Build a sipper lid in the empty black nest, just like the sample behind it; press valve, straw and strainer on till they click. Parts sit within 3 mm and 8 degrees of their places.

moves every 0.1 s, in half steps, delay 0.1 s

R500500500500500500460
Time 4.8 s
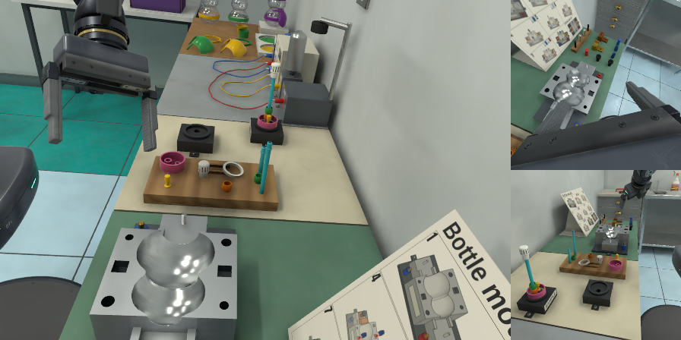C536 R462567346520568429425465444110e380485370

R501506511507502497460
R504514531519504493460
R506524559537510489500
R507538587552516484500
R510546601559520486500
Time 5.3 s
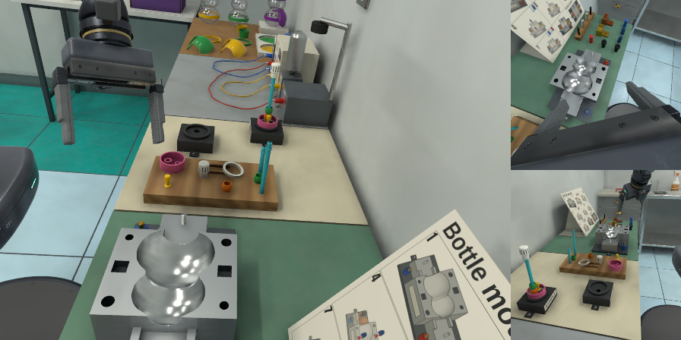C536 R463572356522579443420481443109e379485370

R511548609563526488463
R512548611563530493500
R512548611563532497500
R511548609560536501500
R511546609555538505500
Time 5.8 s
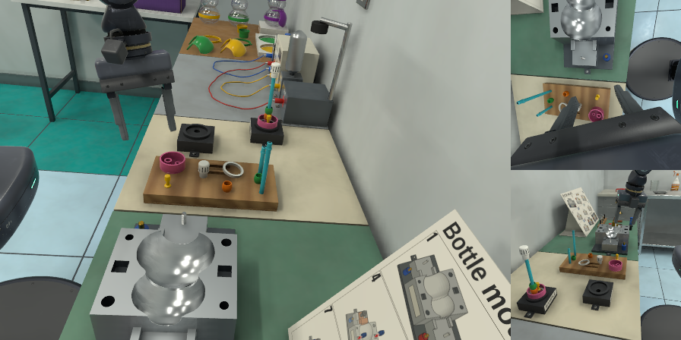C536 R466585385520597488407515466068e384485371

R510548608553540509500
R510550601550540512500
R508554584541538516500
R506560561531536519500
R503554536519528518500
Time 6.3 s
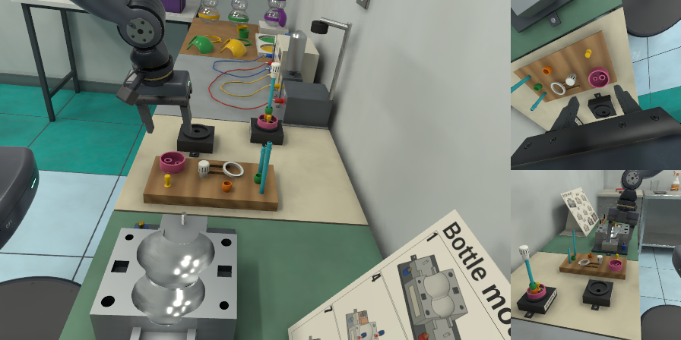C536 R469599412511596524401510508068e398488376

R500542515510518513500
R499528503505510506500
R497516499502504504500
R497506499501502502500
hold
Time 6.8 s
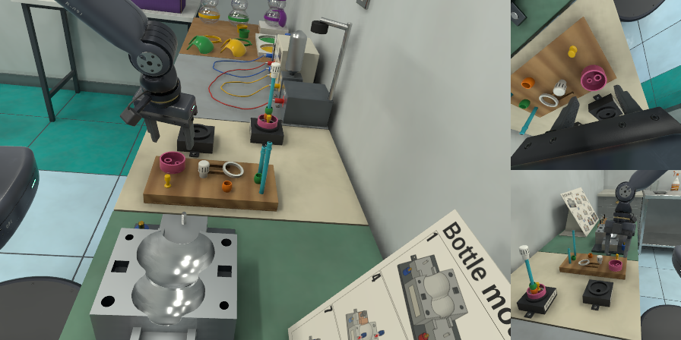C536 R469608415507595530402500521068e408492380

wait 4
R498498496
hold
hold
R498502501
R499514498
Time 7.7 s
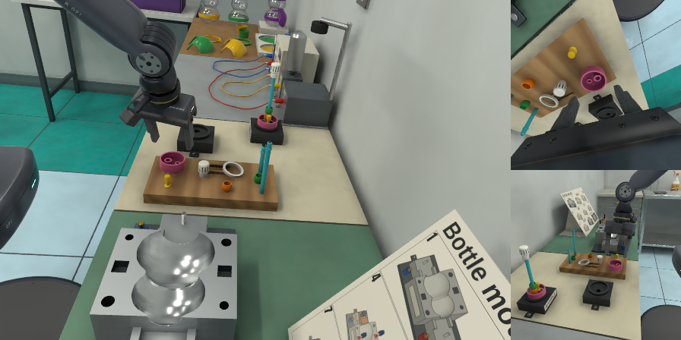C536 R469608415507595530402500521068e408492379

R498528496
R498540496
R499542498
R499534498
R499522498
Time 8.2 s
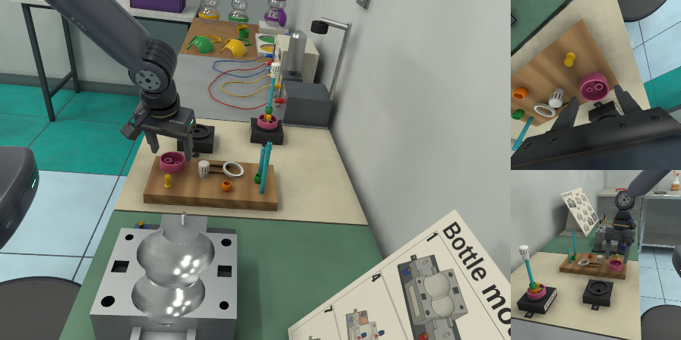C536 R469616415507595530402500521068e414494381

R499512498
R499506498
R499502498
hold
hold
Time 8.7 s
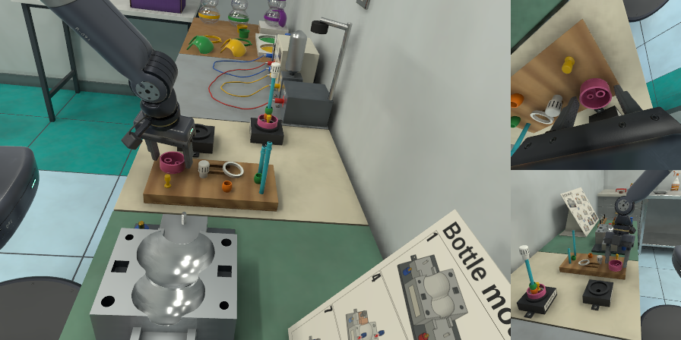C536 R469619414507595530402500521068e417496382

R500500500500500500481
hold
hold
R497498499
hold
hold
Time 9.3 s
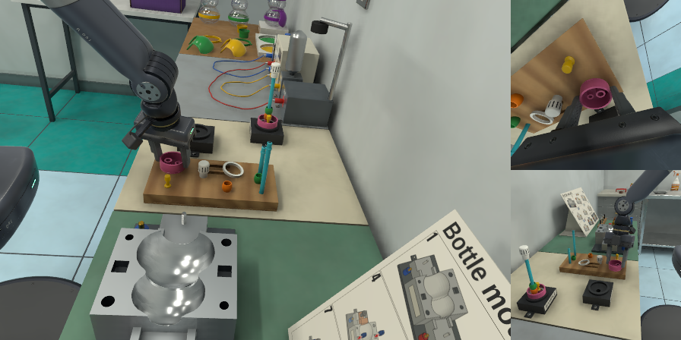C536 R469619415507595530402500521055e417496382

R499496498500500500492
R499480498
R499464498
R500460500500504500500
R501466502500510500500
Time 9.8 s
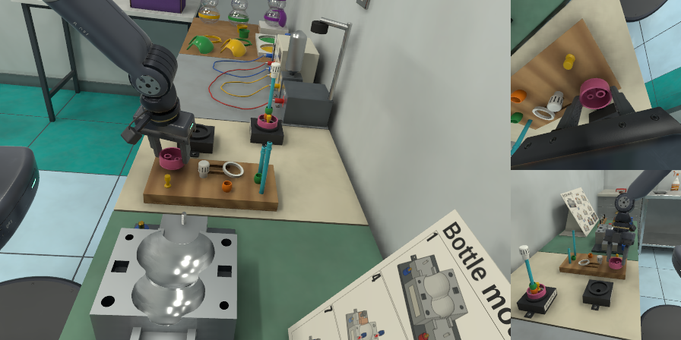C536 R469616415507595530402500521055e414494381

R502476510500518500500
R504486518500524500500
R506492526502530499500
R505492531502536499500
R506494532500538500500
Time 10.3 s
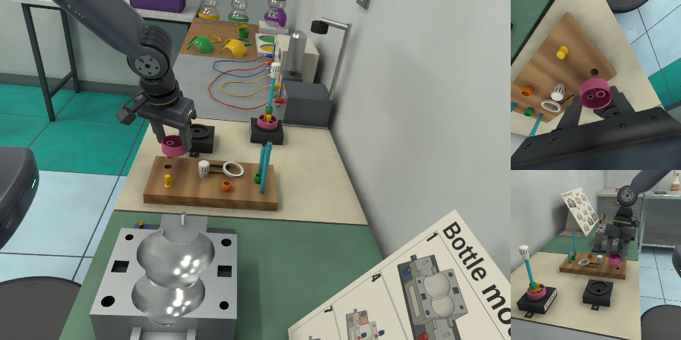C536 R470610418512595528408500539055e409492382

R508494532500538500500
R508494532500538500500
R505494531500538500500
R506496532500538500500
R508494532502538499500
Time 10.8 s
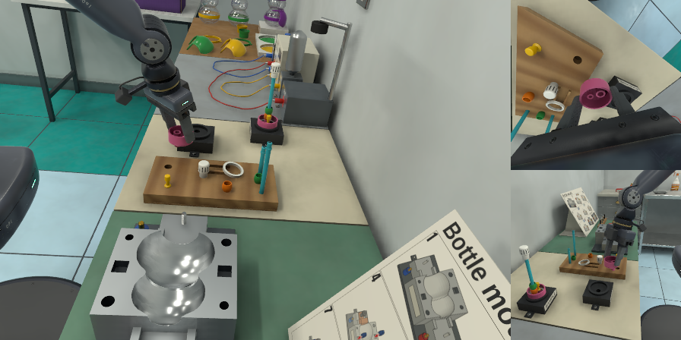C536 R472609427521595522428500569055e407492386

R508494532502540499500
R505496531500538500500
R505496531500538500500
R506494532500538500500
R506494532501538502500
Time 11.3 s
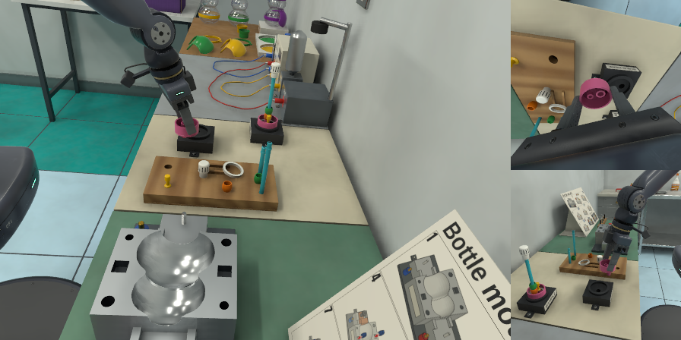C536 R474608437528595513457500590055e407494393

R507496530500538500500
R507496530502540499500
R506496532502540499500
R508496532500538500500
R506498528500536500500
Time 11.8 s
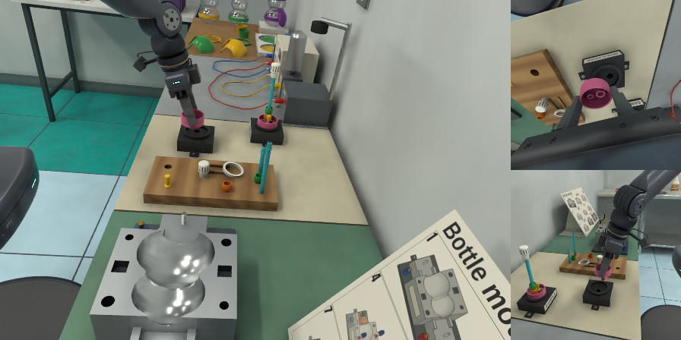C536 R476607446531595503492500600055e409497400

R504500522500530500500
R504502518500526500500
R502508510500520500500
R501512502502512499500
R499512498
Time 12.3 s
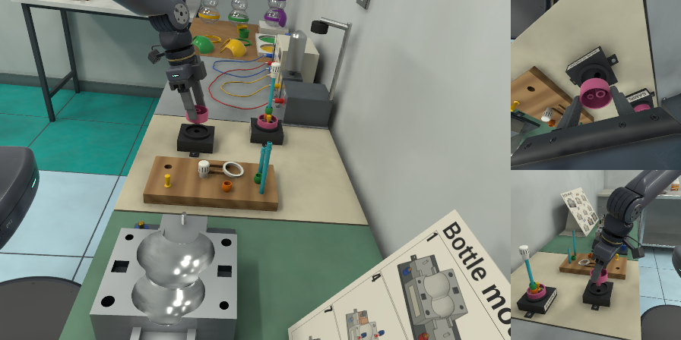C536 R478607452530595494520500598055e412502407

R499508498500502500500
hold
hold
hold
hold
R496512497
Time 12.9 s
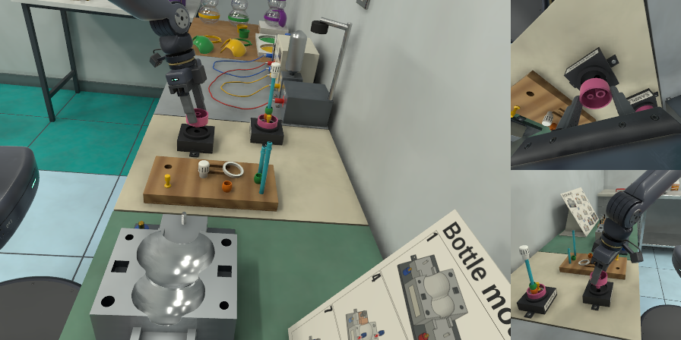C536 R478610452530595493522500598055e413503408

R496526497
R499530498
R499528498
R499522498
R499516498
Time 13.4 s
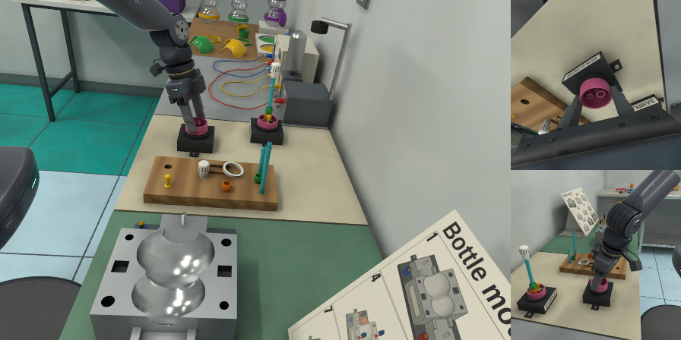C536 R477616452530595493522500598054e415505410

R499508498
hold
hold
R499498498500500500510
R499498498500500500508
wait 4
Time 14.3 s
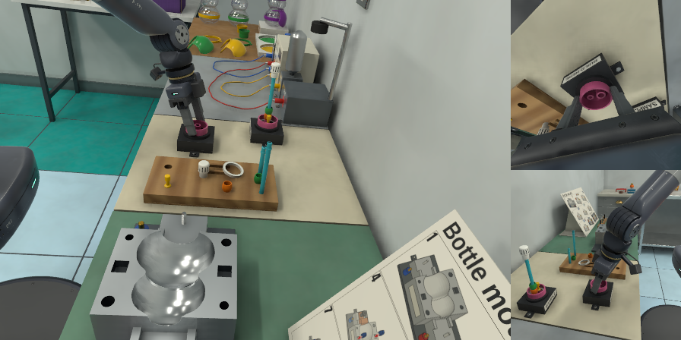C536 R477618452530595493522500598057e416506411

R498496496502502499500
R500482496506510499500
R503466492513522499500
R510464484520540500500
R517472475527552501500
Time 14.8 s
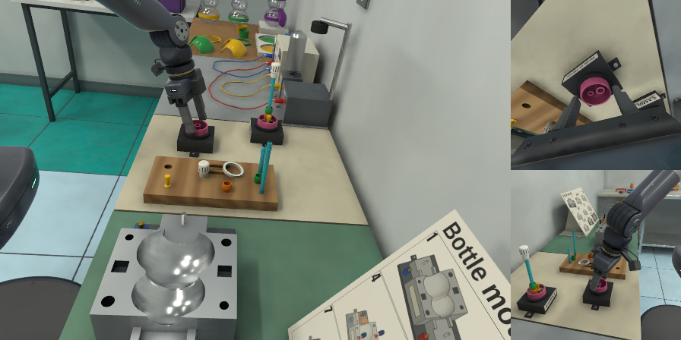C536 R478615452530595495530495595062e414504409

R522486468529560502500
R526498461530564504500
R528504460529562506500
R528504460530562508500
R527504459529564511500
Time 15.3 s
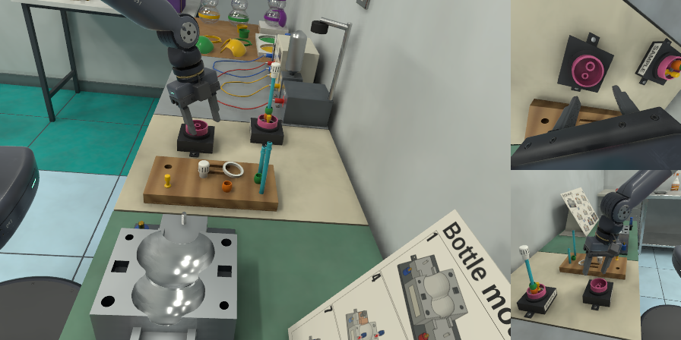C536 R484612443527596505575475561062e416501401

R527504459526564512500
R526506461524564513500
R526506461523562516500
R526506461520562519500
R528504460518564520500
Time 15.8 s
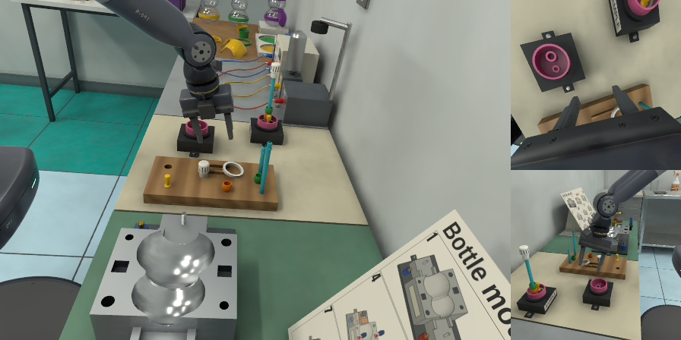C536 R492614433521597514598479500062e422502394

R528504460517566518500
R527506459516566519500
R525506460512564521500
R526504461510562522500
R523504465507558521500
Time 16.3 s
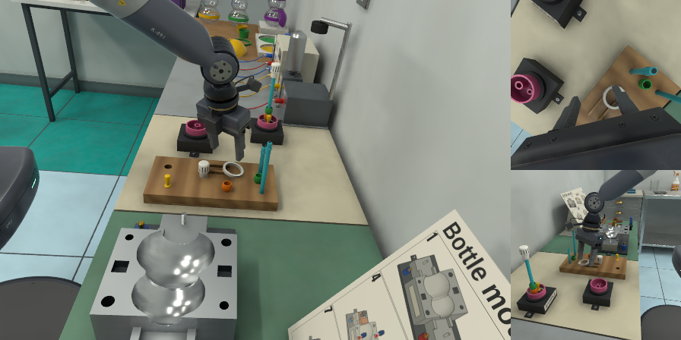C536 R499615422513597519581501441062e430506389

R520502471506548517500
R514502478503536512500
R510500484502524508500
R503500492500514504500
R502500495501508502500
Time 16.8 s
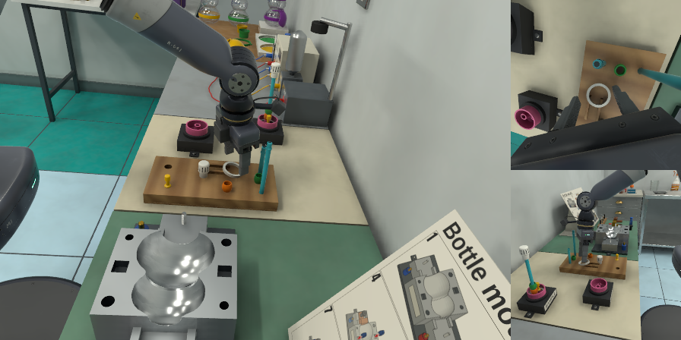C536 R505616415506598520549514414062e435509385

hold
hold
hold
R497504499499504503492
R496510500500508504500
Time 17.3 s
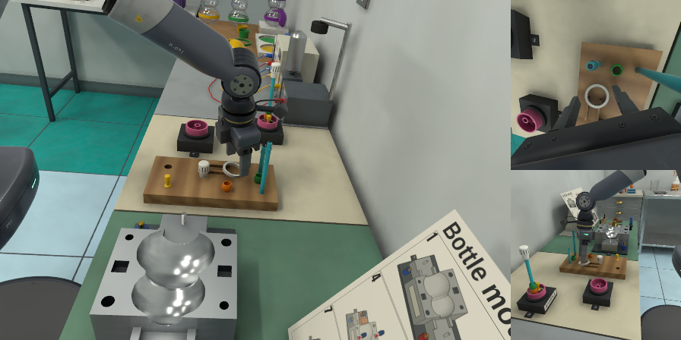C536 R505617415506598520546515412062e435510385

R494518501499508503500
R491520500
hold
R497502499500500500500
hold
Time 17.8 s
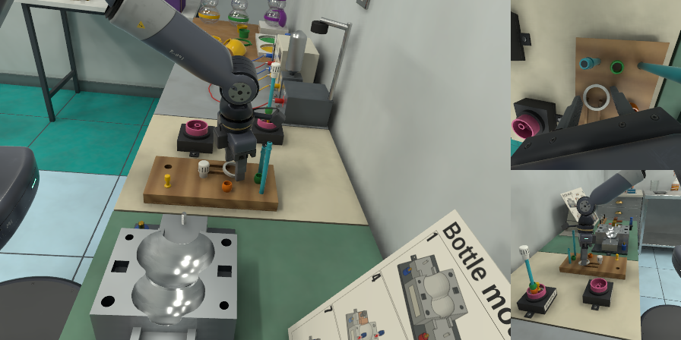C536 R504621415505598519541515410054e437511386

hold
R499498498500500500489
hold
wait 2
R498492501500500500494
R498480501
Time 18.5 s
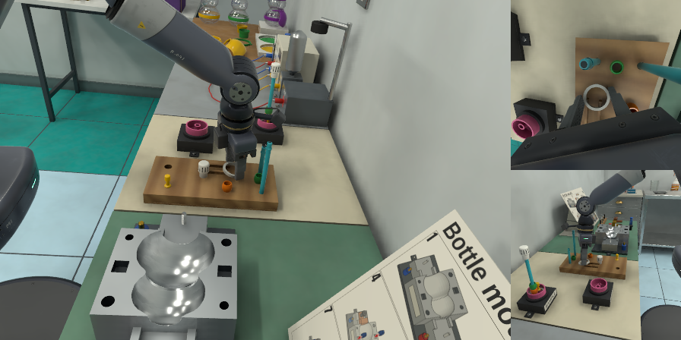C536 R504621415505598519541515410047e437511386

R492474511501494497500
R478476528502486495500
R463478548503480492500
R448480568503474488500
R441480581502470486500
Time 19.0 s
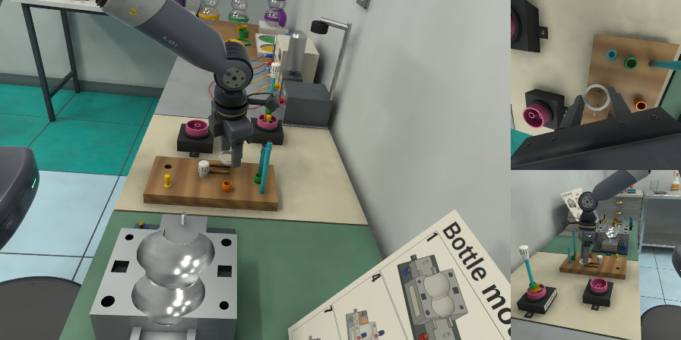C536 R500615421506598520550515415047e432507388

R439480586502468486500
R438480584502468486500
R439482582501470484500
R447486571500474485500
R459492554499478487500
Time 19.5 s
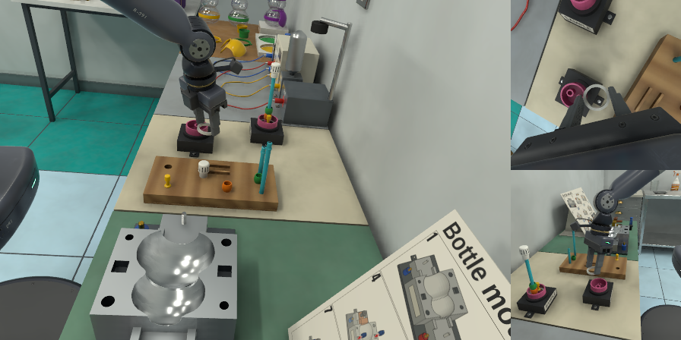C536 R484610444514596524574506433047e419501396

R472500535498484492500
R488508517500492496500
R495514504
R497512499500498500500
R498506496
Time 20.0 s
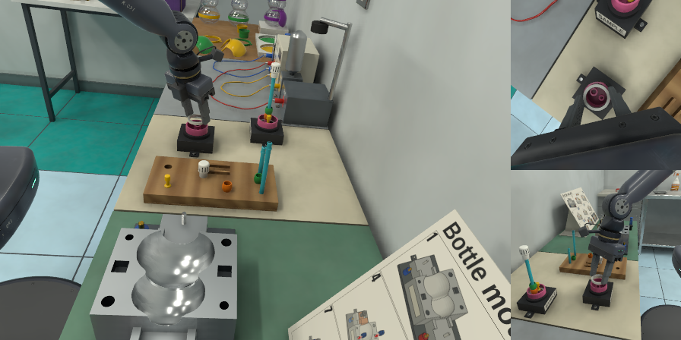C536 R477611453518595525582500442047e416501400

hold
hold
hold
R500506500
R500512500
hold
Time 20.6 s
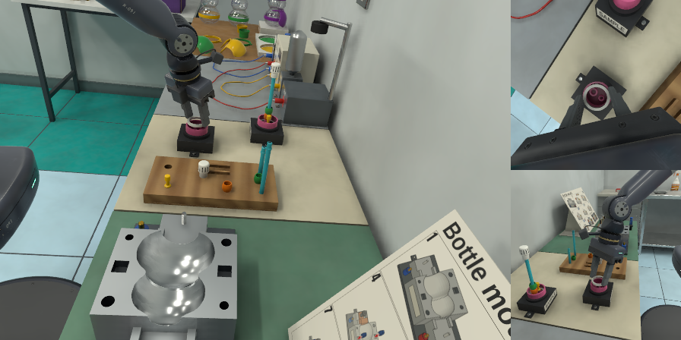C536 R477613453517595525582500443047e417501400

hold
hold
R499500498500500500510
R499500498500500500507
hold
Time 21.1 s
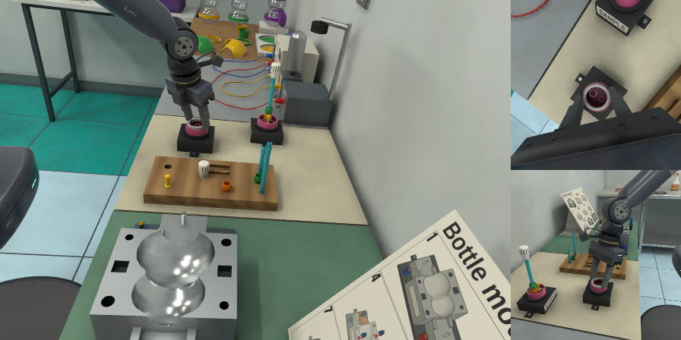C536 R477614453517595525582500443052e417502401

hold
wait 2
R491494485502500499474
R484488466
R481486440
R481488421
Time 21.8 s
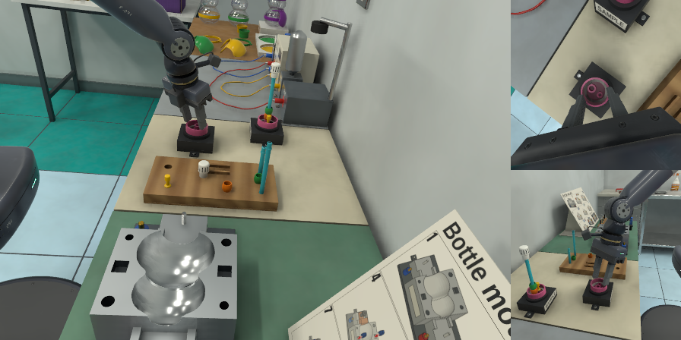C536 R476613450518595526582500443037e416500398

R485492406500502500500
R489496401
R491500400
R491500400
R491498400
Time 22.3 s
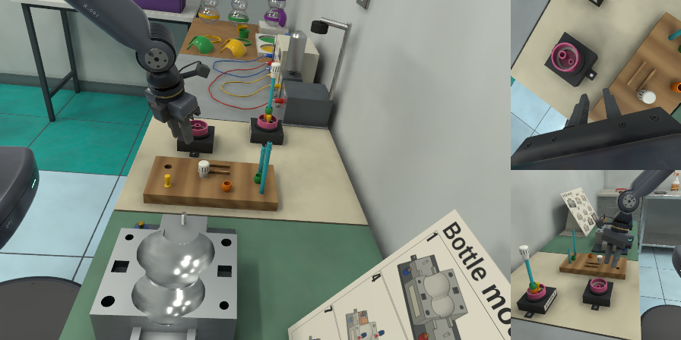C536 R472612426518595526582500442028e411494386

R493498404
R493500415498502501500
R493500428
R495500447
R498500468
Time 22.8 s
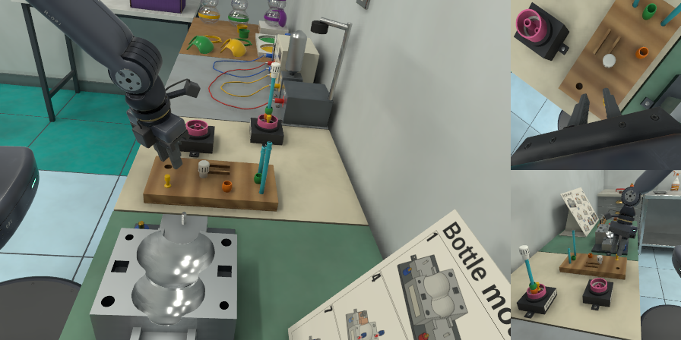C536 R470612402518595525581500442028e408491376

R499500483
hold
hold
hold
R500512500
R500526500
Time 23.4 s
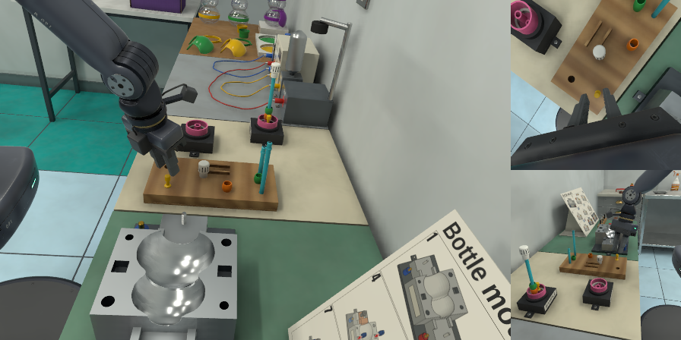C536 R470612397518595525581500442028e407491374

R498528501
R497522499
R499512498
hold
hold
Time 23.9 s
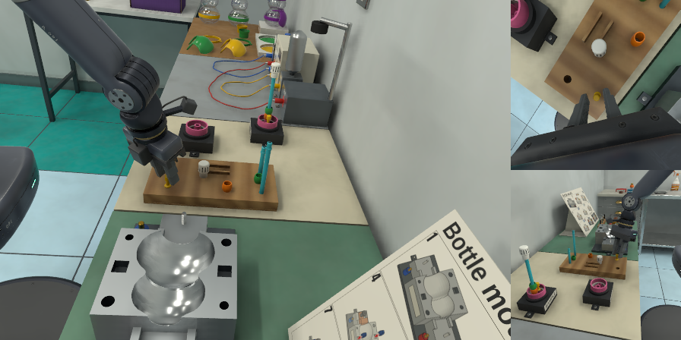C536 R470618397518595525581500441028e412493375

R500498500501500497472
hold
R499500498500500500500
hold
hold
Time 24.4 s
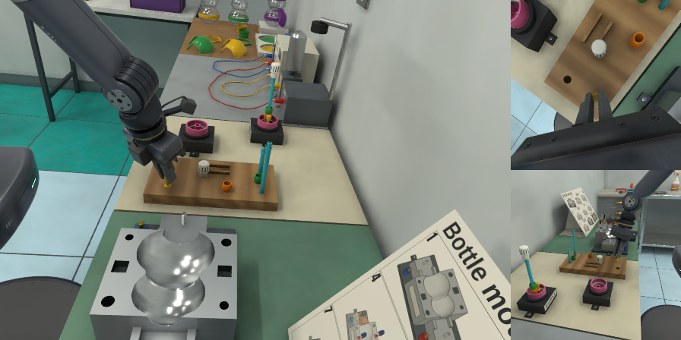C536 R470618397518595525581500442011e412493375

hold
R499498498
R500484500
R501470502
R500470513
R503476530
R507480558
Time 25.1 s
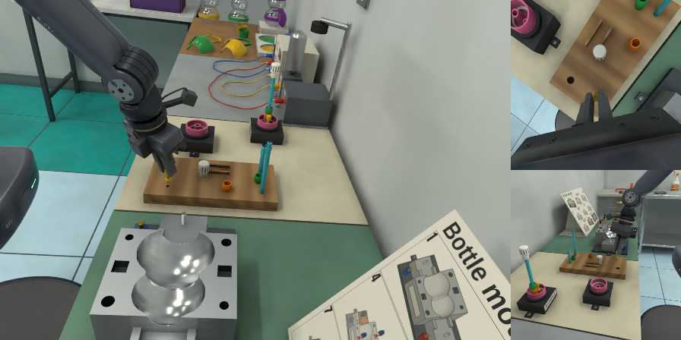C536 R470613398518595525581500441010e408491375

R511482585
R513484600
R514484606500498500500
R514486606
R514486606
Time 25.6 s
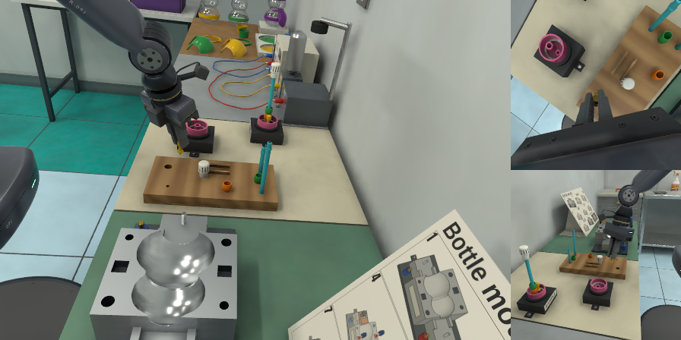C536 R473609421518595524581499442010e409492383

R513486600
R512486592
R509494571
R505502548502498499500
R503510525
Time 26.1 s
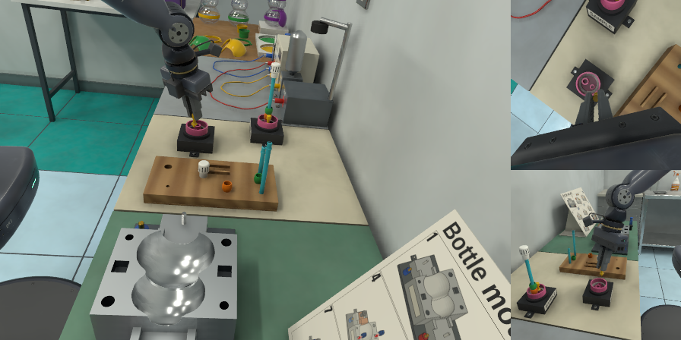C536 R477606447518595524582499442010e412497395

R501518506
R499516498
R498510496
R499504498
hold
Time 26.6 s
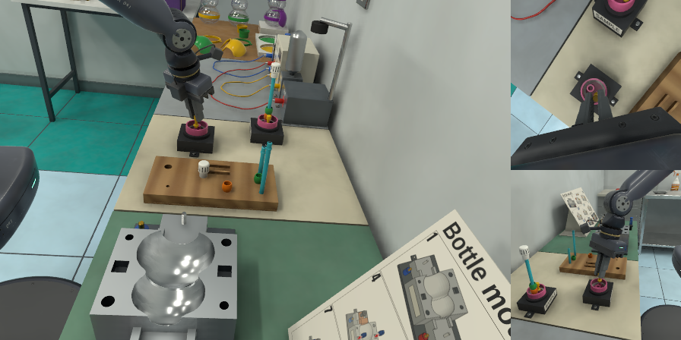C536 R477610450518595525582500443010e415499398

hold
hold
R498500496
R498502496
R499506498
R499508498
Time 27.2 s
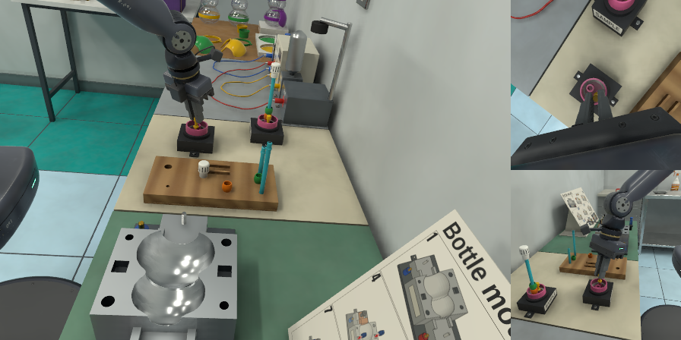C536 R477610450518595525582500443010e415499398

R499510498
R499510498
R498512496
R498516496
R498518496
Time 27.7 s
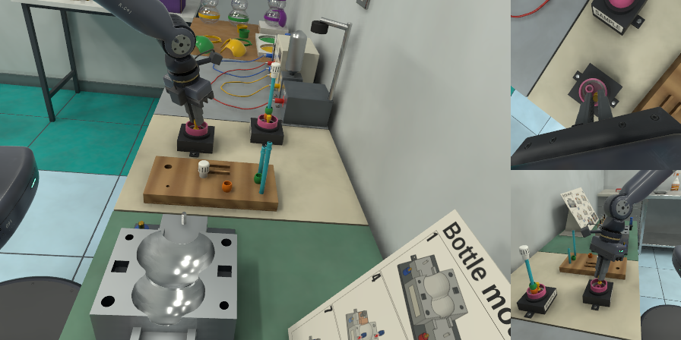C536 R477612450518595526582500443010e416500399

R498520496
R498524496
R499500498500500500500
R499500498498500501500
hold
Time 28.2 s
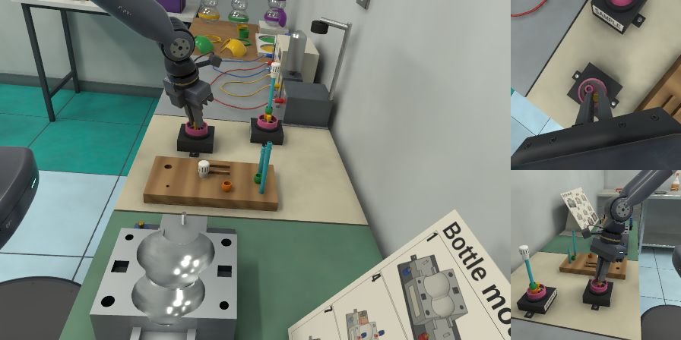C536 R477613450519595526582500443010e416500399

hold
hold
hold
R499500498499500503518
hold
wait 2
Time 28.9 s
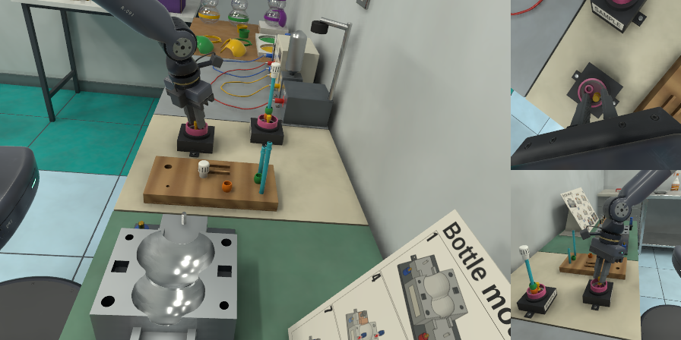C536 R477614450517595525582500443025e417501399

R498496496
R494488487
R490478474
R500474452501500497500
R514474431503502496500
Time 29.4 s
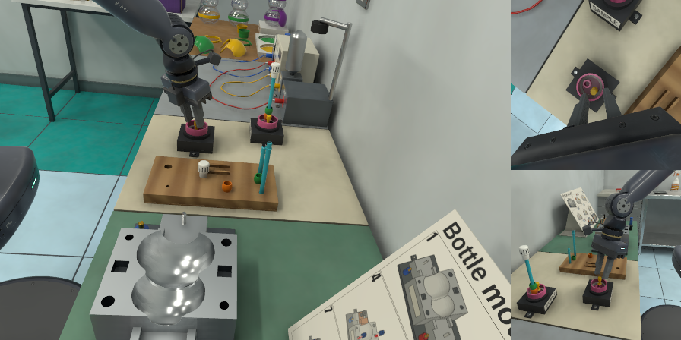C536 R476611446518595525582500443028e415499397

R533486419505502497500
R546500414
R554506417504502498500
R556508417503502496500
R554508417503502496500
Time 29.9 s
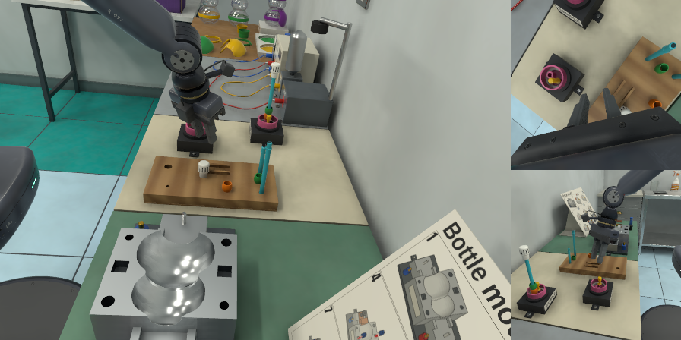C536 R488609425520594528581500441028e417497386

R551508416503502496500
R553508416505502496500
R552508418
R555508419503502496500
R554506426503502496500
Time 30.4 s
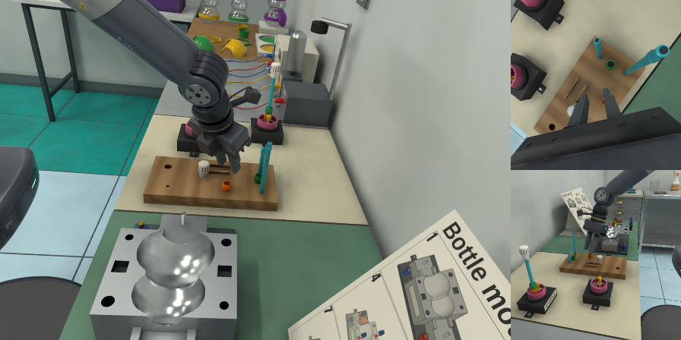C536 R503612402523592531580500440028e426501377

R551504448503502496500
R547504474504502498500
R538504496
R525500511
R510498513
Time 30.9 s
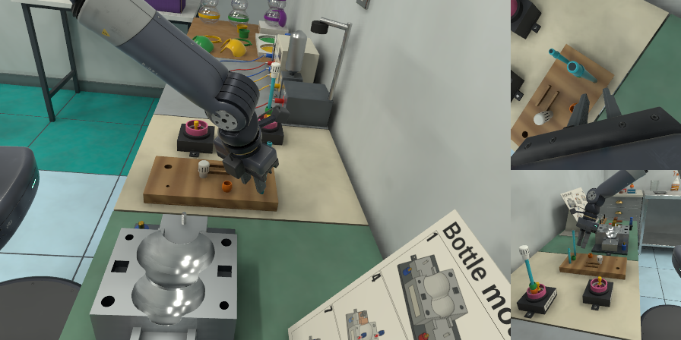C536 R515613393525591533580501439028e434507371

hold
R498498501501500497500
hold
hold
R506506508500500500496
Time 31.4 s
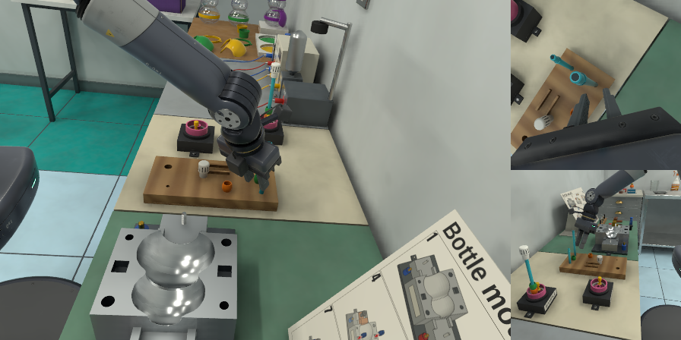C536 R516613394526591533579500439028e435507372

R514512516
R515512517
R511508515
R507504510500500500500
R504500505
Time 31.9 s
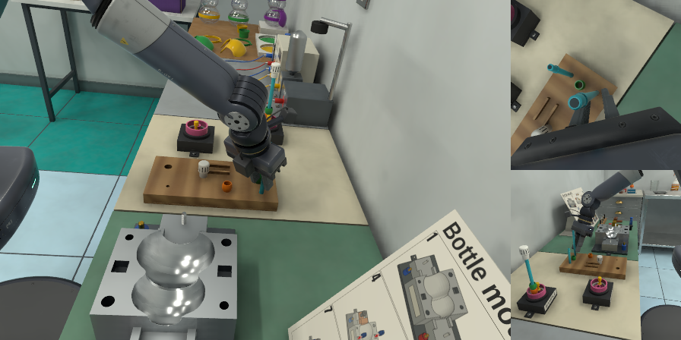C536 R519616398526591533579500439024e438510374

hold
R498500501
hold
hold
R497498499500500500476
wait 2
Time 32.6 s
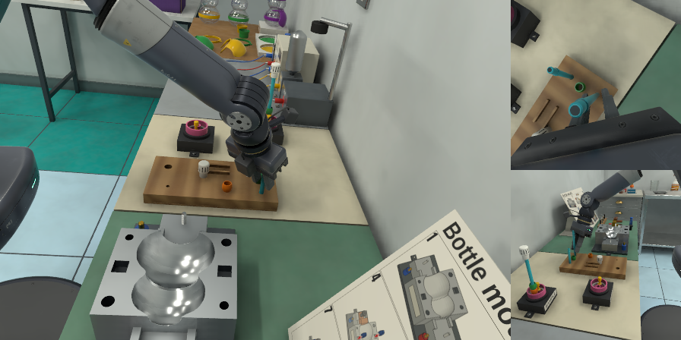C536 R520616399525591533580500439021e439511374

hold
hold
hold
R499494498
R499478498
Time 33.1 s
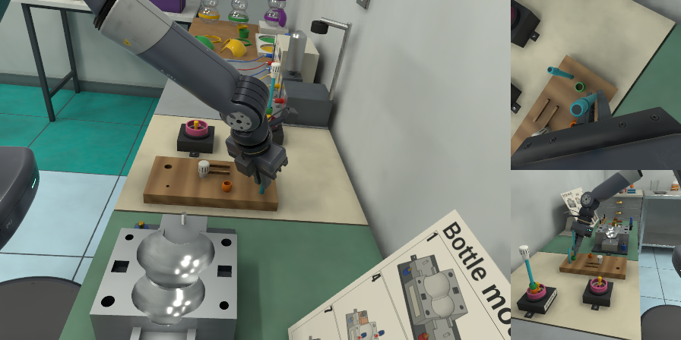C536 R520616399525591533580500439008e439511374

R498458501
R496446502
R492446506
R478454528
R458464553500498500500
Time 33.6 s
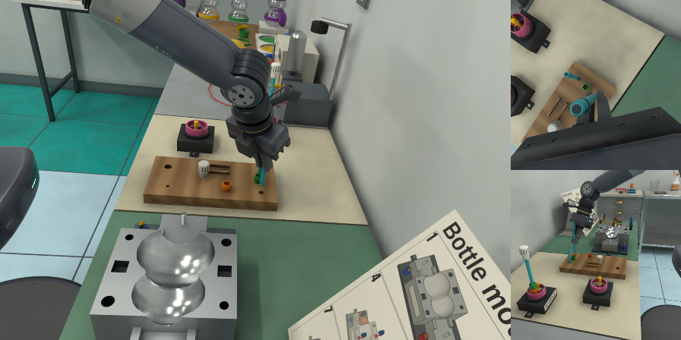C536 R519605400526591533579500439008e434506374

R443470573
R434476581500498500500
R432480587
R432480587
R431480585501498502500
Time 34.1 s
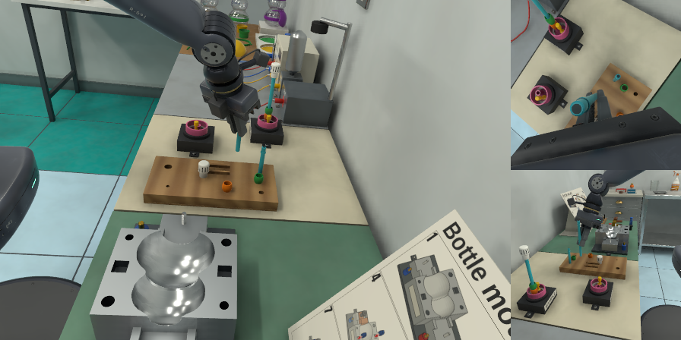C536 R503598422525591533580499440008e422499381

R431478585
R432478587502498499500
R433480584502496499500
R438486580
R443496573
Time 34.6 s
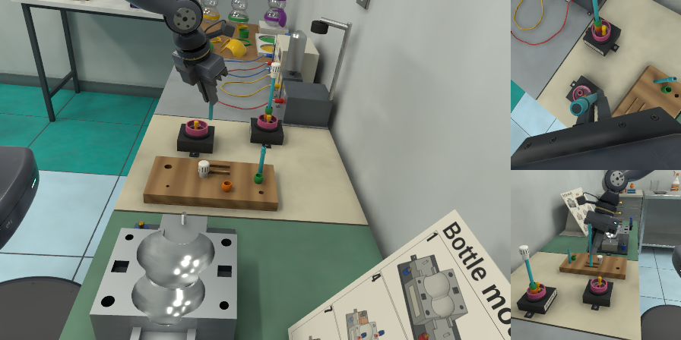C536 R485593445525591534582500442008e410494388

R459518550
R477538526500498500500
R491542509
R498536501
R499522498
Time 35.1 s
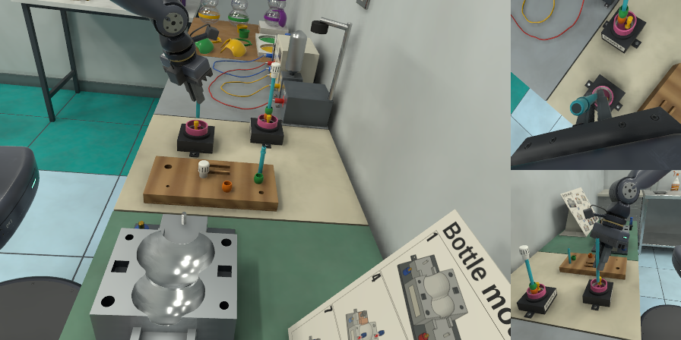C536 R477600455524591534582500443008e409495394

R498512496
hold
hold
hold
R499500498
R500502500
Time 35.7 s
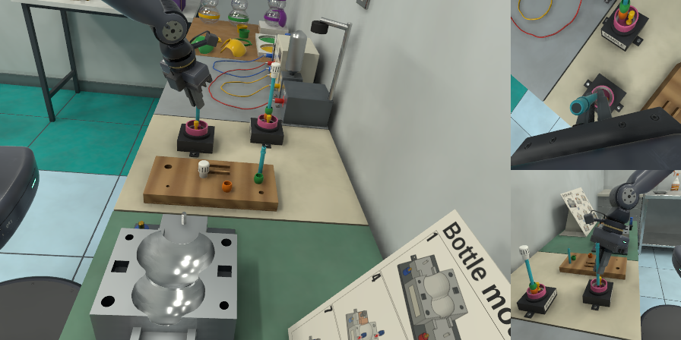C536 R477603455524591534582500443008e410496396

R500506500
R499508498
R499510498
R499510498
R499512498
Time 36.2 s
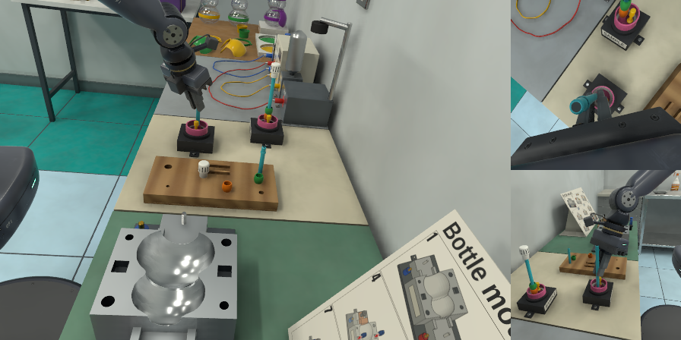C536 R477605455524591535582500443008e411497396

R499516498
R499512498
R498508496
R499508498
R499512498
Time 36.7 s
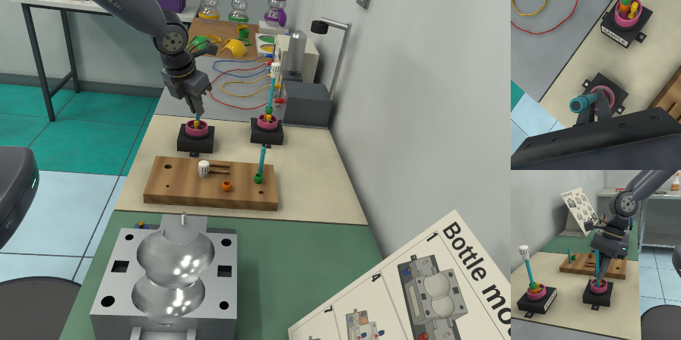C536 R477608455524591535582500443008e413498397

R499516498
R498520496
R498526496
R500500500500500500500
R500498500498500501500
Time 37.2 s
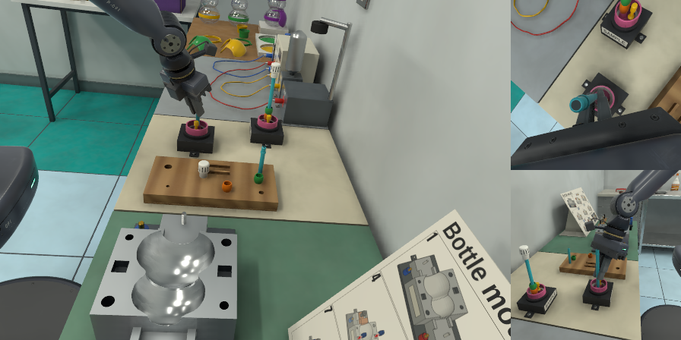C536 R477608455525590536582500443008e413498397

hold
hold
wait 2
R499500498499500503523
hold
R499498498
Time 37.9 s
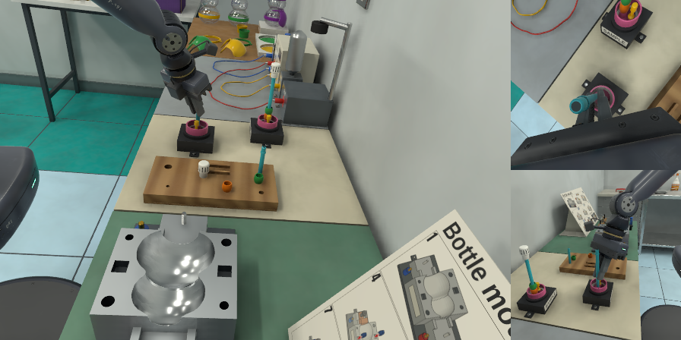C536 R477608455524591534582500443014e413498397

hold
R498498496
R491492486
R483484473
R481476449
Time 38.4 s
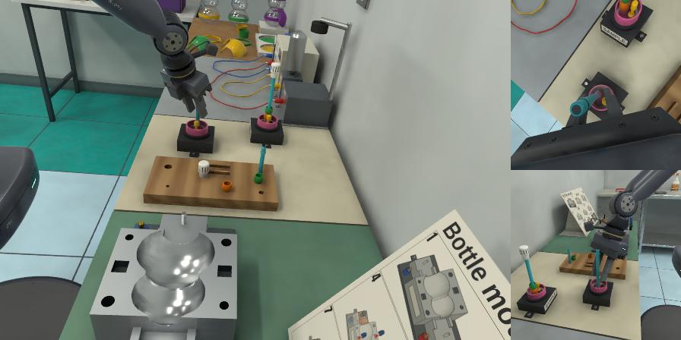C536 R477608454524591534582500443031e412498397

R486476427
R504486414
R529500411498502501500
R545512413
R551516416
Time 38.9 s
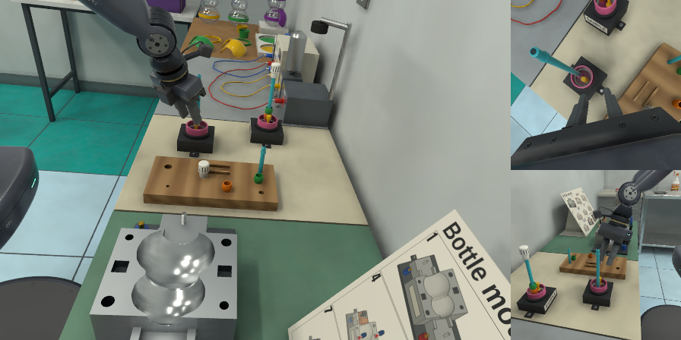C536 R477604435524591534582500442031e408493387

R554516417
R556516417
R553518416500502500500
R552516418
R546518428
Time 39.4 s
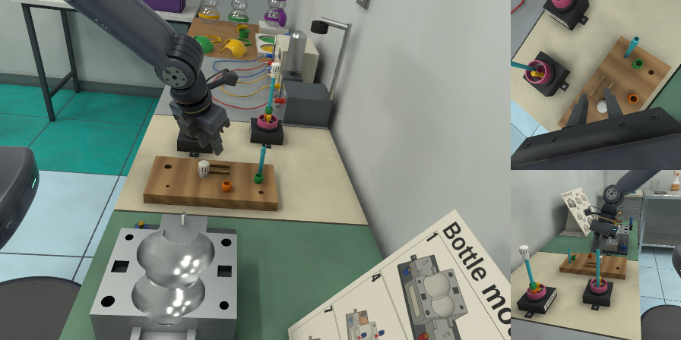C536 R492609413524591534581500442031e419497379

R539520438
R525520460
R514518478498502501500
R505512491
hold
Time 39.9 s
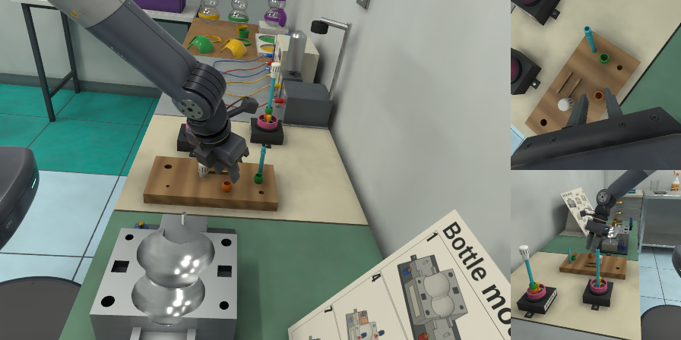C536 R501614399523591533581501441031e427501374

hold
hold
hold
R497512499
R497526499
R499530498
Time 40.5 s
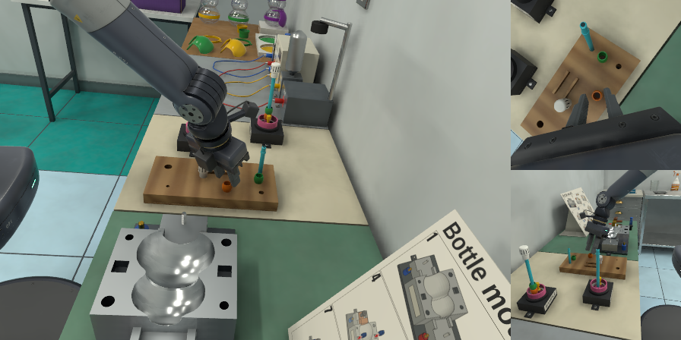C536 R501617399524591533581500441031e428502374

R499524498
R497514499
hold
hold
hold
R499498498499500498486
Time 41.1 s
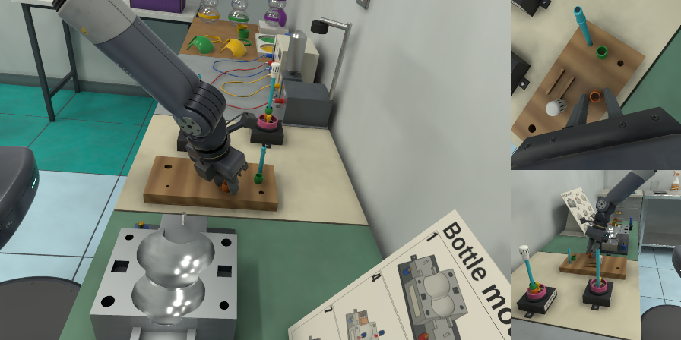C536 R501621399524591533581500441031e431504374

hold
hold
hold
R498492501
R498478501500500500496
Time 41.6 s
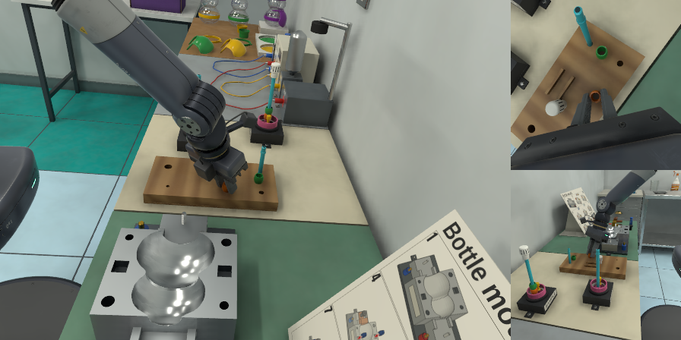C536 R501621398524591532581500441020e431504374

R493466512
R482460533
R473452555500498500500
R464444570
R458438581
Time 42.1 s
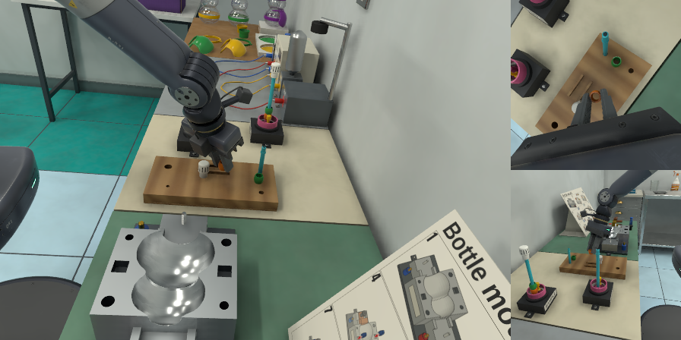C536 R497611407524591532581499442020e424500377

R456440585
R457440584
R458440581503498501500
R457438584
R458440581
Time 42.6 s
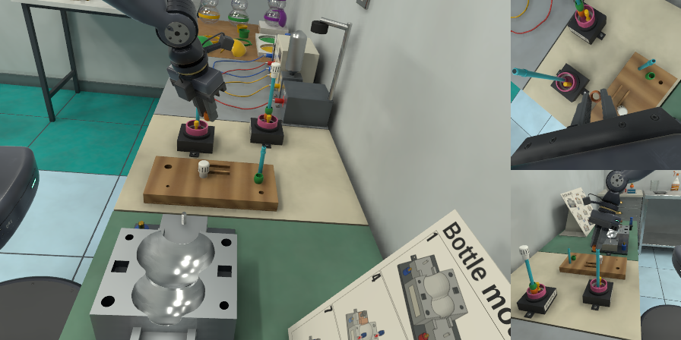C536 R485594430524591533582500442020e409493383

R459442579500498500500
R465448572
R472458557
R480470538
R488482521
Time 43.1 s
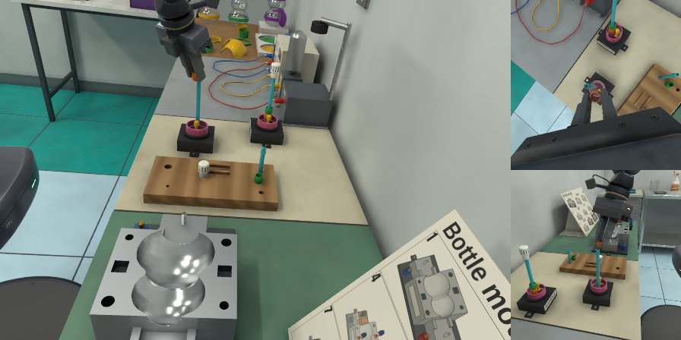C536 R476581449524591533582499443020e400490386

R493490512
hold
hold
R499498498
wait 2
R505500506
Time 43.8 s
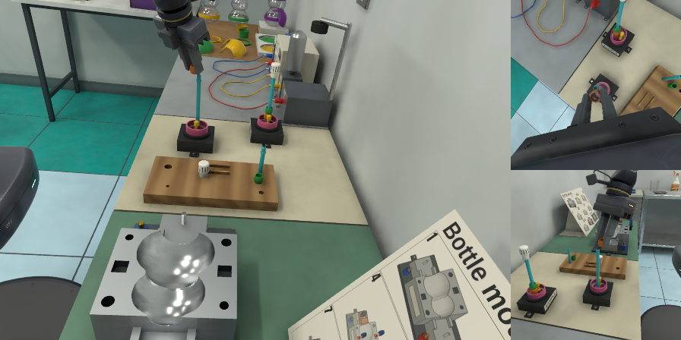C536 R475579452523591533582500443020e399490387

R511502515
R510502513
R506502508
R501506502
R499510498
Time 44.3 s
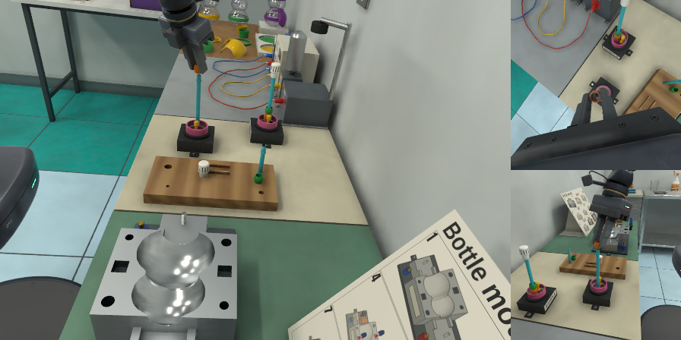C536 R477580455523591533582500443020e402491389

R499512498
R499516498
R499522498
R499528498
R499538498
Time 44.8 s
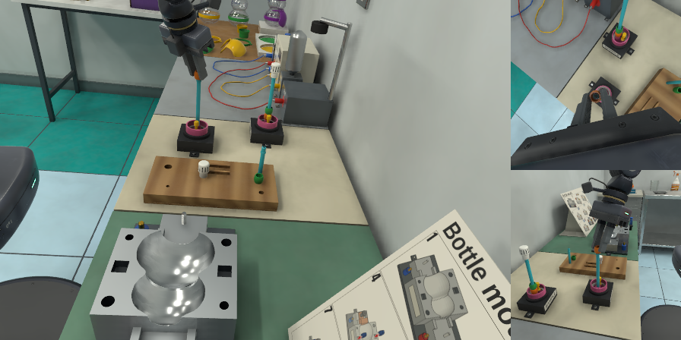C536 R477584455523591533582500443020e403492390

R499550498
R499562498
R499574498
R499572498
R498564496
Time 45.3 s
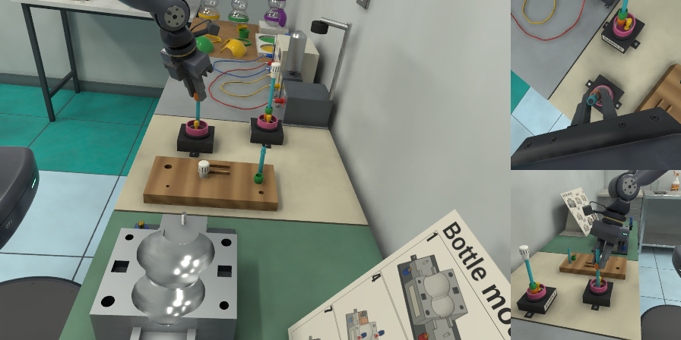C536 R477599455523591533582500443020e409495395

R498546496
R498530496
R499512498
hold
hold
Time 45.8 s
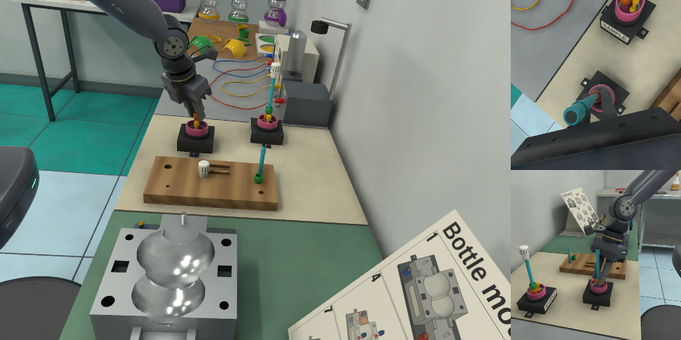C536 R477611455523591533582500443020e414499398

hold
hold
hold
R499496498
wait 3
R499500498500500500511
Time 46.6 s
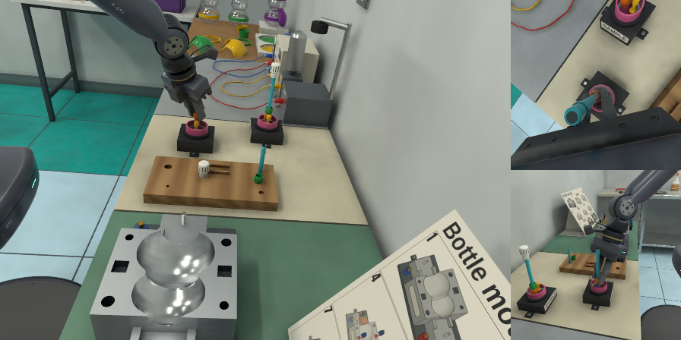C536 R477610455523591533582500443020e414499398

hold
hold
hold
R497492493
R492480482
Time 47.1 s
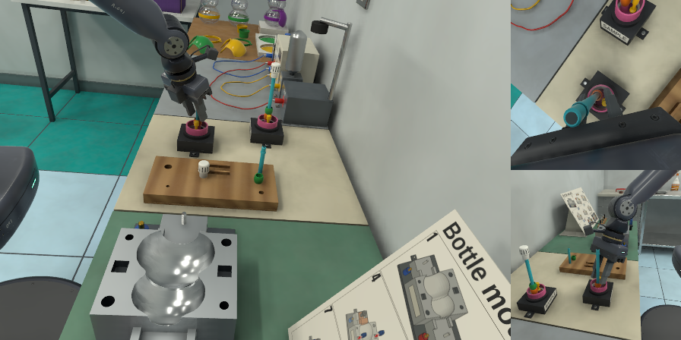C536 R477611455523591533582500443031e414499398

R496472462
R510470440
R532476428500502500500
R551484421
R560494421
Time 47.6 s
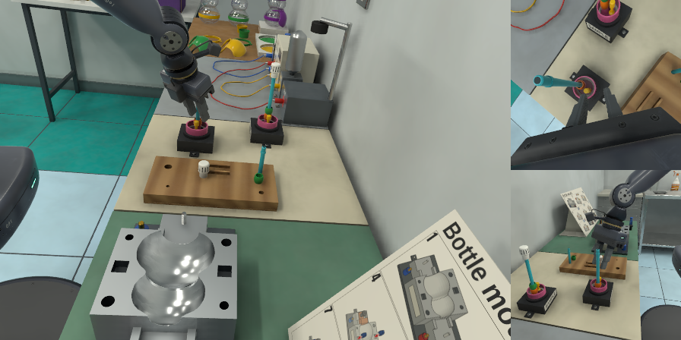C536 R481604441524591533582500442031e411495391

R563498422502502499500
R565498421
R565496421
R564496424
R564498424500502500500
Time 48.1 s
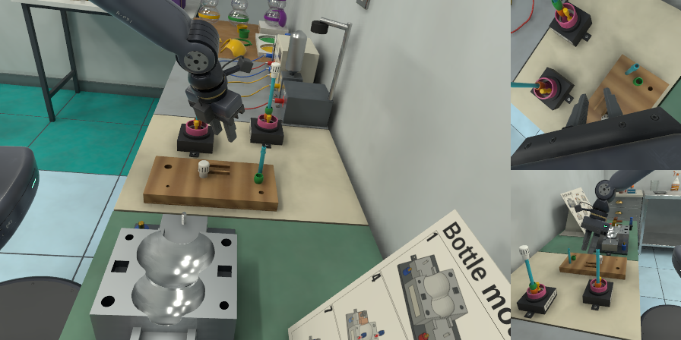C536 R499603420524591534581500442031e419498383

R561504432
R558514444499502498500
R553528467
R542542491
R530544508
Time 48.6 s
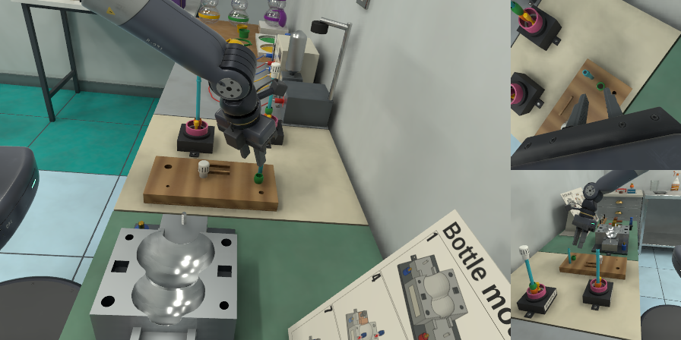C536 R515608406525591533581500441031e431504377

R518532514
R507516510
hold
hold
R497498499
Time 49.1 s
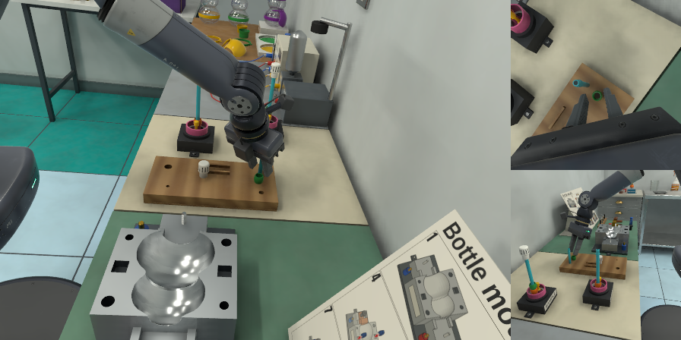C536 R518614409525591533580500441031e437510379

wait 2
R497512499
R497526499502502499500
R499530498
R499524498500500500500
R499512498
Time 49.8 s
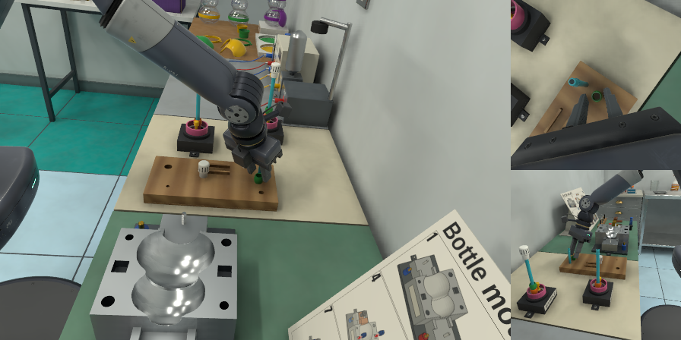C536 R518619409525591534580500440031e439512379

hold
R497500499
hold
hold
hold
R499498498500500500486
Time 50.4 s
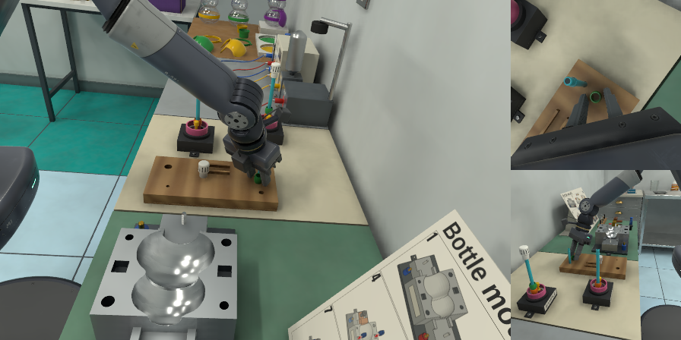C536 R518621409525591534580500440031e440513379

hold
R497498499
hold
R493490503
R484478512500500500496
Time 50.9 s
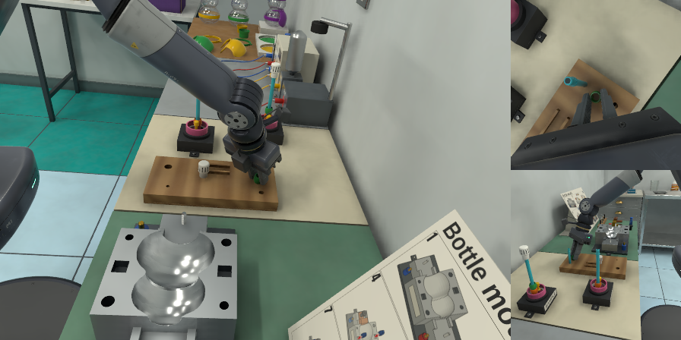C536 R518621409525591533580500440020e440513379

R468462526
R449450542500498500500
R436442552
R431438556
R431438556
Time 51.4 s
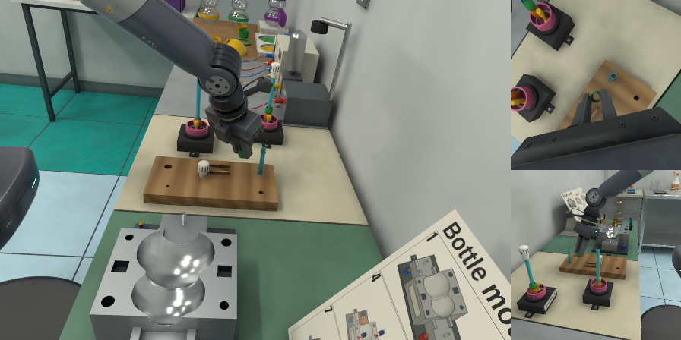C536 R506609419525591533581499441020e429504382

R430438557500498500500
R430438557
R430436559501498502500
R431438556
R430438557500498500500
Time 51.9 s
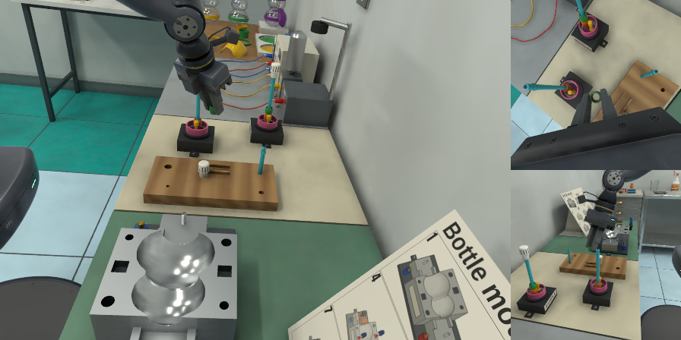C536 R487592435525591534581500442020e411494385

R438442556502498499500
R449450552
R469464543501498502500
R487478535
R500490524
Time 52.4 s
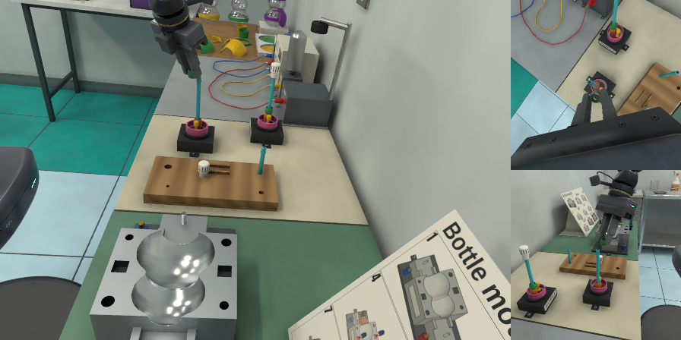C536 R474579449524591534582500443020e398489385

R504496514
R503498505
hold
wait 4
R501500497
hold
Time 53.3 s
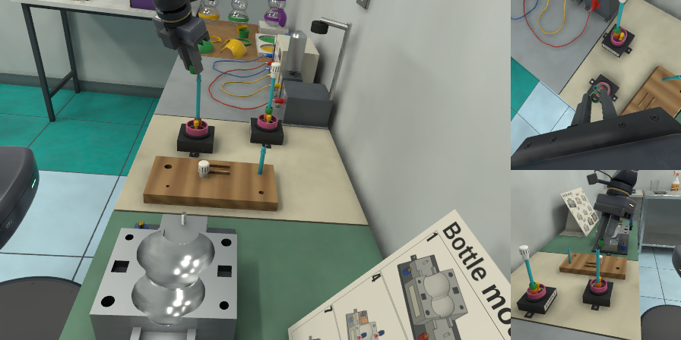C536 R475579452524591534582500443020e399490387

hold
hold
R506500508
R510500517
R509502515
R506502508
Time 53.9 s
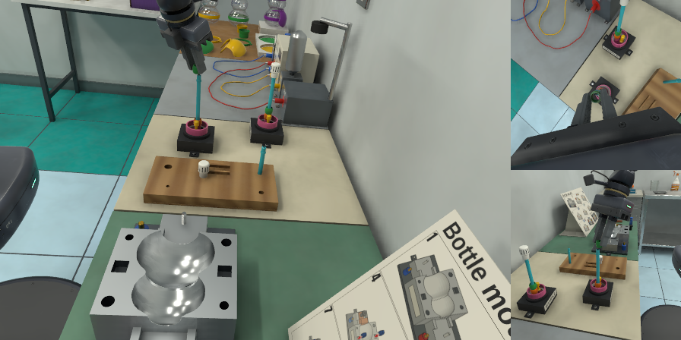C536 R477579454524591534582500443020e401491388

R504504503
R500508500
R499514498
R498518496
R498522496
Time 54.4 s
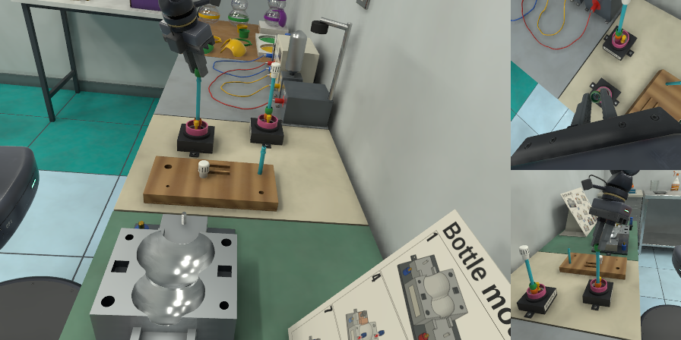C536 R477582455524591534582500443020e402491389

R499526498
R497538499
R499548498
R499562498
R499572498
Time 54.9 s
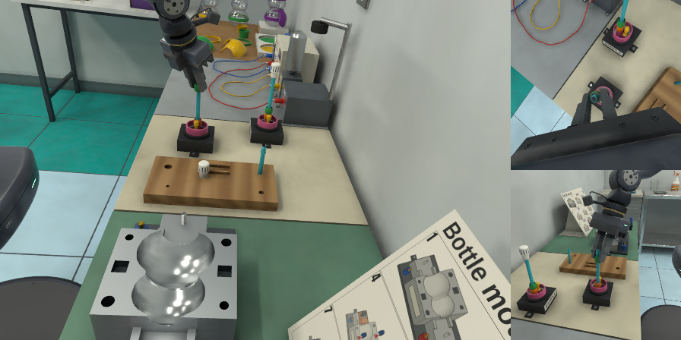C536 R477593455524591534582500443020e406493392

R499570498
R498562496
R498546496
R499528498
R499512498
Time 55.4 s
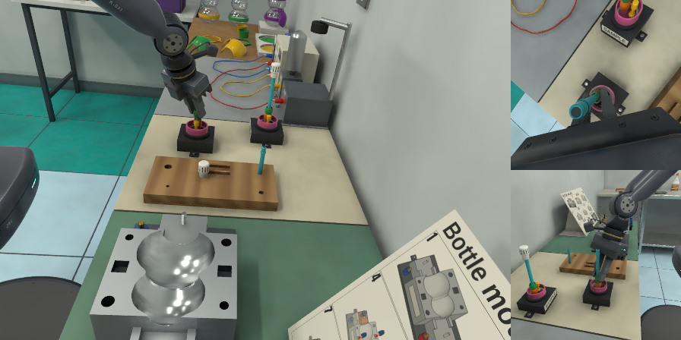C536 R477609455524591534582500443020e413498398

hold
hold
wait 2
R499498498500500500514
hold
hold
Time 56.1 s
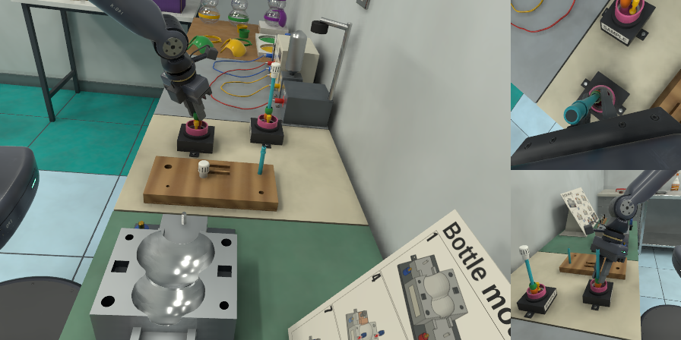C536 R477610455524591534582500443024e414499398

hold
R498496496
R493486485
R488476470
R493476442496500502500
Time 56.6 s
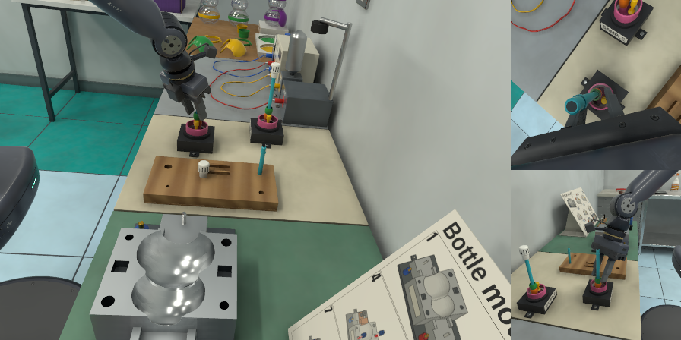C536 R476609453524591534582500443034e413498397

R505480416495500503500
R517494404495502504500
R528508399494502505500
R532514399494500505500
R531514402493500503500
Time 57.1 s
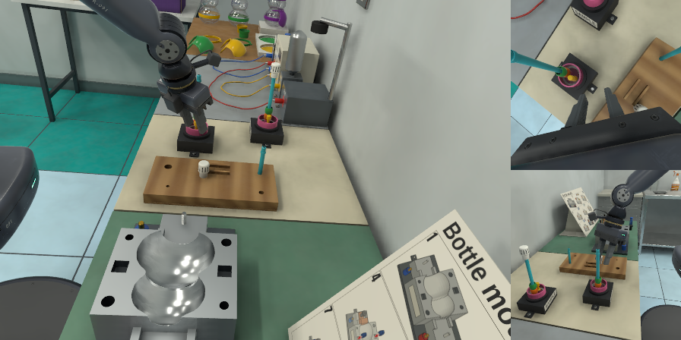C536 R480607430521593530582500442034e412494387

R527512412493500503500
R524510423495500503500
R518506445496502502500
R510506464496502502500
R503502483
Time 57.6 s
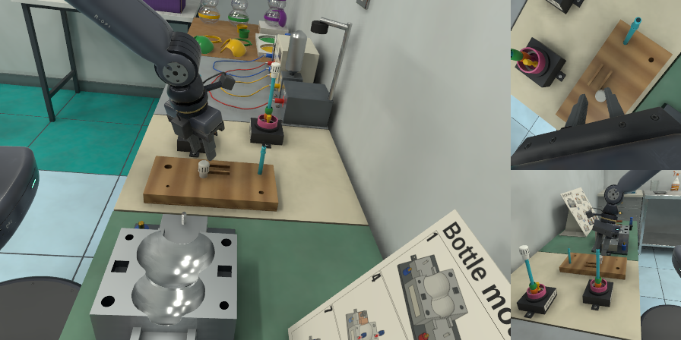C536 R487610410518595526581500442034e417496380

R501500493
hold
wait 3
R498498501
hold
hold
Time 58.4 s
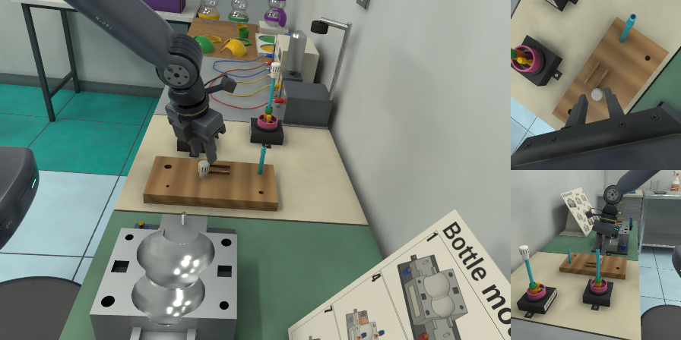C536 R487610409518595525581500442034e417496380

hold
R499516498
R500532500
R500536500
R497530499
R497516499
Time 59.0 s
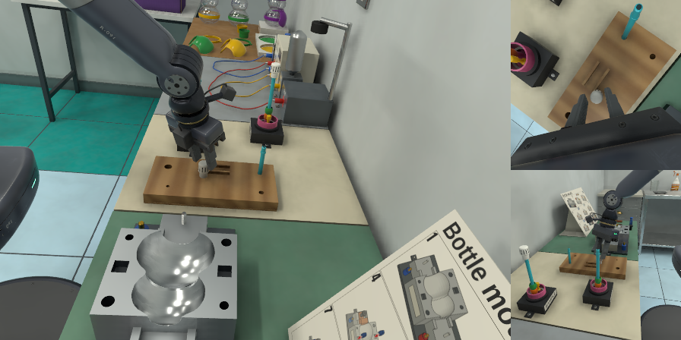C536 R487616409518595525581500442034e421498380

R499504498
hold
hold
R499498498500500500466
hold
hold
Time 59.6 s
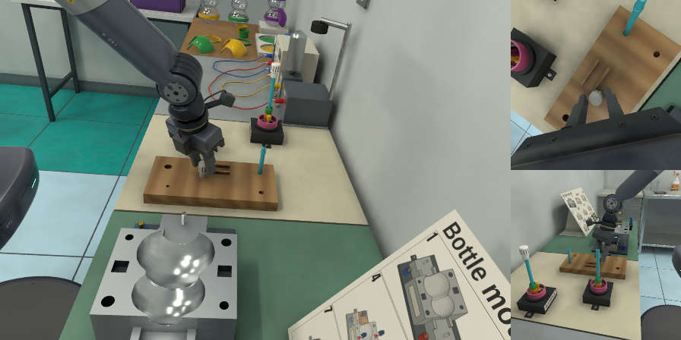C536 R487618409518595525581500442029e422499381

hold
R498492505
R494478516
R489458534
R482440557
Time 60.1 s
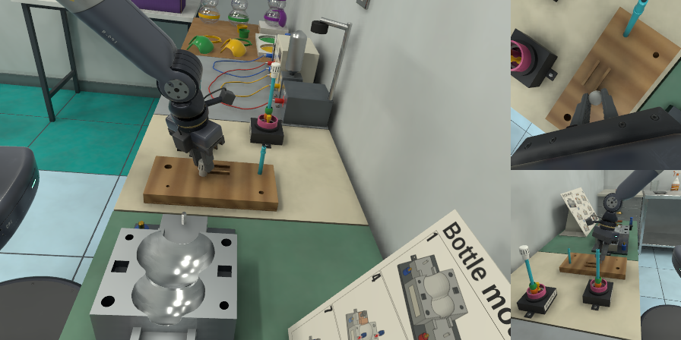C536 R487616410518595524581499442022e421498381

R478434567503498501500
R478430570
R478428570
R477426573
R477428573
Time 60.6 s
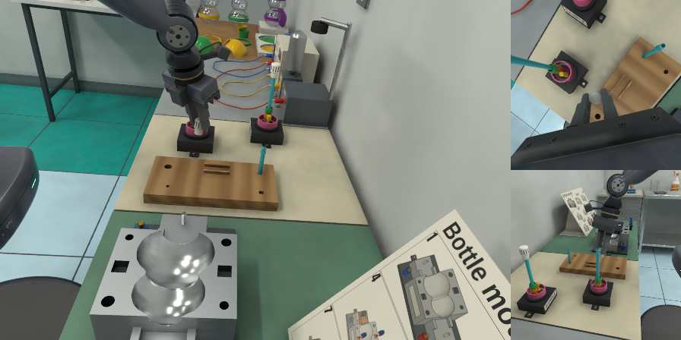C536 R482598428518595525582500442022e409493385

R478430570
R479434565500498500500
R482442557
R485456544
R489470529
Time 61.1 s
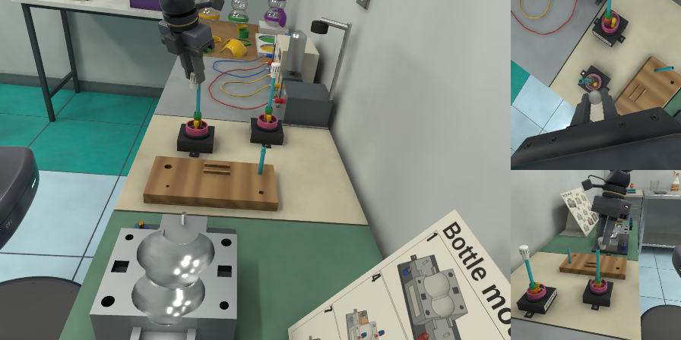C536 R476580446518595525582500443022e402491388

R494480516
R497488508
R497494504
hold
hold
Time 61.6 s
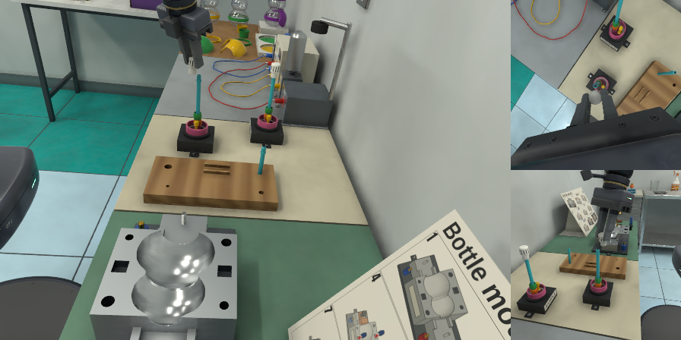C536 R475575451518595525582500443022e401491389

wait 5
R502500499
R504500503
R504502505
R504502505
R505500506
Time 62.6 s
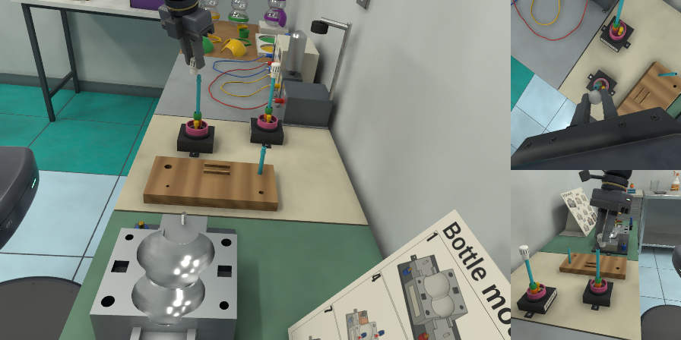C536 R475576452518595525582500443022e402491389

R505500506
R504502505
R504502505
R503504505
R501506502
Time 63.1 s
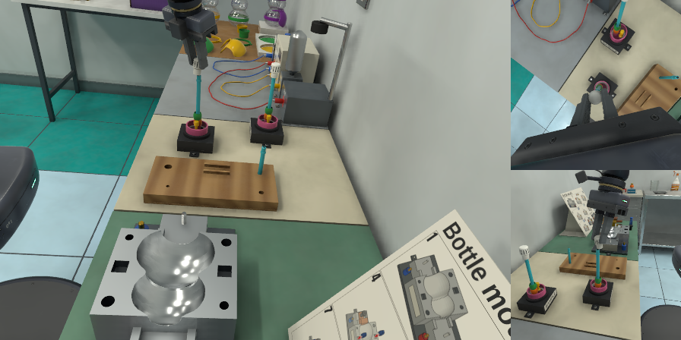C536 R477577455518595525582500443022e403492391

R499508498
R498512496
R498516496
R500522496
R500526496
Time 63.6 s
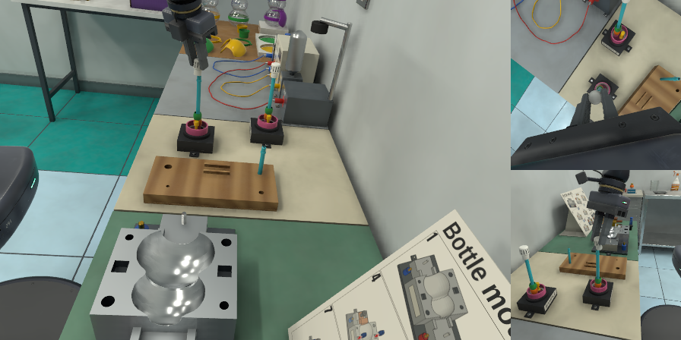C536 R477577455519595527582500443022e404492391

R500500500500500500500
R499500498498500501500
R502500499498500501500
hold
hold
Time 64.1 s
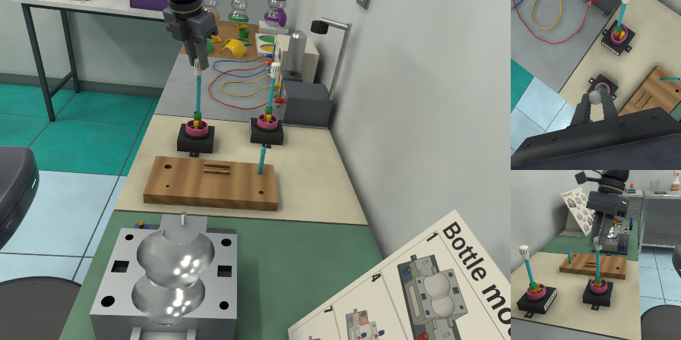C536 R477577455519595526582500443022e404492391

R498500496
hold
R497494495499500503500
R496486491
R491486486500500500500
R487492482
R489498485
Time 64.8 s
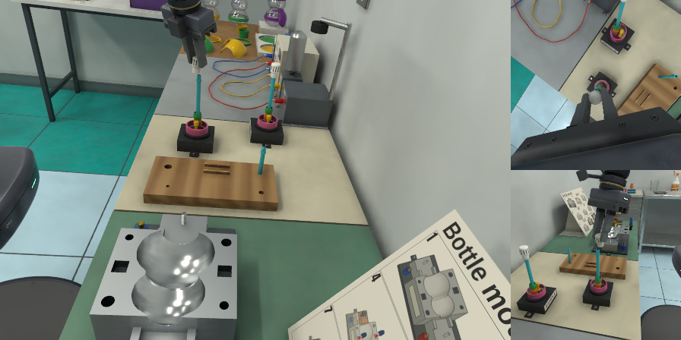C536 R476576453518595526582500443022e403492390

R493498490
R497498493
hold
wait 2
R500500500
R502500504
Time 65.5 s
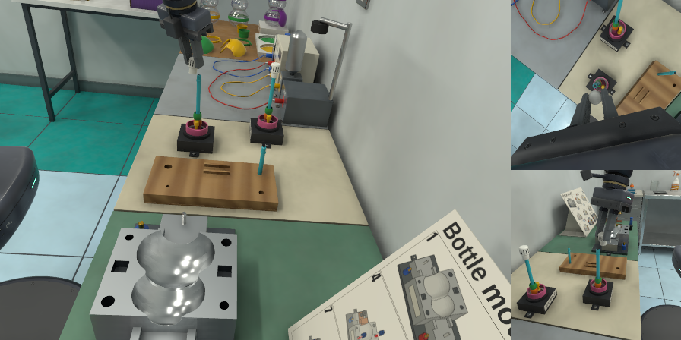C536 R475575451518595526582500443022e401491389

R503502505
R505502506
R505502506498500501500
R505500506
R505502506
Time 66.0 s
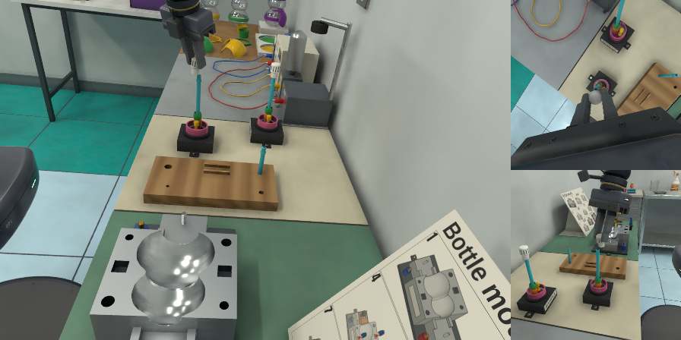C536 R476576453517595525582500443022e403492390

R504502505
R504502503
R501506502
R500510500
R499510498
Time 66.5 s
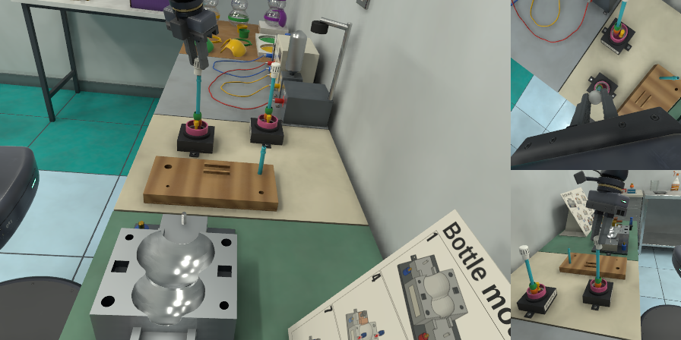C536 R477577455517595525582500443022e404493392

R498514496
R498520496
R498524496
R498530496
R501500497498500501500
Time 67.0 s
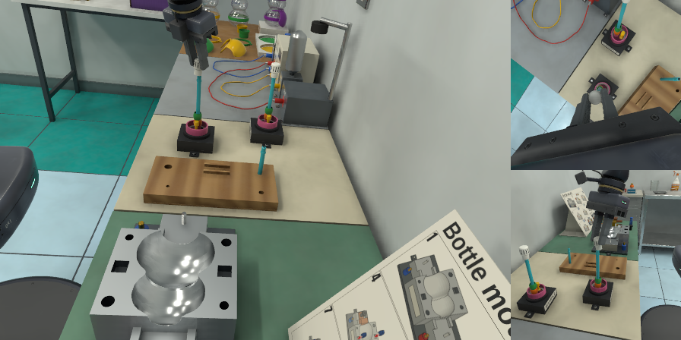C536 R477577455519595526582500443022e404492392

hold
hold
hold
hold
hold
R496492495499500503500
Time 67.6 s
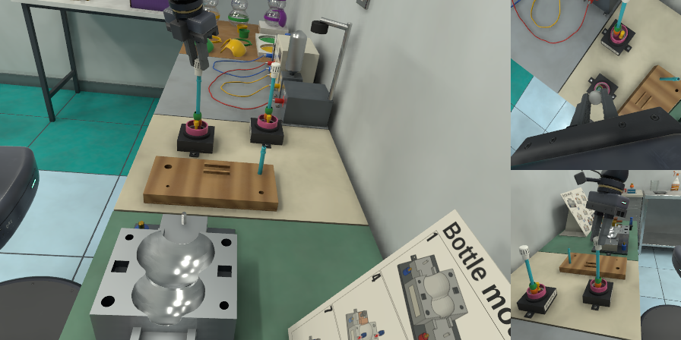C536 R477577455518595525582500443022e404493392

R493484490
R491486486
R487494482
R491498485
R493498490
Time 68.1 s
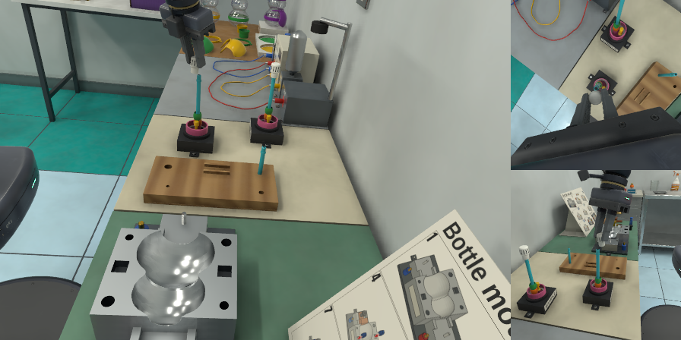C536 R475575452517595525582500443022e402491390

hold
hold
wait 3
R502500499498500501500
R504502503
R505502506498500501500
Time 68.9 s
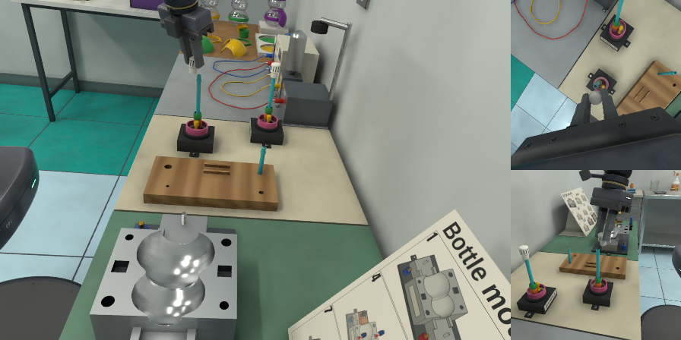C536 R475575452517596524582500443022e402491389

R505502506496500502500
R504502505
R503502505498500501500
R503500505498500501500
R504502505499500503500
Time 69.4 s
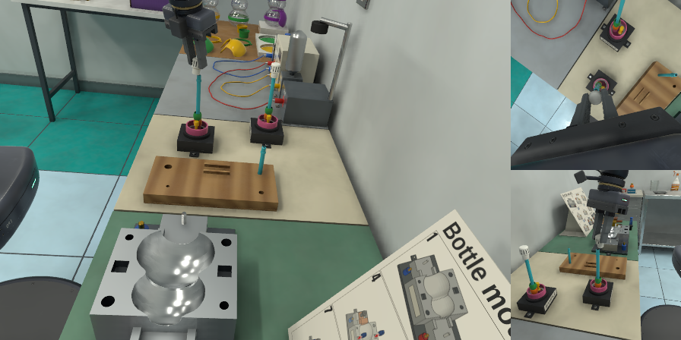C536 R476576454516596522582500443022e404493392

R504506503
R500510500
R499508498
R498512496
R498518496
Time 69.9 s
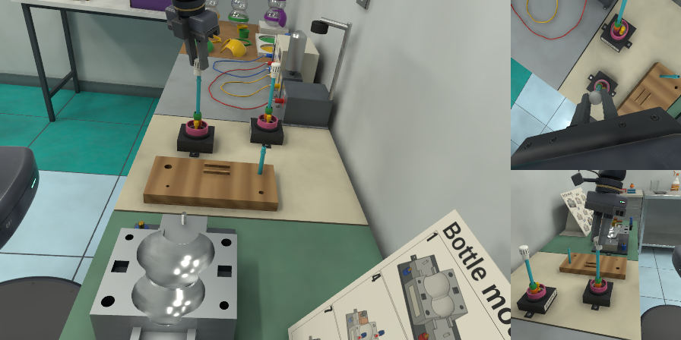C536 R477577455515596522582500443022e406493393

R498522496
R498528496496500502500
R502500499500500500500
R499500498498500501500
R500500500498500501500
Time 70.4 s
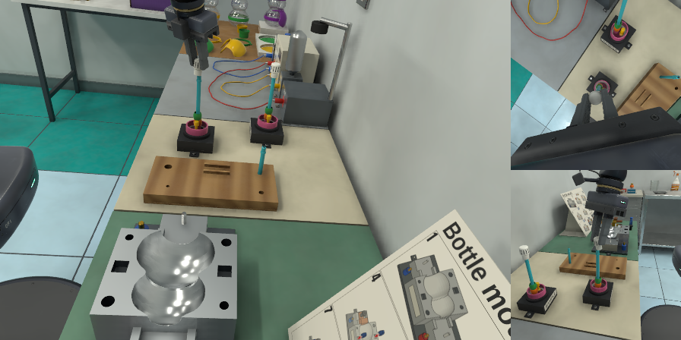C536 R477577455516596523582500443022e405493393

R499500498
hold
hold
R499496498506500495500
R499492498514500491500
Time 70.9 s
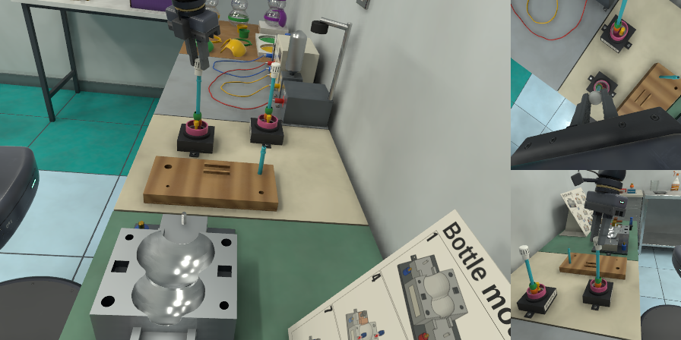C536 R478577455516596523582500443022e406494393

R499492498518500487500
R500494500518500487500
hold
hold
R499500498502500499500
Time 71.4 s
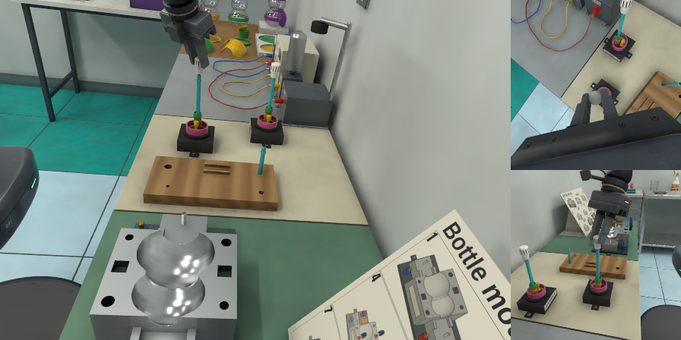C536 R478576456524591534582500443022e401491389

hold
hold
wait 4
R500498500
hold
hold
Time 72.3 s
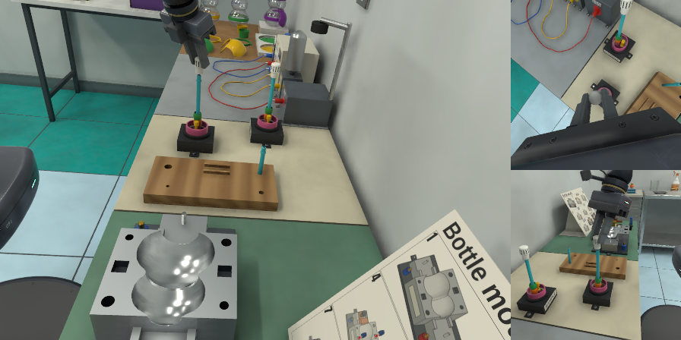C536 R478576456524591535582500443022e401491389

hold
R498500496
R496502495
R496504495498500501500
R498506496
R499508498
R499510498
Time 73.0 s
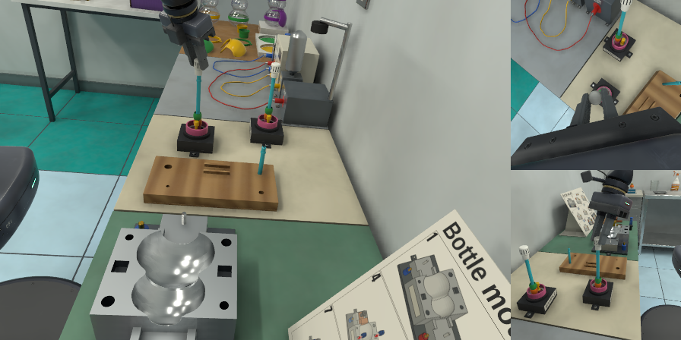C536 R477578455523591534582500443022e401491389

R498512496
R499512498
R499510498
R499510498
R498512496
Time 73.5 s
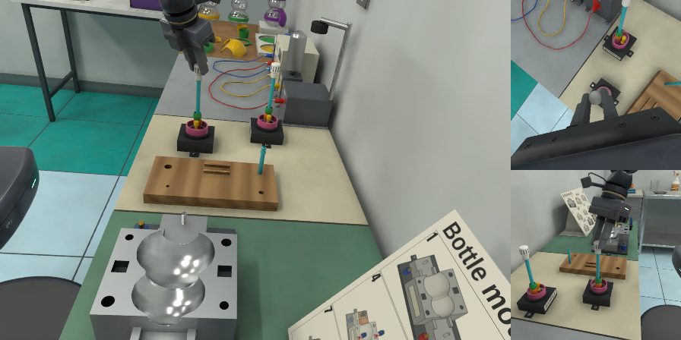C536 R477580455524591534582500443022e402491389

R496518497
R496522497
R496526495
R500500500500500500500
R499500498497500504500
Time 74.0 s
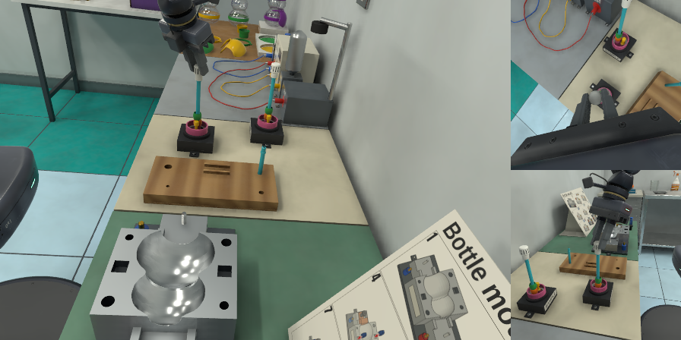C536 R477581455525590536582500443022e402491389

hold
R499500498500500500500
hold
hold
R499500498500500500522
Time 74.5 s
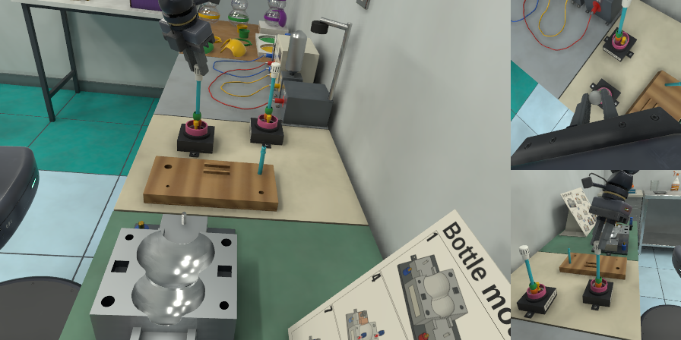C536 R477581455524591535582500443022e402491389

R496500497499500503500
hold
hold
hold
R497490493
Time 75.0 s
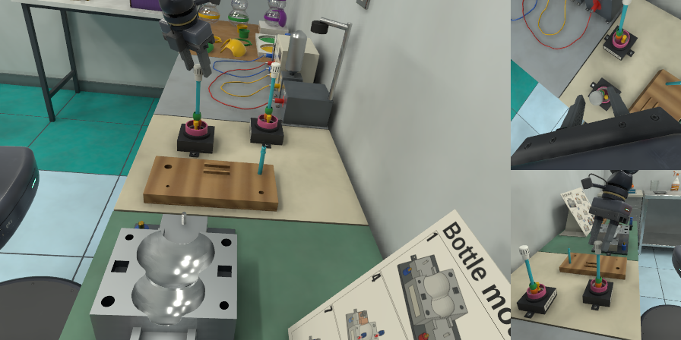C536 R477581455523591534582500443044e402491389

R490476483
R478464466
R465454448
R459456440
R460462442
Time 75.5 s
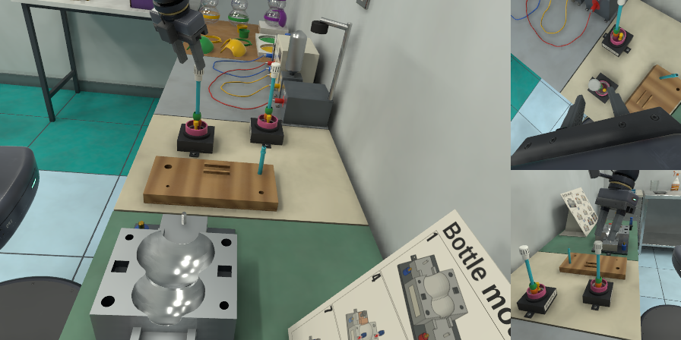C536 R473574449523591534582500443044e395488383

R466472452
R478482466
R487490482
hold
hold
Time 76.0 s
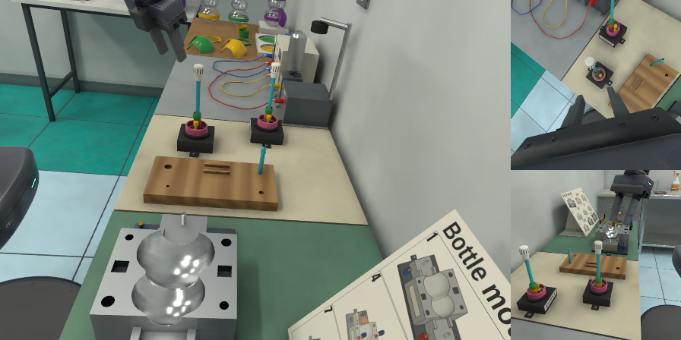C536 R465567438523591535582500443044e384485375

hold
hold
hold
hold
hold
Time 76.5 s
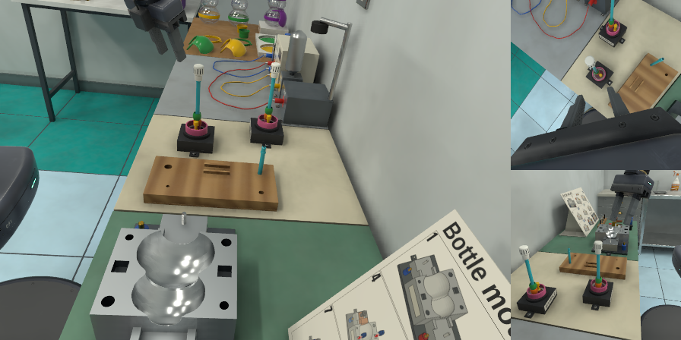C536 R465567438523591534582500443044e384485375

hold
hold
hold
hold
hold
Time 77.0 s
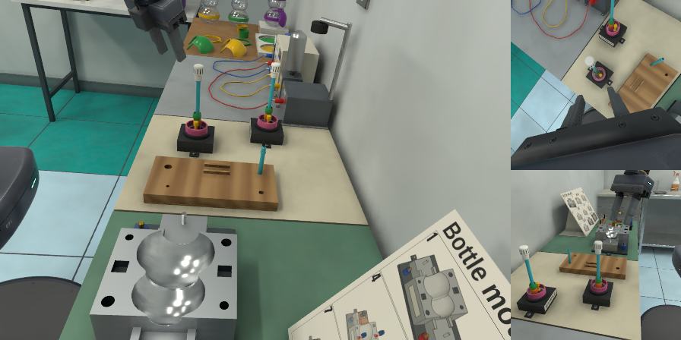C536 R465567438523591534582500443044e384485375

done
